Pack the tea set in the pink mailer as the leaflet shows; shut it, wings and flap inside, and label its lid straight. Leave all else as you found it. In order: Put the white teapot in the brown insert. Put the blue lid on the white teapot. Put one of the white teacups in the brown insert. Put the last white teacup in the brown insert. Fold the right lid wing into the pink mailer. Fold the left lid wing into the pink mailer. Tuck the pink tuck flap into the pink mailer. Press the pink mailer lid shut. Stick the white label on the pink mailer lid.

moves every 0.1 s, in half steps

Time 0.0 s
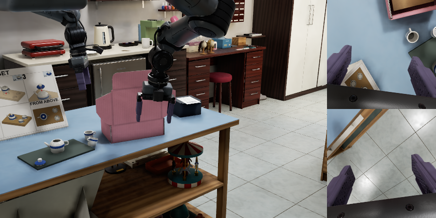C517 R491602549488599510598511514094e529510479 L417592633512599501501501400094e347495602

hold
R500488500 L505492493499494498500
R500472500 L510480484496486495500
R509450495502502499500 L521460469491474492500
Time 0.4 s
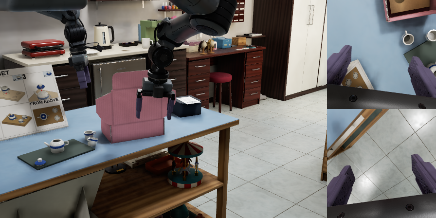C517 R491597549488599510598511514094e530509479 L418588631515599499509498400094e347493602

R518430487500504497500e533456490 L534440453485458489500
R539426472502510493500e548428483 L542426441483448486500
R562436456502518490500e556424461 L545416436479442484500
R579448441504522489500 L549422427474440485500
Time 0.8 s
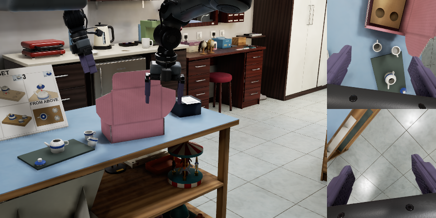C517 R502582541495599513600505504094e540496473 L427571617527596494547482413094e343480603

R586454435507524486500e549444425 L552434422471442485500
R591456431507524486500e544442419 L557450413470442486500
R592458433507524486500 L562464406468444487500
R594458431507526486500 L567474402466444487500
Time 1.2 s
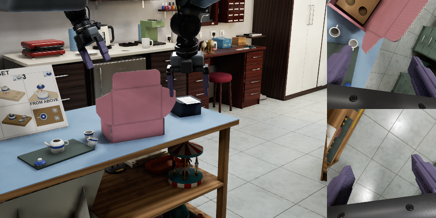C517 R522572526509598519599494485094e549485454 L440561597540591487575459448094e342472604

R592458433510526487500 L567480402464444488500
R592456433511524485500 L563482405464448491500
R591458431511524488500 L560482410465452493500
R586464438511524488500 L548484430471462493500
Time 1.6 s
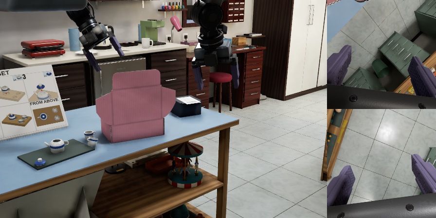C517 R540564512520595523594488468094e552479430 L453557579551584482584447488094e344491601

R579474444511522488500 L532490452481476496500
R556488461511518491500 L516496473487486498500
R533502477508512494500
R515506490503506495500 L500500500
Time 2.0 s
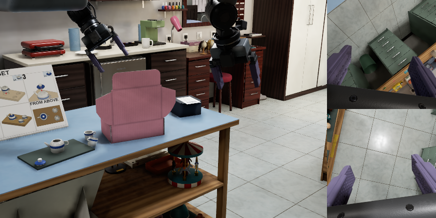C517 R553561503531591527587484453094e549478415 L457556572555581480583444504094e346498600

R505504496
R502502499500500500500
hold
hold
B500501499
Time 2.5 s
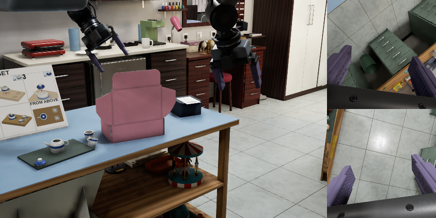C517 R554561503532591527587484453094e549478414 L457556572555581480583444504094e346498600

B499504496
B498509492
B498514488
R498500501 B497518483
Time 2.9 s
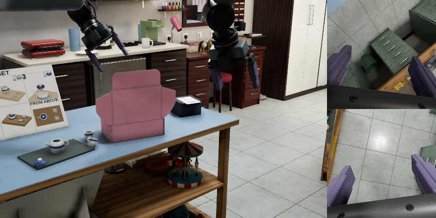C517 R551561502532591526586484451094e544478414 L457556574555581479583444502094e346498604

B496521479
B496525476
B495530472
B495534468
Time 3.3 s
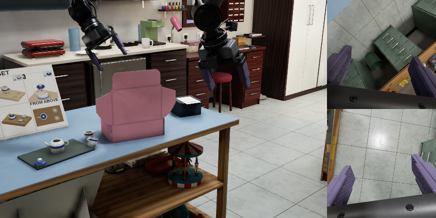C517 R544561500534591524582484445094e531478412 L455556578553581475583444496094e347498617

B494538465
B494541462
B494544458
B493548454
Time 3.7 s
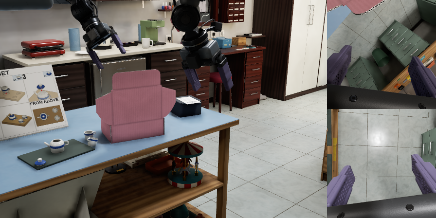C517 R534561498536591520576484437094e509478413 L454556585550581470582445487094e351498638

B493551451
B492554449
B492557447
B492560444
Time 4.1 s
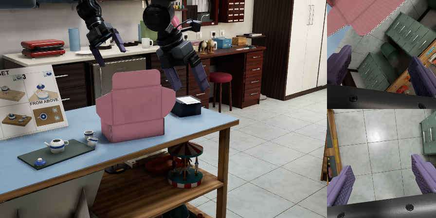C517 R519561497539591514565484426094e480478417 L453556595545581462579444475094e360498664

B492562441
B492564439
B492566438
B491568437
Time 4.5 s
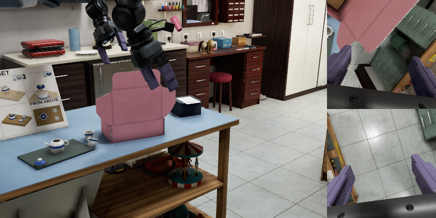C517 R500561499541591507550484415094e447478427 L454556608537581455573445461094e375498693

B491570435
B491571434
B491572432
B491572432
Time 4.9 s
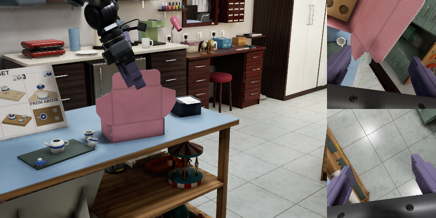C517 R478561506541591497530484406094e414478446 L458556623526581447562445445094e398498721

B491573431
B492572432
B492572432
B491573432
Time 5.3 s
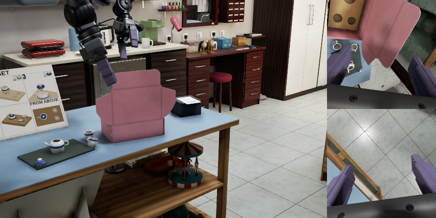C517 R460561517540591489509484402094e384478472 L465556636514581443549445433094e427498744

B491572432
B491571433
B491569434
B491568436
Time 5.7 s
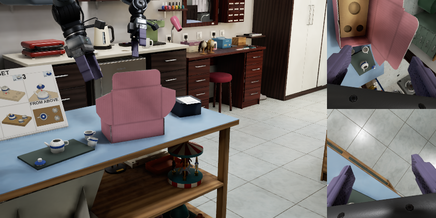C517 R445561532537591481488484402094e361478504 L475556647502581442534445424094e460498760

B492567438
B492565439
B492563441
B492561443
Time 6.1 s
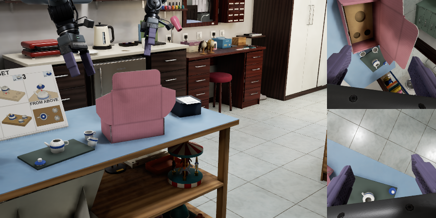C517 R434561547532591474470484406094e347478536 L485556654491581442519445419094e492498769

B492558445
B492555448
B493552451
B493549454
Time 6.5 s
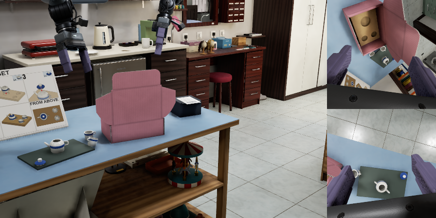C517 R427561562528591469455484412094e339478565 L495556660481581445506445417094e521498771

B493545457
B494542460
B494539463
B494535467
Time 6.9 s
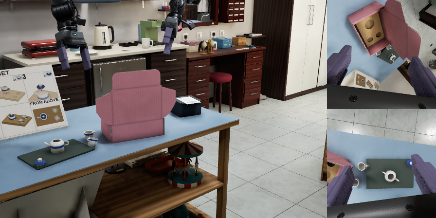C517 R424561573524591466445484418094e337478588 L502556662475581447496445417094e543498770

B495531471
B496527474
B496523478
B497519482
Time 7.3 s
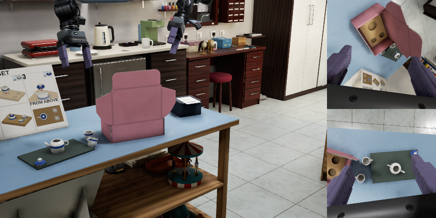C517 R422561581521591464438484423094e336478603 L508556663471581449489444418094e557498767

B498514486
B498510490
B498506495
hold
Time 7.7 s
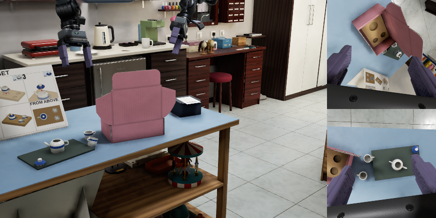C517 R422561585519591463435484426094e337478609 L511556664469581451486444418094e563498766

hold
hold
hold
R492508491
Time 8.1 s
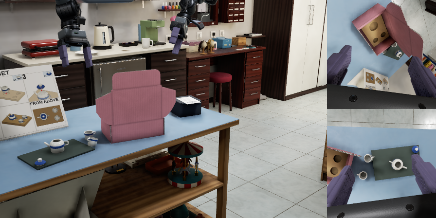C517 R422561585519591463435484426094e337478609 L511556664469581451486444418094e562498766

R482516479500500500486
R463524463501498504500
R452532449504494507500
R450558453508484519500
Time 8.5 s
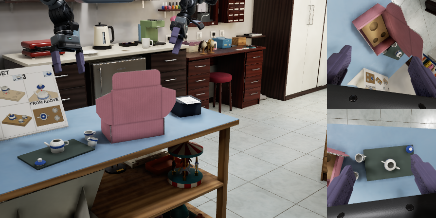C517 R415566577517592465437483424084e333479612 L511556664469581451486444418094e562498766

R457584471513470534500
R468606487520460546500
R473620496525456552500e613538457
R474624501530452551500e634546463
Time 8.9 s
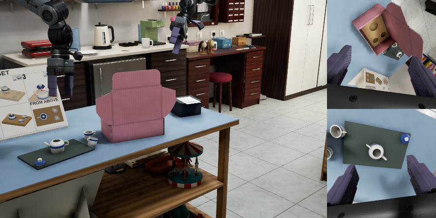C517 R406589573494598481468480407080e349486605 L511556664469581450486444418094e562498766

R476620502533452548500
R477610501529462538500
R480596501523472528500
R484568500513484515500
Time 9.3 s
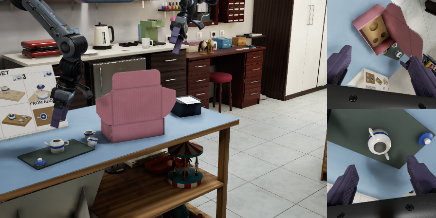C517 R401614573468595498501498400080e377499604 L511556664469581451486445418094e563498766

R493540501505494506500
R495518497
hold
hold
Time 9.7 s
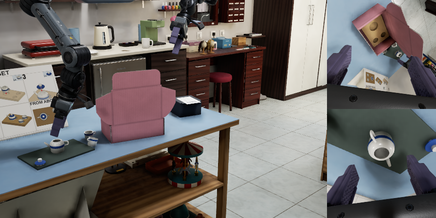C517 R400619573466594499504501400080e382503606 L511556664469581451486444418094e563498766

hold
R500510500
R499524498
R497536500
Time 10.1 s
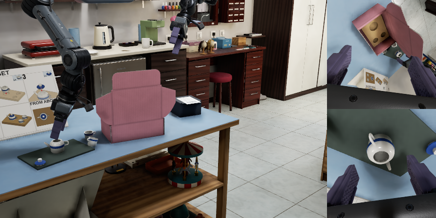C517 R400623573466594499504500400080e384505607 L511556664469581451486444418094e563498766

R494544500
R492544499
R492538499
R494526500
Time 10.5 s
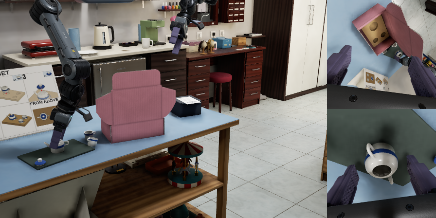C517 R398631573466594499504501400080e389512611 L511556664469581451486444418094e563498766

R496516498
hold
hold
R500500500
R500500500500500500469
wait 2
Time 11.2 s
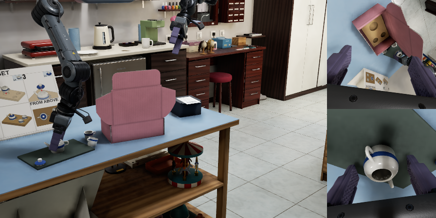C517 R398633573466594499504500400080e390514612 L511556664469581451486444418094e563498766

hold
hold
hold
hold
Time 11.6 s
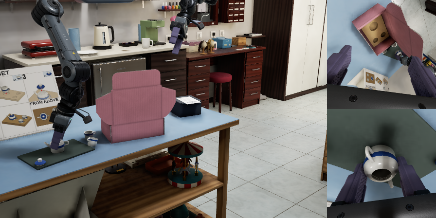C517 R398633573466594499504500400052e390514612 L511556664469581451486444418094e563498766

hold
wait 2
R500488500
R500474500
R498454501499502498500
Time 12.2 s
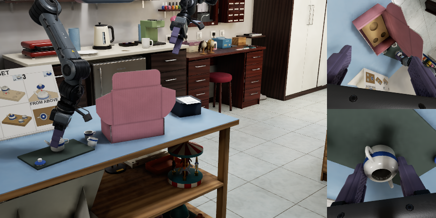C517 R398631573466594499504500400052e388511611 L511556664469581451486444418094e563498766

R498442513497508497500
R493442538492528494500
R490448566488550489500
R485458594484570484500
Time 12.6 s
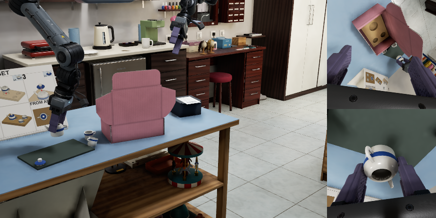C517 R397618581471596500483494402052e369502605 L511556664469581450486444418094e563498766

R488468610480584480500
R508476611482592479500
R535482604488594479500
R569492594492594481500
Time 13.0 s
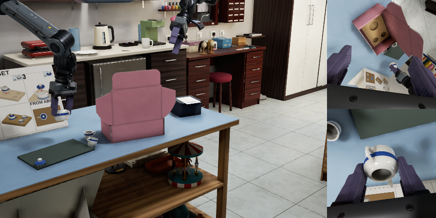C517 R399612605487599501424490436052e348502611 L511556664469581451486444418094e563498766

R591498586495594481500e512532511
R604500580499596480500e525536511
R609500570502596480500
R615502555506594482500
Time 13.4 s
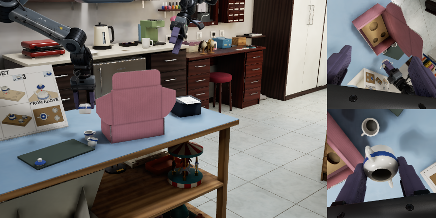C517 R421611622503600503400503504052e352510614 L511556664469581451486444418094e562498766

R620500537509594482500
R628498518513596481500
R630498505517594483500
R631500500520592483500
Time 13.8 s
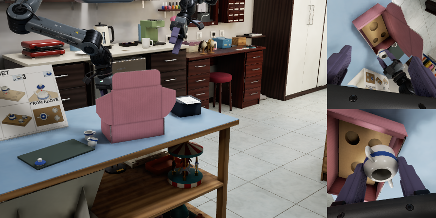C517 R449611627519598504430510570052e365521618 L511556664469581451486445418094e562498766

R626502498523588483500
R604516499521574485500
R580534498517556489500e544530528
R544554499509532492500
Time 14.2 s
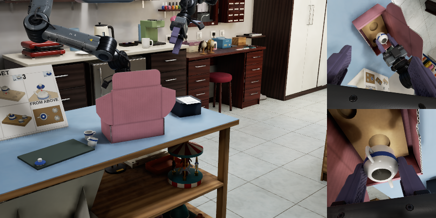C517 R473615627532595505480501598052e378529624 L511556664469581451486445418094e562498766

R517566499503512497500
R502558499
R500538500499500498500
R499518498
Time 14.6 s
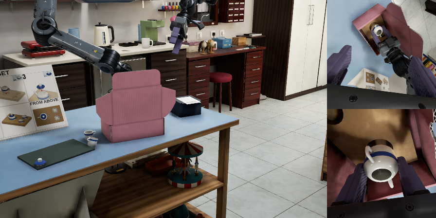C517 R475627627534594505486500599052e382533629 L511556664469581451486444418094e562498766

hold
hold
hold
R502506499500502500500
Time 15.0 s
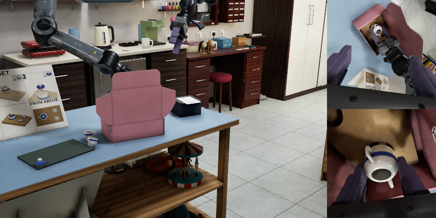C517 R475628627534594504486501599052e382533629 L511556664469581451486444418094e562498766

R504512499500504500500
R504518502
R501522502500502500500
R500520500
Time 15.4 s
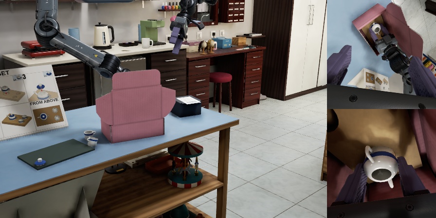C517 R476632627534594504488500599052e383534630 L511556664469581451486444418094e562498766

R500514500500500500514
hold
hold
hold
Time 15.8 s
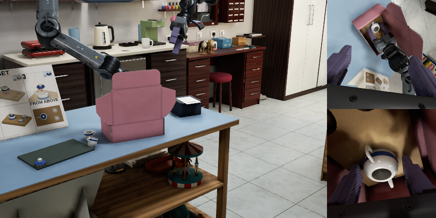C517 R476633627534594504488500599066e384535631 L511556664469581451486444418094e562498766

hold
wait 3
R500486500
R500468500
R496444498
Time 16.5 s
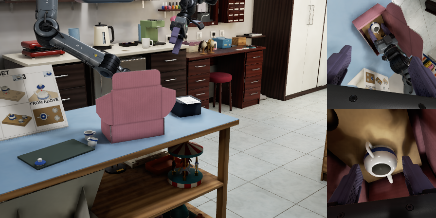C517 R476630627534594504488501599066e383534630 L511556664469581451486444418094e562498766

R486428499
R456434495e444478474
R427448491500500500474
R402464480
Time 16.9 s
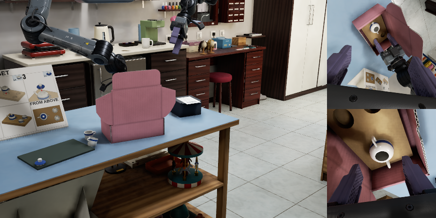C517 R467616626534594503488501599066e370530625 L511556664469581451486444418094e562498766

R389476468501504502500
R386486452501520504500
R391490435500538506500
R394494424499560508500
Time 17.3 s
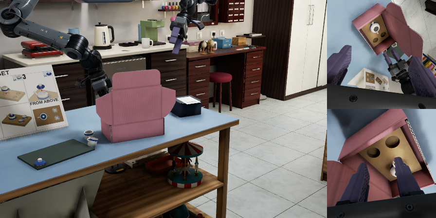C517 R442611615532595498504501600040e348523625 L511556664469581450486444418094e562498766

R398496416498576510500e442474509
R404498411496582508500e452478509
R407500406494586505500e462484511
R410502403490584501500
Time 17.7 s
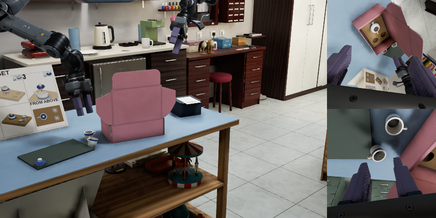C517 R420611595519596479561505579040e337518628 L511556664469581450486444418094e563498766

R416502398487580498500
R423504393486578496500
R430508389484574493500
R440510386481568490500
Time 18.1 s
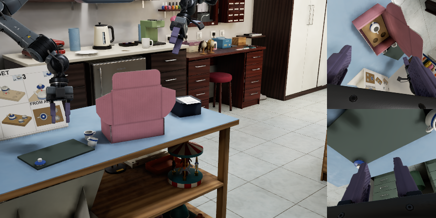C517 R402612571504592462595507529040e334518630 L511556664469581451486444418094e562498766

R447514388481562490500e523512493
R460524403484548490500
R473532421488534492500
R486534452492520496500
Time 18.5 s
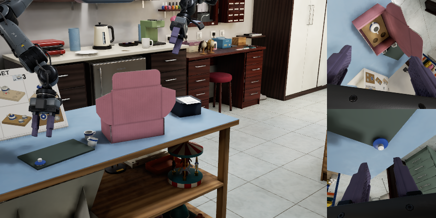C517 R392617550494588452599501490040e341522628 L511556664469581451486444418094e562498766

R498528479496508498500
R502516493
hold
hold
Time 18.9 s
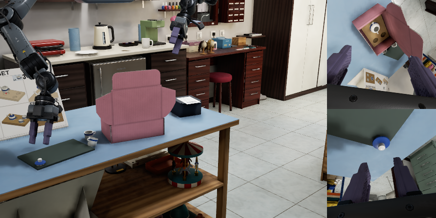C517 R392621547493587451599500486040e345524628 L511556664469581451486444418094e562498766

hold
R500510497
R502522493
R504536489
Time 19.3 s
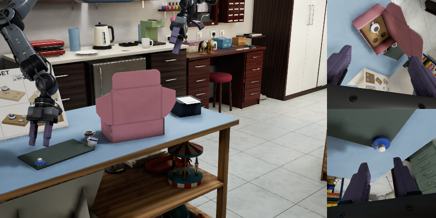C517 R392623546493587451599500486040e347525628 L511556664469581451486444418094e562498766

R501544486
R498542486
R500536487
R499524490
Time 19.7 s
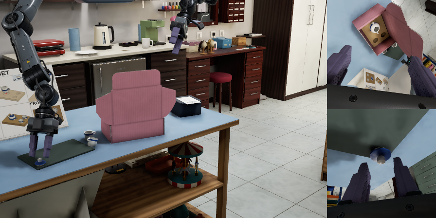C517 R392632543493587451599500486040e356528627 L511556664469581451486444418094e562498766

R499514493
R499506496
hold
hold
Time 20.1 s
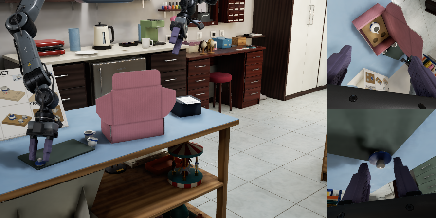C517 R392634542493587451599500486040e359529627 L511556664469581451486444418094e562498766

R500500500500500500470
hold
hold
hold
hold
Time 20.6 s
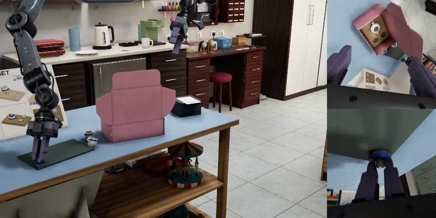C517 R392634542493587451599500486013e359529626 L511556664469581451486444418094e562498766

hold
hold
R498502501500500500497
R498502501500500500497
R498502501500500500497
R498502501500500500506
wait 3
R500490500
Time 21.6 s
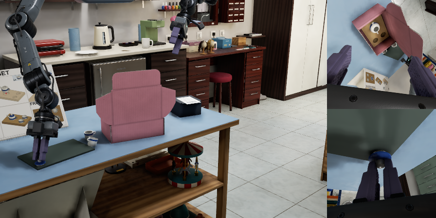C517 R392634542493587450599500486013e358529627 L511556664469581450486444418094e562498766

R501476502
R501456502e462480495
R503442510
R510442533
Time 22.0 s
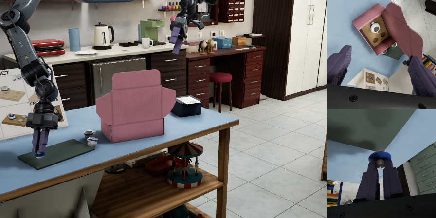C517 R392627542493587450599500486013e350525626 L511556664469581451486444418094e563498766

R522452560
R534462587
R542470603
R552476611e475504523
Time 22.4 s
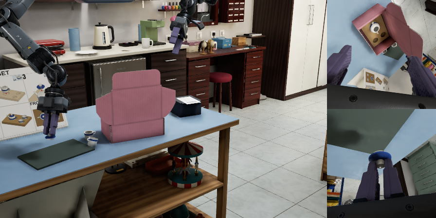C517 R399616561493587450599500487013e339524632 L511556664469581451486444418094e563498766

R559478607
R568480602
R574484603
R579484600
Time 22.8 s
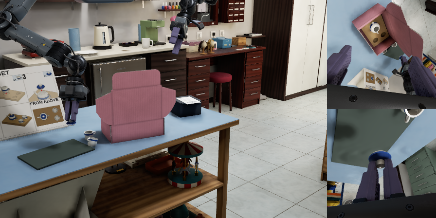C517 R413611584493587451599500487013e340528637 L511556664469581451486444418094e562498766

R583486595
R585490591
R589492587
R594494580
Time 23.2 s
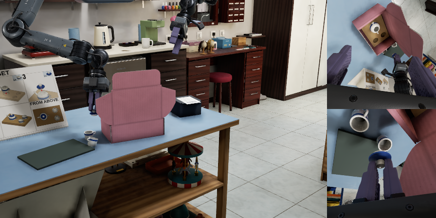C517 R432609604493587451599500486013e351536640 L511556664469581451486444418094e562498766

R599496576
R602500568
R608506560
R610514546
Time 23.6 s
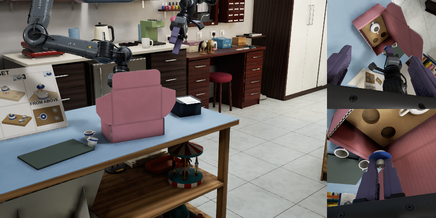C517 R455609620493587451599500486013e372542641 L511556664469581451486444418094e562498766

R604522533
R581536518
R554546512
R525542505e543492501
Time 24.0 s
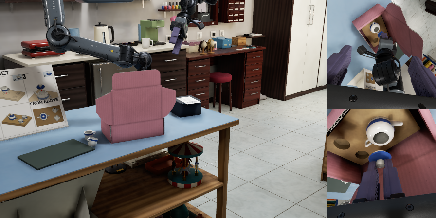C517 R474616625493587451599501486013e392542644 L511556664469581451486444418094e562498766

R508532501e522494495
R500518497e506498498
Re498500501
hold
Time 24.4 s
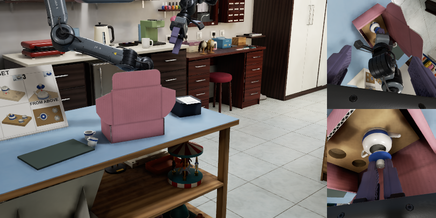C517 R475621625493587451599500486013e395541644 L511556664469581451486444418094e562498766

hold
R497504500500498500500
R497510500
R497514500500498500500
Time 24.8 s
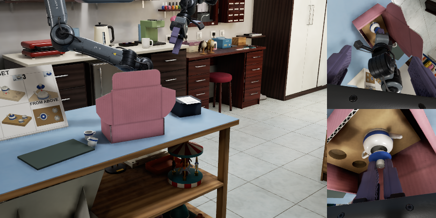C517 R474622625494587451599500487013e395541643 L511556664469581451486444418094e562498766

R500518500
R499516498
R500510500500500500513
hold
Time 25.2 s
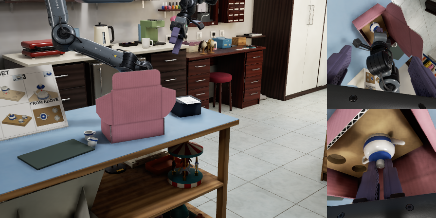C517 R474625625494587451599500488013e396541644 L511556664469581451486444418094e562498766

hold
R500500500
hold
hold
R499486498
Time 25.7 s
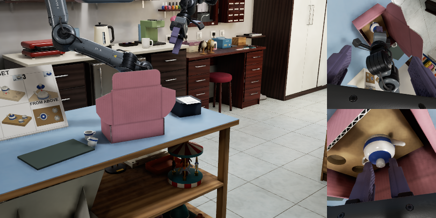C517 R474625625494587451599500488026e396541644 L511556664469581451486444418094e562498766

R495470497
R476460484
R456458469500498500540
R426470450498486504540
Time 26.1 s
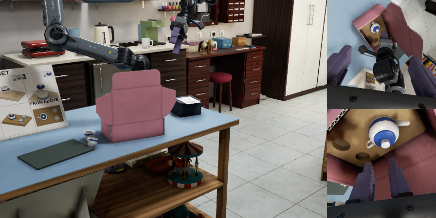C517 R469617621494587451599500489026e387541641 L511556664469581451486444418094e562498766

R407484437499470508540
R401492426499446517540
R403494425495426522527e405420412
R401496426493414526500
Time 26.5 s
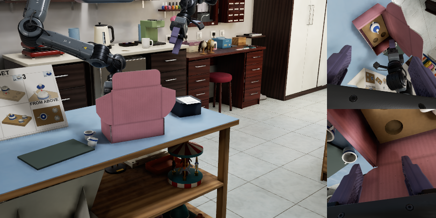C517 R451615608502586449598509520064e365531627 L511556664469581451486444418094e562498766

R401502429492412528500
R418514441491426523500
R440524451491444518500
R469528469495468510500
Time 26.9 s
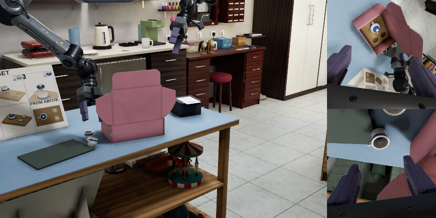C517 R430617593519584449562530572070e354510613 L511556664469581450486444418094e562498766

R489524483498488504500
R499516493
R502504499500500500500
R500500500
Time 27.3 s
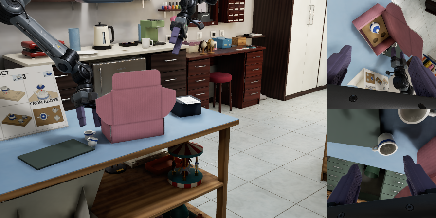C517 R429621591520584450558531575070e354510613 L511556664469581451486444418094e562498766

hold
hold
R502510499e513502497
R505522496498500501500
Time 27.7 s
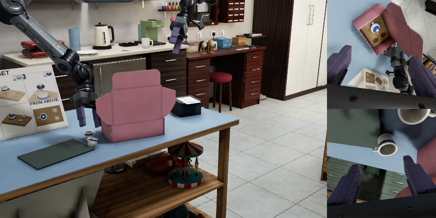C517 R429622590520584450558531575070e355510613 L511556664469581451486444418094e562498766

R506534492496500501500
R506542492
R505542488498500501500
R506534485
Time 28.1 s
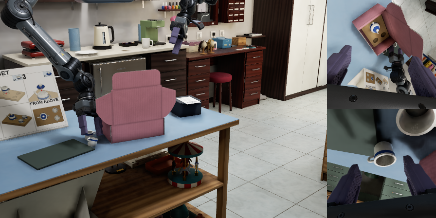C517 R430630588519583448558534575070e361515615 L511556664469581451486444418094e562498766

R505524490
R502514493
hold
hold
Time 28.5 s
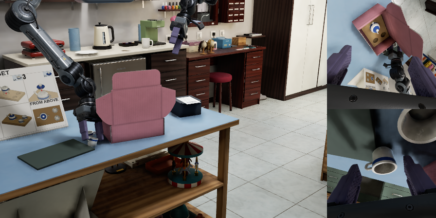C517 R431634586519583448558534575070e363517616 L511556664469581451486444418094e562498766

R500500500500500500475
hold
hold
hold
hold
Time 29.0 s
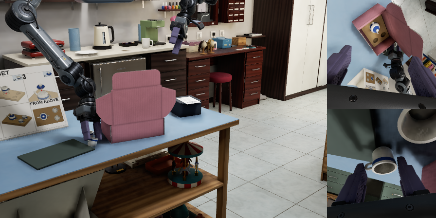C517 R431634586519583448557534575051e364517616 L511556664469581451486444418094e562498766

hold
hold
hold
R500488500
R500472500e490482488
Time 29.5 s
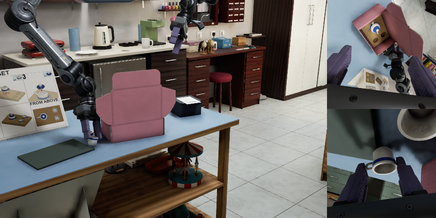C517 R431632586519583448558534574048e363517615 L511556664469581451486444418094e562498766

R500454503e480472486
R501440510e471470488
R504436533e469474492
R512438558502504499500e476484497
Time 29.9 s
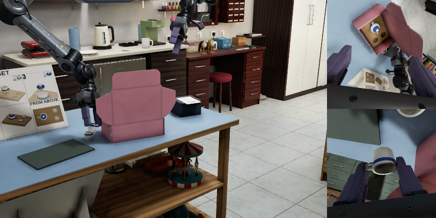C517 R431620590519583448557534575048e357511613 L511556664469581450486444418094e562498766

R529448580505514493500
R549456589508524485500
R573472577515542474500
R589488550521554466500
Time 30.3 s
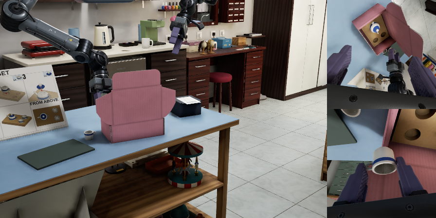C517 R442610607519584450575521563048e357517617 L511556664469581451486444418094e562498766

R584516518520550470500e543564542
R566542497513536478500e553544526
R539560491508520488500e546526514
R516568494503508495500
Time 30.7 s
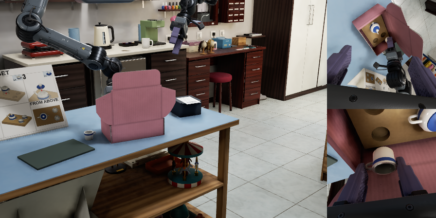C517 R456621609519587454592500539048e367529624 L511556664469581451486444418094e563498766

R503558497
R500538500
R499518498
hold
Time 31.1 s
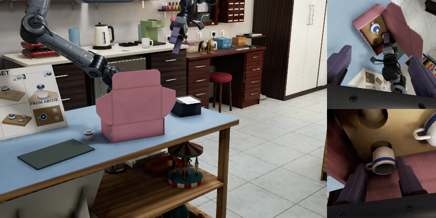C517 R457628608520587454592500539048e371530626 L511556664469581451486444418094e562498766

R498500501
hold
hold
R500506500
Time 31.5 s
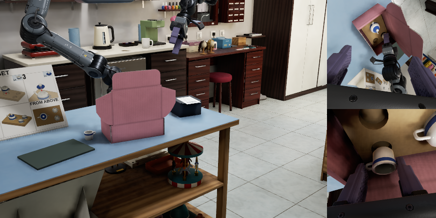C517 R457628609520587454592500540048e371530626 L511556664469581451486444418094e563498766

R500512500
R498518501
R497522500
R500520500
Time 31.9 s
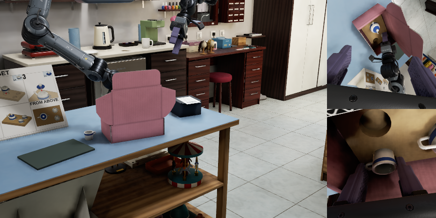C517 R456632609520587454592500540048e372531627 L511556664469581451486444418094e563498766

R500514500500500500510
R500508500500500500509
hold
hold
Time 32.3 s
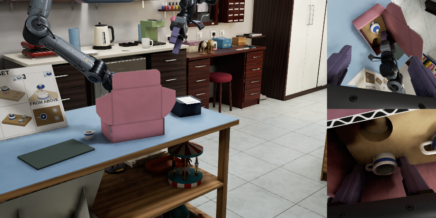C517 R456634609520587454592500540058e373532627 L511556664469581451486444418094e563498766

hold
hold
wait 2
R500484500
R498464501e484486487
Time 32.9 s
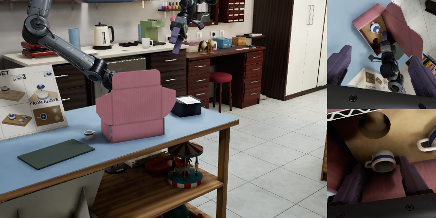C517 R456631609520587454592500540057e372532627 L511556664469581451486444418094e563498766

R496442498500496503500e475480482
R490428498501488507500e465478483
R476438497504468517500e463476481
R459456498507448530503e469472479
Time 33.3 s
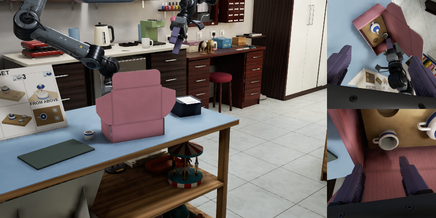C517 R452618609519589459583507555057e365527623 L511556664469581451486444418094e563498766

R443476498508426540500e478462471
R433490499511410543500e486452465
R428498498515402542500e490450464
R425500498518400540500e492450465
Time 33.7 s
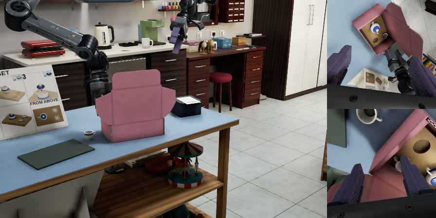C517 R438615608512597478524519595060e361517616 L511556664469581451486444418094e562498766

R426500499518400534500e491452471
R431502498520402527500e492456475
R441514498520418520500
R455526499516438513500
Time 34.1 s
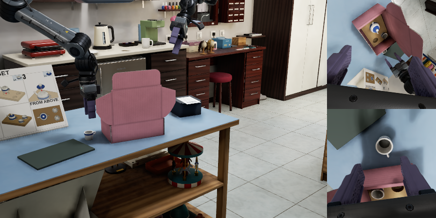C517 R424617608502600497456504590060e359508610 L511556664469581450486444418094e562498766

R474530501511464507500
R490528501504486505500
R498518501501496502500
hold
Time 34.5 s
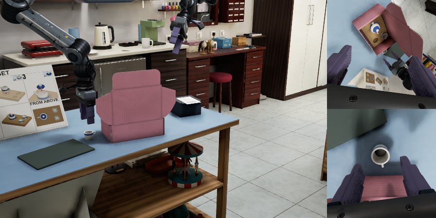C517 R422622608500600500446500584060e361509611 L511556664469581451486444418094e562498766

hold
hold
R502510499
R502524499
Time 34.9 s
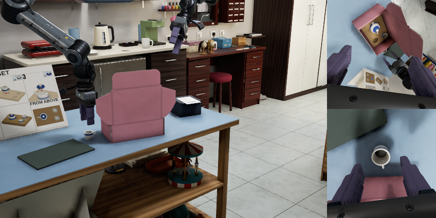C517 R422623608500600500446500584060e361510611 L511556664469581451486444418094e562498766

R500540500500498500500
R500548500
R501546502
R502540499
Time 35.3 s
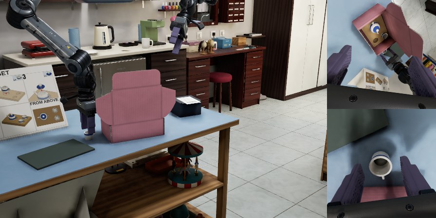C517 R422633608500600500445500584060e365514613 L511556664469581451486444418094e562498766

R502528499
R500516500
R500508500
hold
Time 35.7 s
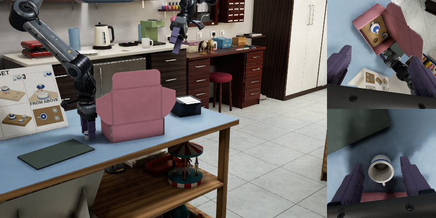C517 R422637608500600500445500584060e367517614 L511556664469581451486444418094e562498766

hold
R500498500500500500473
hold
hold
hold
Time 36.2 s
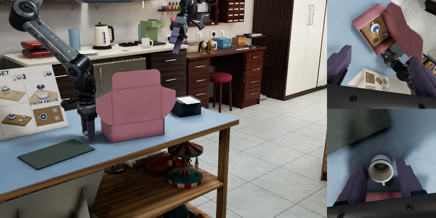C517 R422636608500600500445500584047e367517614 L511556664469581451486444418094e562498766

hold
hold
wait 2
R500488500
R500474500
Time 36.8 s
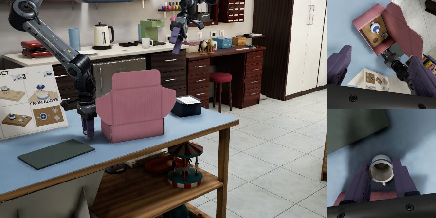C517 R422636608500600500445500584037e366516614 L511556664469581451486444418094e562498766

R500456500500496500500
R501440507500490500500e482466481
R502438521500468500500
R505446537500444500500
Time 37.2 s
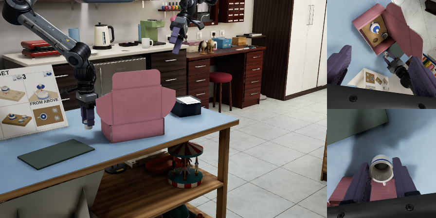C517 R422625609500600500440500580037e362510611 L511556664469581450486444418094e563498766

R513456552501420502500
R520464554500404500500
R524472547500396500500e534474482
R526476541501396502500
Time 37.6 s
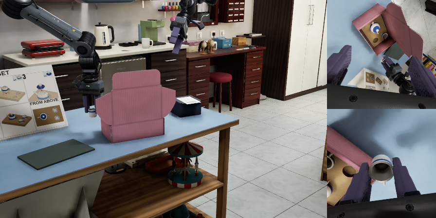C517 R426615621500600500401500517037e366504607 L511556664469581451486444418094e562498766

R531480531500396500500
R533484524500396500500
R535488520500396500500e558476488
R538490515500396500500
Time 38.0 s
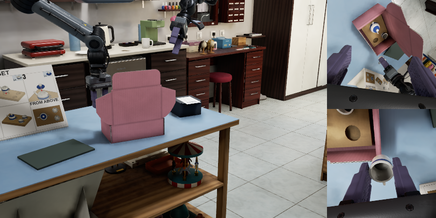C517 R432612627500600500414500449037e377499604 L511556664469581451486444418094e562498766

R542492509501394502500
R542498504501394502500
R546502493500396500500
R550510484500400500500
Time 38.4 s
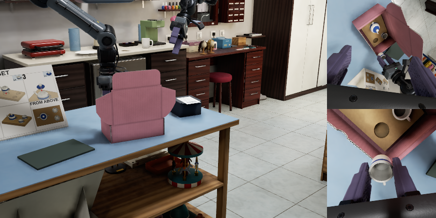C517 R443611628500600500489500401037e391494603 L511556664469581451486444418094e562498766

R546524480500416500500e549502511
R536542480500436500500e535524517
R519560489500462500500e517548523
R509568495500484497500e505558525
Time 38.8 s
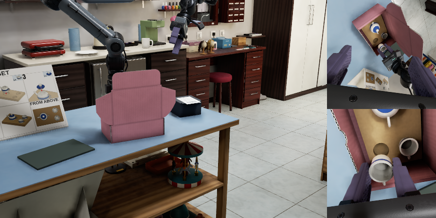C517 R451620624499600500538500407037e400499607 L511556664469581451486444418094e562498766

R500558500
R500538500
R500518500
hold
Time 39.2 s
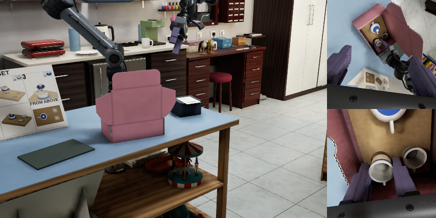C517 R451629624500600500539500408037e401506610 L511556664469581451486444418094e562498766

hold
hold
R501506502498502501500
R501512502
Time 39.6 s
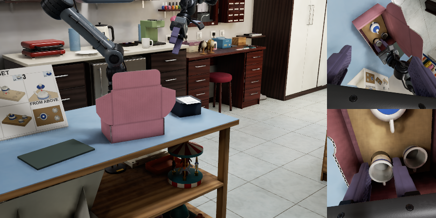C517 R451630624500600500539499408037e401506611 L511556664469581450486444418094e562498766

R500518503500502500500
R498522501
R500520500
R501514502500500500510
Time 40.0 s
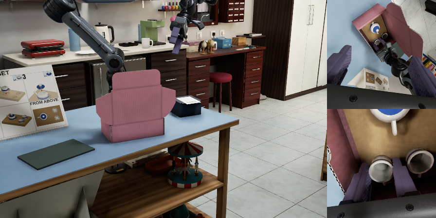C517 R451634624500600500538500407037e402509613 L511556664469581451486444418094e562498766

R500506500
hold
hold
hold
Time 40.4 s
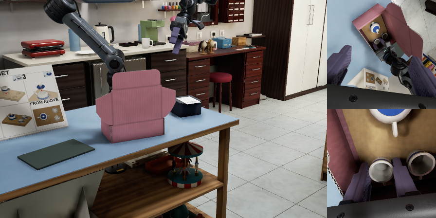C517 R451635624500600500538500407044e402510613 L511556664469581451486444418094e562498766

hold
hold
hold
R500486500 L498508494509492508500
R500468500 L497520484521482519460
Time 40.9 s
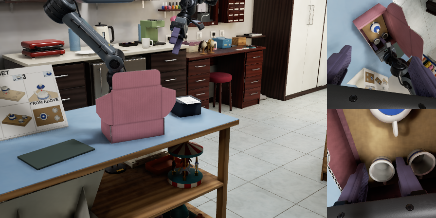C517 R451634625500600500538500407047e402509613 L511557664468582452489447416094e562500765

R499442496500504500500 L499540462531472531460
R496424498500510500500 L500560445541464536460e484574406
R487416500502528499500 L506576430544464534460e488554390
R477416501503552497500 L515586422539470527460e488536387
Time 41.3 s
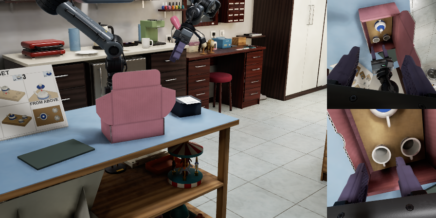C517 R450621624500600499532499405047e396500606 L511567654458584465518469407070e559514746

R469422497503576497500 L518588419532474520463e487522391
R462430495504594499479 L520582418527478514500e479518392
R463436490506602498500 L518566419519486510500
R466442482506604498500 L511550426510492505500
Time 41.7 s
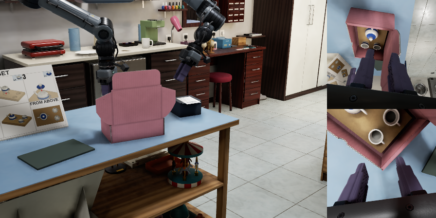C517 R442602623504600501462503407047e379495603 L515587634450584477538498408026e554519721

R468446477507604499500 L505530444504494502500
R470452473507604499500 L503516463502498499500
R473458471507602499500e444486502 L503506482
R473462468510602499500e450482503
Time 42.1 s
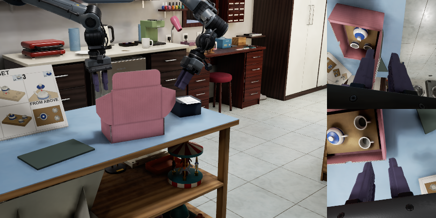C517 R435591617507600503407507463026e365492603 L515591625450584478540500408026e550520711

R475466464510602499500
R476470460510602499500
R478476456511602501500
R480482449511602501500
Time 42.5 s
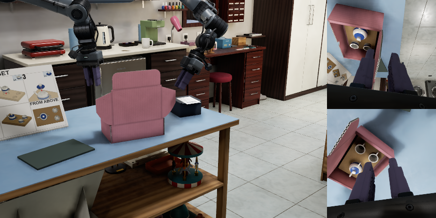C517 R430584608510599504409507541026e354490605 L515591625450584478540500408026e550520711

R486488443511596501500 L500500500
R495494439511588501500e496496501
R515502440508566501500
R529510447506540500500
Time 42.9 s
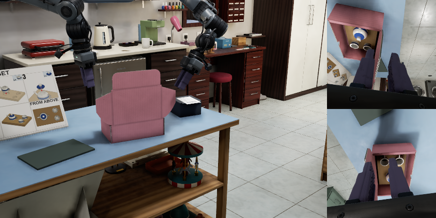C517 R430582595512599505452501588026e353490605 L515591625450584478540500408026e550520711

R530512464503518500500
R523508478500506500500
R512504490
R505502496
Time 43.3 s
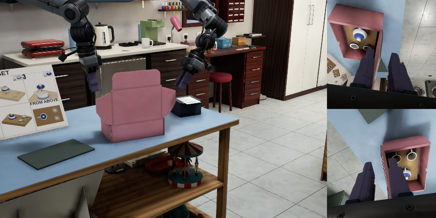C517 R435584589513599506460500592026e359492604 L515591625450584478540500408026e550520712

hold
hold
R500510500 L496506498
R501524502 L492514496
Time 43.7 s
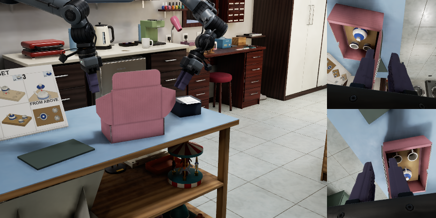C517 R435585589513599505460500592026e359492604 L515592624450584478540500408026e550520711

R505540503 L485524494
R508552504 L482530491
R507554505 L481532493
R505550503 L484530493
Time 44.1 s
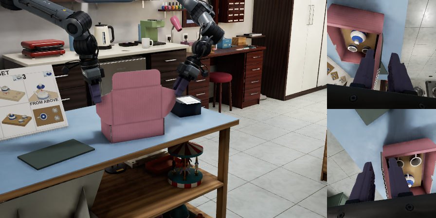C517 R436597590513599506460500592026e363497605 L511599623450584478540500408026e547522709

R504538502 L488522495
R503524500 L492514496
R502510499
hold
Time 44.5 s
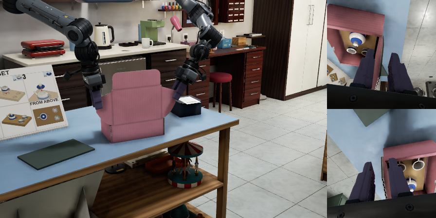C517 R437602590513599505460500592026e365500606 L509601622450584478540500408026e545524708

hold
R501500502500500500474 L500500500500500500474
hold
hold
hold
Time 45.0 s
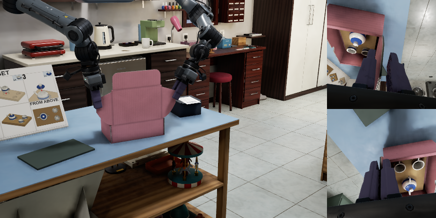C517 R437602590513599505460500592006e365500606 L509602622450584478540500408014e545524708

hold
hold
hold
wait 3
R498500504500510500500 L497500503500490500500
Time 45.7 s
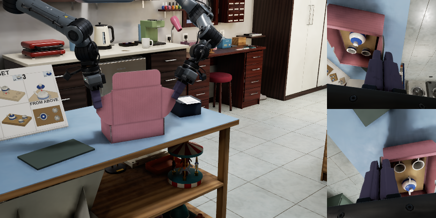C517 R437602590513599505460500592006e365500606 L509602622450584478540500408006e545524708

R496500508500520500500 L495500507500478500500
R496500517500534500500 L489500515500466500500
R497500521500548500500e480508507 L484500519500452500500
R499500527502556499500e481510508 L480500520500444500500
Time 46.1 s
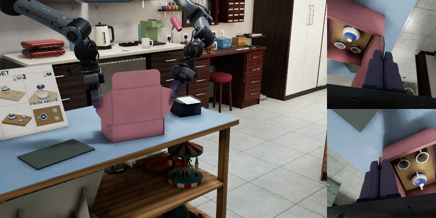C517 R436602593513599502484500599006e361502607 L508601625458584466562500422006e546528720

R502500530502560499500e485514510 L477500519498440501500
R506500529500560500500 L473500515498440501500
R510500531500560500500 L471500512498440501500
R513500528499560498500 L469500510498440501500
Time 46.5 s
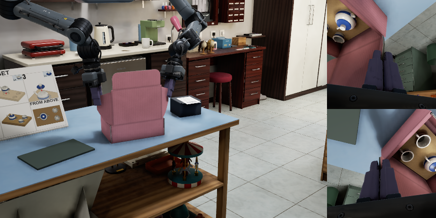C517 R436602600513599495536500593006e358506609 L502601629480584449593500463006e541534736

R516502528497560497500 L470500507497440500500
R516502528496556495500 L470502505493444498500
R515504527493554495500 L468504506490446498500
R513508525491548492500 L470506507486452499500e477514507
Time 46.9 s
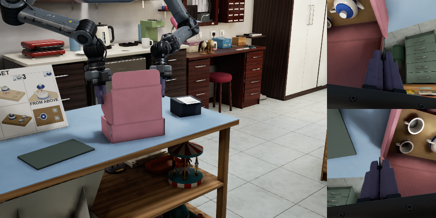C517 R439602606512598485571502570006e359511612 L496602631504581442600499505006e532541743

R514510522488542489500e500520513 L472510508483458499500
R512510521485538489500 L475510508482462497500
R511514522484536487500 L476514509481464496500
R509518526479534484500 L475518511474464493500e431534477
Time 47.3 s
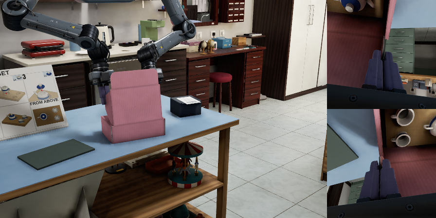C517 R442605611515594469589501546006e359516616 L491604632524571434594500534006e527544739

R506522526476532481500e487516516 L475522513469468492500e410540490
R502524524475522482500e499492493 L480524517470478489500
R498522520473510484500 L488524513471488488500
R499522517473502486500 L492524512471496488500
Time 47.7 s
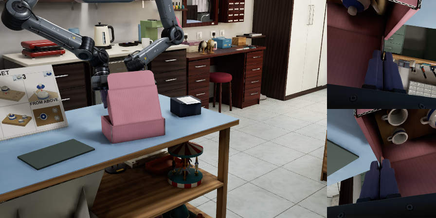C517 R442610616521583449594496533006e359516615 L488609635539552424588504547006e512550738

R493524514471500488500e581472466 L493524514473500486500
R492524509471496490500e600480476 L496524514476504487500
R490522506472492495500e600498494 L498524510479508484500
R495518504479490497500e558526516 L499518508484510484500
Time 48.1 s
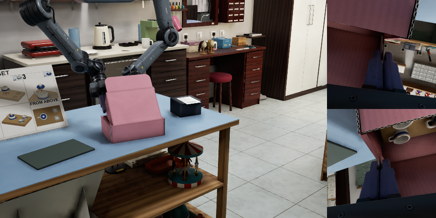C517 R441614618528571435593497536006e380512610 L487614638541534415590503544006e505551738

R496512501487492500500e498552535 L499512508491508489500
R492506499491494502500e479544531 L500508506495506494500
hold
R500500497
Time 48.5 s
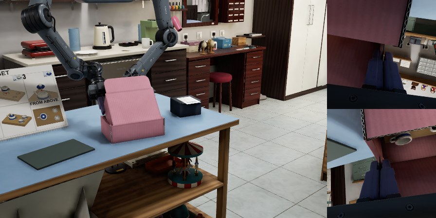C517 R439616618530566431591500540006e379520616 L488615639539527412592500540006e504552738

hold
R500500500497500500514
hold
R500500500500500500500
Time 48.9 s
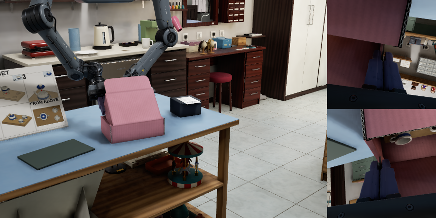C517 R439616618531566431591500540006e380520616 L487615639539527412592500540006e504552738

R500500500
hold
hold
hold
R495500507504500502500e484504503
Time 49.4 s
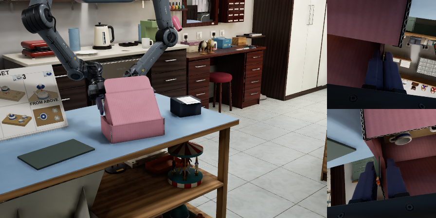C517 R440616618531566431591500541020e379520616 L487615639539528412592500540006e504552738

R491502518510500505500e464508507
R480500532516500507500e437506509
R470492539523496512500e411498509
R456472529521486516500
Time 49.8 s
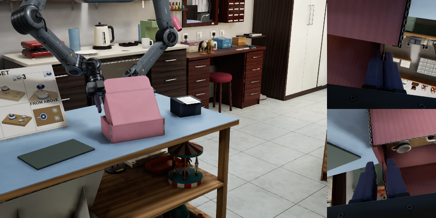C517 R436616623527573438591500541020e366521617 L488615639538528412592500540006e504552738

R447444508516470516500e380444494
R453420490509450516500e367416494
R467402483503430519534e377390494
R497392487499414517500e407382492
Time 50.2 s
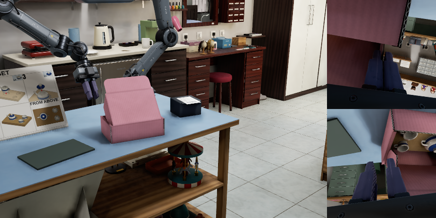C517 R426599624534583457570509571020e339503616 L488615639539528412592500540006e504552738

R520392496496404517500e444392490
R545408504493406514500e489418478
R569428504492412509500e534444463
R595452507493422504500e571464451
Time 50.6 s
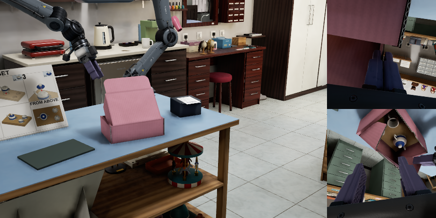C517 R433580624547585479514517598054e336485611 L487615639539528412592500540006e504552738

R614472505492434499500e601484449
R620490509492448496500e612498456
R612502515495460497500e609508468
R595512522496474498500e601514480
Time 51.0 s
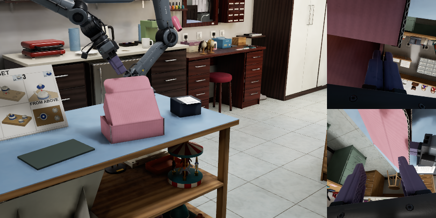C517 R461575626554584499466523591054e359484602 L487615639539528412592500540006e504552738

R574524529497488500500
R550530531500496500500
R525528529
R505530525
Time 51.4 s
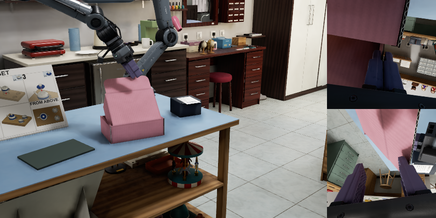C517 R472581632554584501461524589054e373489601 L488615639539528412592500540006e504552738

R497536521
R494540515
R495544510e505522506 L499498498
R497548503
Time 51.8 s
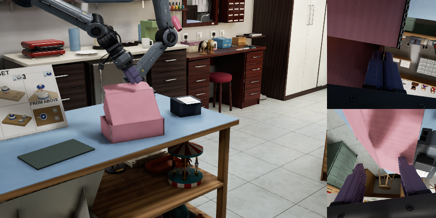C517 R472589636554584502461523589054e374495602 L488616639539528412592500540006e504552738

R500548497
R502546490
R504542486
R502534487500500500500
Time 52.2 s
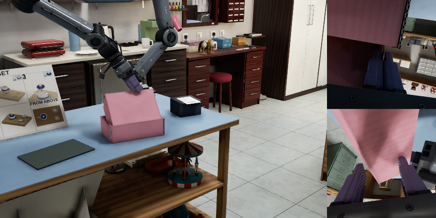C517 R472598635554584502461524589054e376500604 L487616639539528412592500540006e504552738

R502524493501500502500
R499510498
R495500504 L500498500500500500514
R493488511497500500500
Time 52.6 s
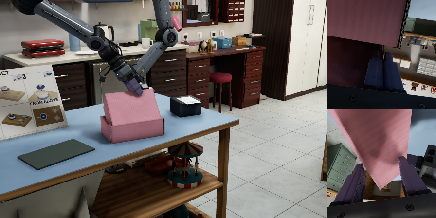C517 R472600635554584502461523589054e376501605 L487616639539528412592500540006e504552738

R492480515
R492478512e493488495 L500500500
R495484507e496488495
R497492503e499494498
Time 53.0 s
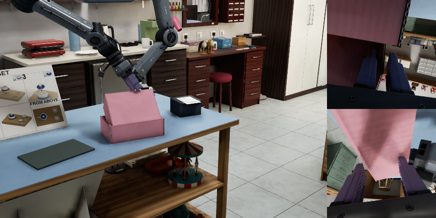C517 R471595637554584501460524589054e375499604 L487615638539528412592500540020e504552738

Re499498498
R500500500 L496498508
L491494521
L490488537503502497500e507496539
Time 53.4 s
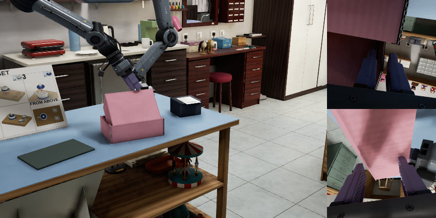C517 R471595637554584501461524589054e375499604 L486615641539528412592500540020e504552739

R500500500 L494478549509508495500e530490554
L516474541524520491500
L541474518540538482480
L551480489546550477500
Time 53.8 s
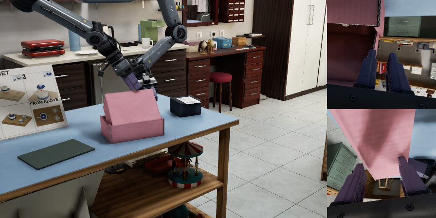C517 R471595638554584501460524589054e375498604 L490610649527541413596486524020e521546749

L543492467544556478500
L532500457543556480500
L528504453540558482500e595424446
L524510451537558485500e577430430
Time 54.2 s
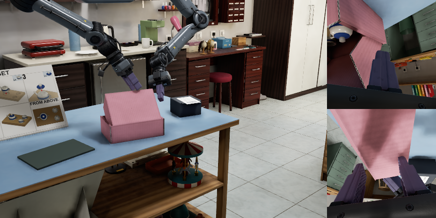C517 R471595638554584501461524589054e375498604 L497609640501565424592471475000e546530742

L524512448534558484500
L518518440532568489500
L515524427533578493500
L510526421532578494500
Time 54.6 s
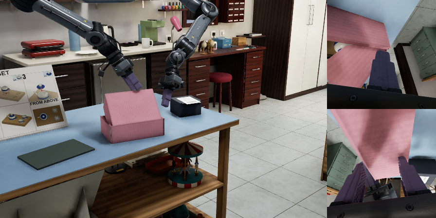C517 R471595638554584501461524589054e375498604 L501613627475582448563474427000e553521721

L494530424526566497500e454476343
L479534431521554500500e431472344
L467534439514538501500e416482369
L459534448507524499500
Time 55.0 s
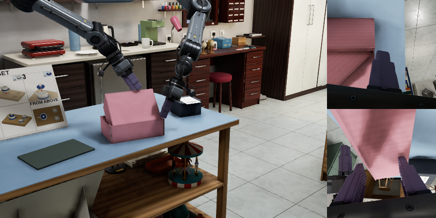C517 R471595637554584501461524589054e375499604 L498619613460588474530485406000e538517689

L457532476504512499500
L466520497502504499500
L480512507
L487506506500500500500
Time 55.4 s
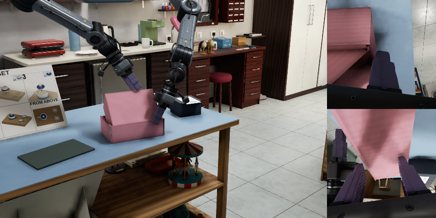C517 R471595637554584501460524589054e375498604 L489625609458588480521488403000e529518683

L493502504
L495502504
hold
hold
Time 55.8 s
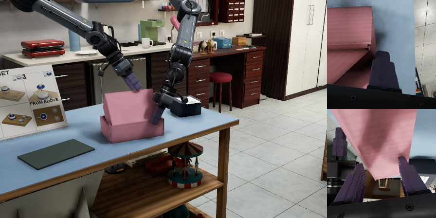C517 R471595637554584501460524589054e375498604 L489625609458588479522488403000e529519683

R502506499
R502512496
R502518493
R504526489
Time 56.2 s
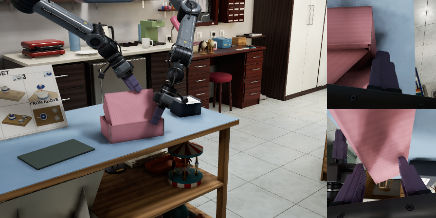C517 R472598636554584502460524589054e375500604 L489625609458588479522488403000e529519683

R505530488503502500500
R506530485504500502500
R504530486
R502532490501500502500
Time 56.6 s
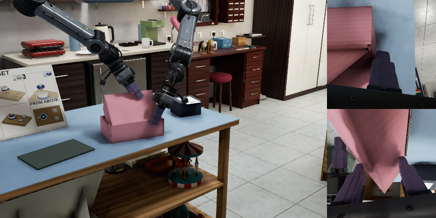C517 R473604634553585504460521589054e377503605 L489625609458588479522488403000e529519683

R500534497497502500500e512512505
R499532498492502496500e509516508
R498530504489500496500
R497528505489500496500
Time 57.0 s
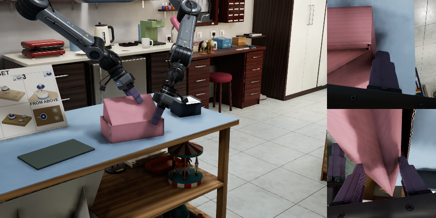C517 R473610634555583499461527588055e378506607 L489625609458588479522488403000e529519683

R497526505488500495500
R495524507489500496500
R495518507492500496500
R495514504494500500500
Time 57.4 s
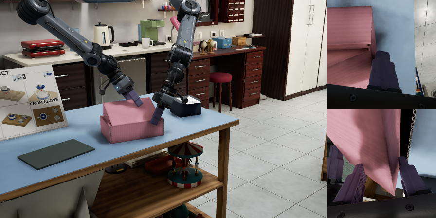C517 R472614635558581493462534586055e378510609 L489625609458588479522488403000e529519683

hold
R497504500500502500500
hold
hold
R498500501500500500500
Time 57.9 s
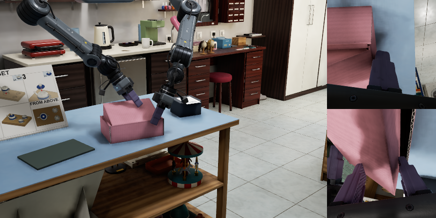C517 R472614636559581492463536586055e378511610 L489625609458588479522488403000e529519683

hold
hold
hold
R498504501508500504505 L507490502
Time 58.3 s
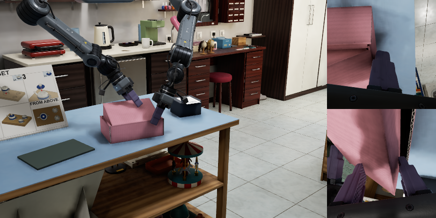C517 R472614636559581492463536585055e378511610 L488626609458588479522488403000e529519683

R498506504515500508500 L518474503
R497506505526500512500 L532454507500498500500
R496506508537500516500 L535444517500492500500
R495510507540500519500 L522448544503480500500
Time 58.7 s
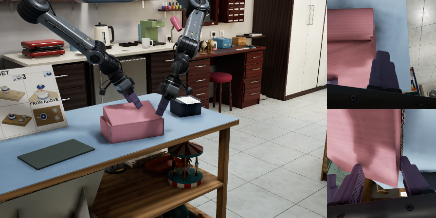C517 R471615637551586510460513591060e379509609 L495615613459589477526488404000e539515688

R495514510537500519500 L502456571503468500500
R495520510531500515500e530500501 L483466595504454502500
R495524510523500512500 L472470610504444502500e553510612
R496522508514500507500 L467474616501438504500e539508614
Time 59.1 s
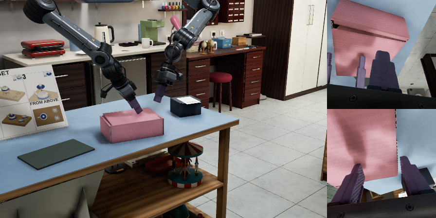C517 R471618638543586527460492591060e384509609 L492608631468589468554490417000e553516710

R497520505507500502500 L467476616501434507500
R497514505504500502500 L469478615498432510500
R498508504 L472480613495432512500
R498502504 L475484607495440512500
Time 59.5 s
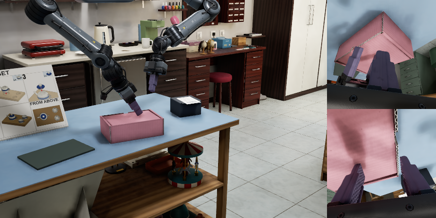C517 R471620638542586529460489591060e385510610 L485602659483586452591495459000e557518736

R498494504 L478486595493448511500
R497482500499498498500 L481488592494458508500e478514586
R496466483494494492500 L481492602497470505500
R488462461483490483500 L483494598497482503500
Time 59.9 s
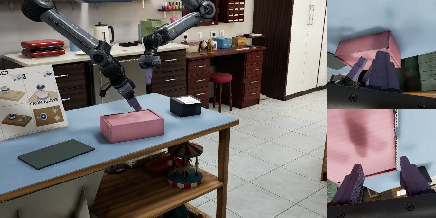C517 R470615636545585527457494590060e383508608 L481599681492584447599500486000e554520755

R479468426467482470500 L489496574
R470478402452476459484 L493500545499498498500
R467484384441474455500e423484499 L497502518
R462488378433476457500
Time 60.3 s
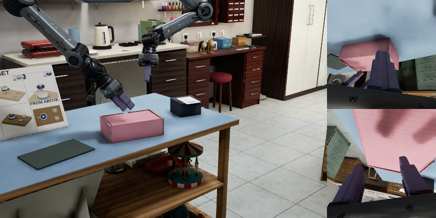C517 R463610613566575505447542574050e367503606 L479598689493584446599500488000e551520761

R462486375427478460500e430520522
R459490377425480464500e445532528
R459490383426486468500e472536526
R466490398433490473500e492538525
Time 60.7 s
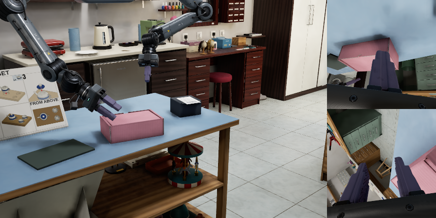C517 R454608587583551480456584530044e356508611 L479599689494584446599500488000e551520762

R476494428450494482500
R488496458470498489500
R495498481
hold
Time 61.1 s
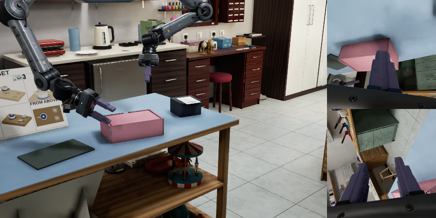C517 R451607579587541473461591512044e357513614 L480599689494584446599500488000e551520761

hold
hold
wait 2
B500499502
B500496506
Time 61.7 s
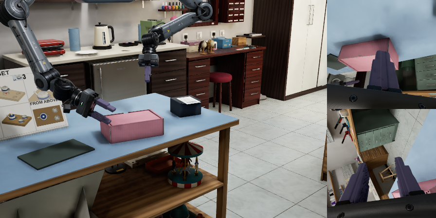C517 R452607579587541473461591513044e357513614 L479599689494584446599500488000e551520762

B501493511
R499500498 B501491515
B502488520
B502484525
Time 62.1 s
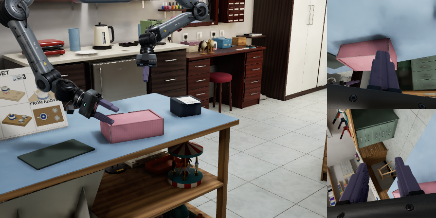C517 R455607577589541478461591511044e358513609 L477599689497584445600500494000e546520765

B502481529
B502479534
B503477539
B504474543
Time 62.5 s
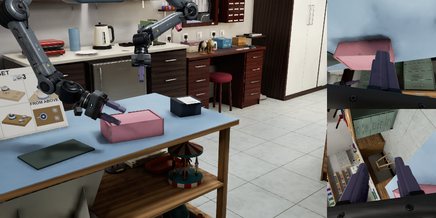C517 R462607576590541486460591507044e363513597 L473599689502584445600500503000e532520772

B504471546
B505469550
B505467554
B505464558
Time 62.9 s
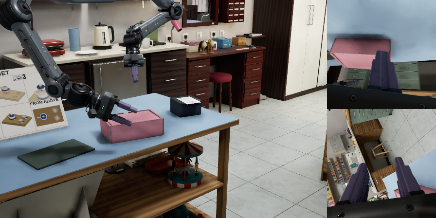C517 R474607574591541502459591500044e371513580 L465599688512584447598500521000e512520779

B506462561
B507460565
B507459567
R501498502499500498500 B507457571
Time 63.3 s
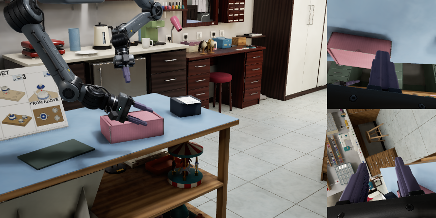C517 R488607575589541521460591491044e386513560 L456599685522584450592500540000e484520783

R500500500 B507456573
B508454575
B508452577
B508451579
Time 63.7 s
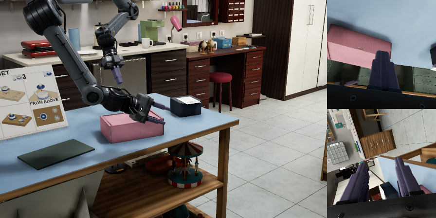C517 R504607580582540541464592482044e408514542 L447599679533584457579500561000e452520782

B509451581
B509450582
B509449583
B509449583
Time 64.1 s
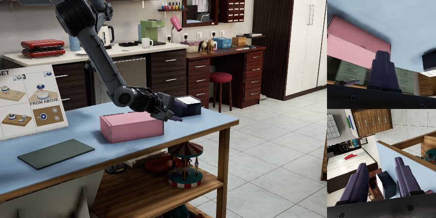C517 R519607589569540561470592473044e436514528 L439599670543584467561500579000e418520771

B509449584
B509449585
B509448585
B509448584
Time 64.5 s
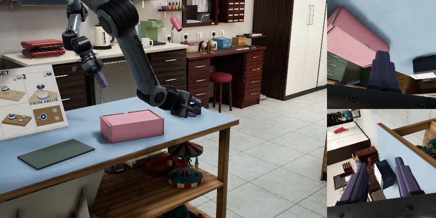C517 R532607603550540576478592466044e468514522 L433599660550584479539500592000e386520751

B509449583
B509450582
B509451581
B509451580
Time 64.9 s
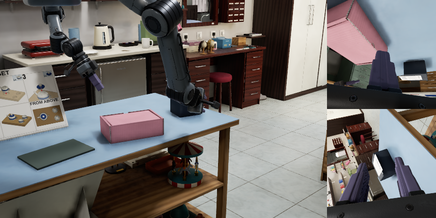C517 R541607619529540587487592462044e499514524 L430599649554584493514500599000e362520725

B508452578
B508453576
B507455574
B507456572
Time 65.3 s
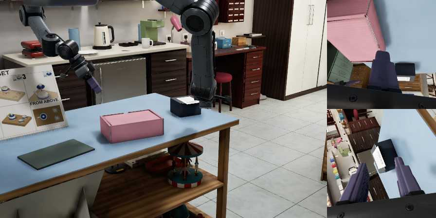C517 R545607634508540591497592460044e527514533 L431599638554584505490500600000e346520696

B507458569
B507459567
B506461563
B505463559
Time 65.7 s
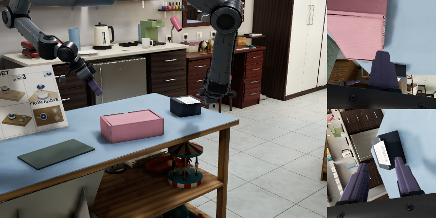C517 R545607649490540591505592460044e549514546 L433599629552584516470500595000e338520668

B505466556
B505468553
B505470549
B504472545
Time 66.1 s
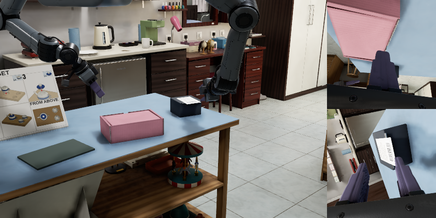C517 R544607660475540588511592461044e564514559 L436599622549584525455500590000e336520645

B503475541
B503478536
B503481531
B502483527
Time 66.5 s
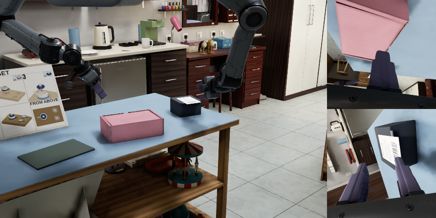C517 R542607667466540585515592463044e573513570 L439599618546584530446500584000e337520629

B501486523
B501489518
B501492513
B501495509
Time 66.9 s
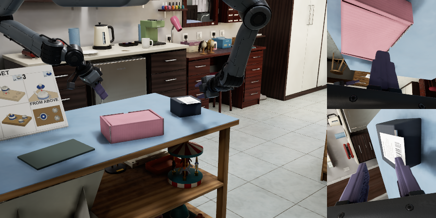C517 R540607670462540583517592464044e578513576 L440599616544584532442500581000e338520620

B500497504
hold
hold
hold
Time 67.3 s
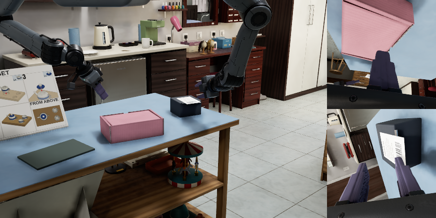C517 R540607670461540583517592464044e578513577 L440599616544584532441500581000e338520619

R499514496
R498530488
R494544487
R492552494
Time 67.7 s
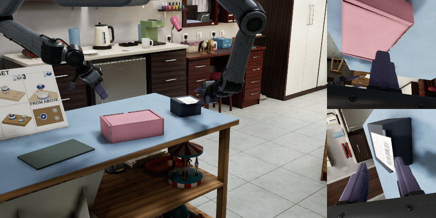C517 R539614668461540583517592464044e575518576 L440599616544584532441500581000e338520619

R485542513
R480526530
R481512540
R483504535
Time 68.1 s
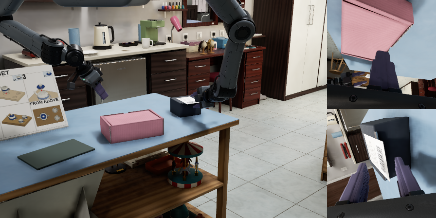C517 R535620675461540583517592464044e566525580 L440599616544584532441500581000e338520619

R488498526
R494498518
hold
hold
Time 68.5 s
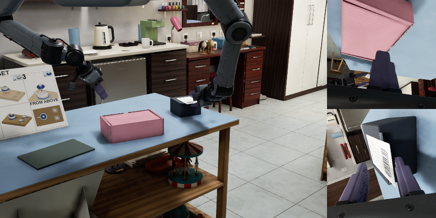C517 R534619678461540583517592464044e564526582 L440599616544584532441500581000e338520619

R500500500500500500460
R500500500500500500460
R500500500500500500460
hold
R500500500500500500460
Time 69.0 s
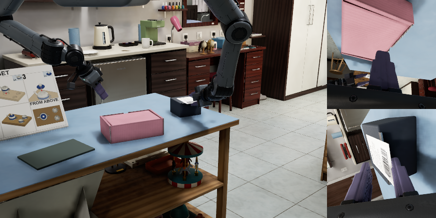C517 R534619678461540583517592464027e564526582 L440599616544584532441500581000e338520619

R500500500
hold
hold
hold
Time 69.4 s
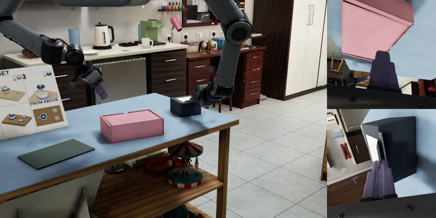C517 R534619678461540583517592464000e564526582 L440599616544584532441500581000e338520619

hold
R500494503
R500484503
R498470504
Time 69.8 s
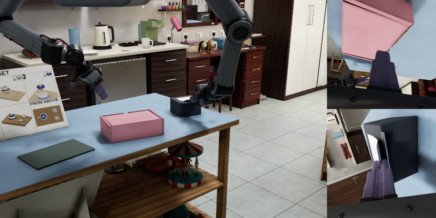C517 R534618678461540583517592464000e565525582 L440599616544584532441500581000e338520619

R497460505
R495450507e536456509
R487444506
R474442493
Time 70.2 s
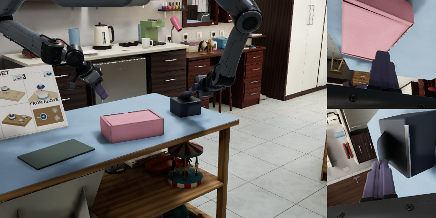C517 R532607680461540583517592464000e573516583 L440599616544584532441500581000e338520619

R460448474497500500500
R444460453
R433470439500500500500
R428482430e509500482
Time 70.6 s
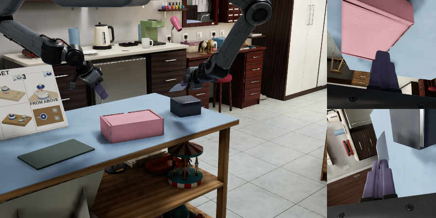C517 R523598672462541583517591462000e580510579 L440599616544584532441500581000e338520619

R428492427500500500500e502516475
R427496428e496530464
R424500425500500500500e490534469
R425500427500502500500e485532482
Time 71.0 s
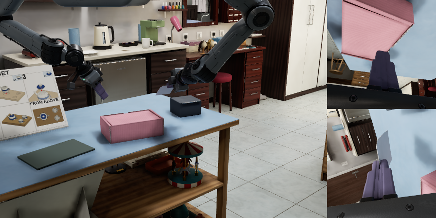C517 R504596654462542583518591462000e579515573 L440599616544584532441500581000e338520619

R427500428
R425500427498500501500
R427502426
R425504427499500498500
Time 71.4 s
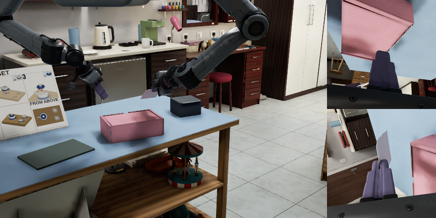C517 R488596637463543582517590461000e574523568 L440599616544584532441500581000e338520619

R427506428e458554462
R429508432
R437510435500502500500
R453508453
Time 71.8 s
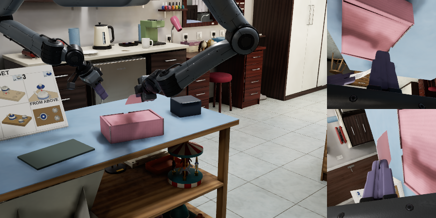C517 R472598622464544582518590460000e564535561 L440599616544584532441500581000e338520619

R470506470
R487502488
R496500495
hold
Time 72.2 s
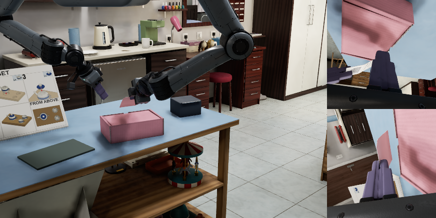C517 R468599618464543583518590460000e560538559 L440599616544584532441500581000e338520619

hold
R501510502 L509506508502496499500
R501520502 L518512519505494496500
R503530500e490506506 L533522533508488491500
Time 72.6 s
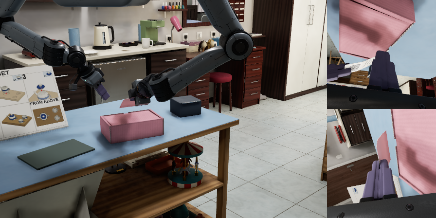C517 R468600618464543582518590460000e560538559 L441599617544583534440499580000e340522619

R502538499 L543530545511484488500
R503538495 L550534550511482488500
R505536488 L551536551511480485500
R507534486 L549538545511484488500
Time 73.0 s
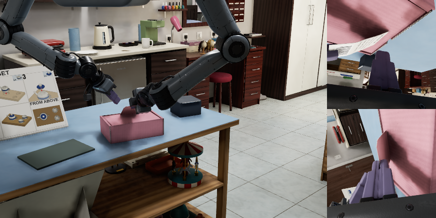C517 R469609617464543583517590460000e557540558 L453607629547575548429500570000e350532617

R505534488 L545540538506488492500
R504534492 L536542527503492495500e545528501
R502532493 L527542514
R502524496 L518534506
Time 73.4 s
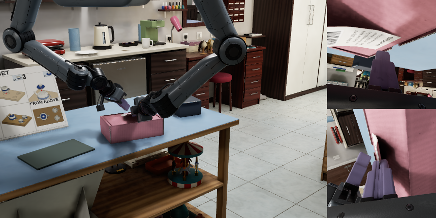C517 R470616615464543583517590460000e554542556 L460616635547571553425500566000e360539616

R502516496 L508526501
L503518500
L503510497
L504506492
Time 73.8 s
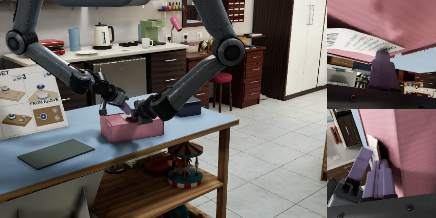C517 R470619614464543583517590460000e553543556 L463620635547570553425501566000e362540615

L504506483
L508506475
R500500500 L510506471
L510506468
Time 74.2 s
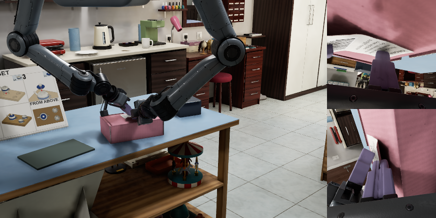C517 R470619614464543582517590460000e553543556 L465620631547570553425501566000e364542613

L510506471
L510506471
L506506476
hold
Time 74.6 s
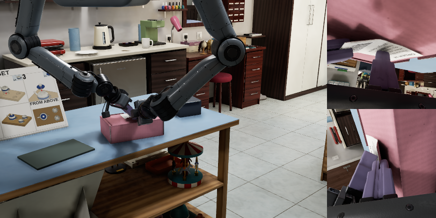C517 R470619614464544582517590460000e553543556 L467620626547570554425500566000e366544610

L498508494
hold
hold
R500496503500500500514
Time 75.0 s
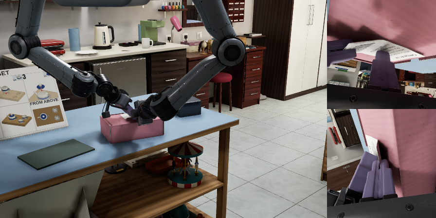C517 R470619614464544582518590460000e553543556 L467620626547570553425501566000e366544610

R500492503 L497506497
hold
hold
R502498496 L497506500
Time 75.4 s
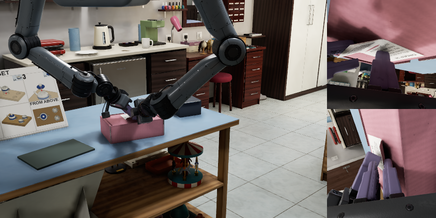C517 R470618615464544582517590459014e554542556 L467620626547570553425501566000e366544610

R504498489
R507496481
R510492478
R511488473
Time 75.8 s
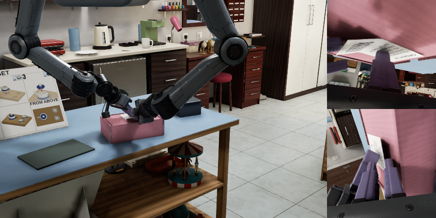C517 R472617611464544582518590460014e555541554 L467620626547570553425501566000e366544610

R514484464 L499502498
R522476455e529486463 L497496497
R534468450500500500540 L500488494
R551458452501500502540 L509484482
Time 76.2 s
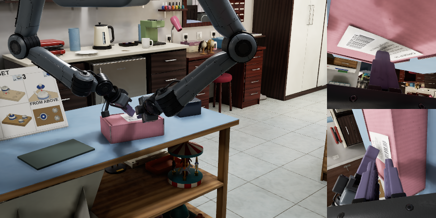C517 R477611602464544582518590459014e562538547 L467619625547571553425500566000e366544610

R569452460501500502540e565448459 L515490469e520510486
R581448469502500499540e571434453 L519498458e527514480
R580448477502500499540e567430462 L520504459e526516475
R562460487501500502540 L512512474
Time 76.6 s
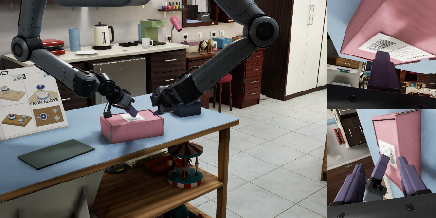C517 R493600594464544582518590460057e576525538 L470618617547571553425500566000e370547606

R539476493501500502537 L504516492
R516488497 L499512498
hold
L497496500
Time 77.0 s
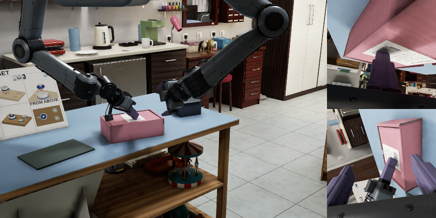C517 R498597593464544582518590460094e581519536 L471620616547570553425501566000e372547604

L494484500
L482466500498504504500
L463454497495508507540
L435448494492514509540e429458537
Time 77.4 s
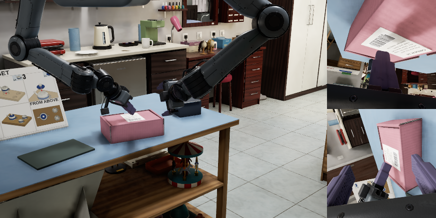C517 R499597593464544582518590460094e581520536 L467613615547573550427500568000e366545606

L413446493489518512540e409438548
L403448493488520513540
L409454491488520513540
L431466493491516511540
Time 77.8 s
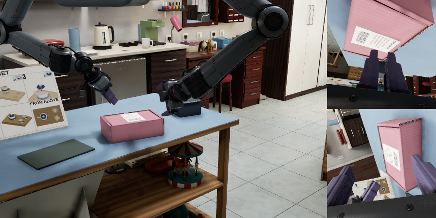C517 R498597593464544582518590460094e580520536 L449603614546580538436499577015e345529616

L456478498492510506540
L480490498497504503540
L494498500500500500540
L500500497500500500529
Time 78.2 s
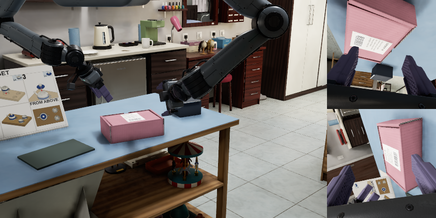C517 R498597593464544582518590460094e580520536 L441599613544584532441500581080e339522618

L500500500
hold
hold
hold
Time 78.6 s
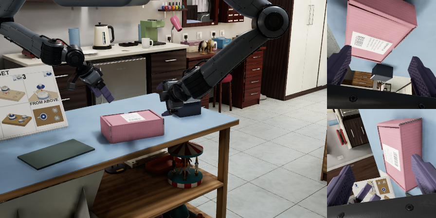C517 R498597593464544582518590460094e580520536 L441599613544584532441500581094e339522618

hold
hold
hold
hold
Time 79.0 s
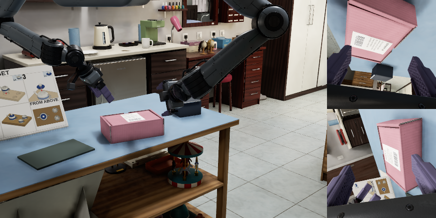C517 R498597593464544582518590460094e580520536 L441599613544584532441500581094e339522618

hold
hold
hold
hold
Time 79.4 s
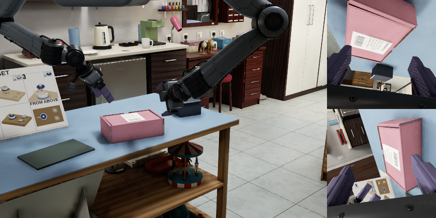C517 R498597593464544582518590460094e580520536 L441599613544584532441500581094e339522618

done
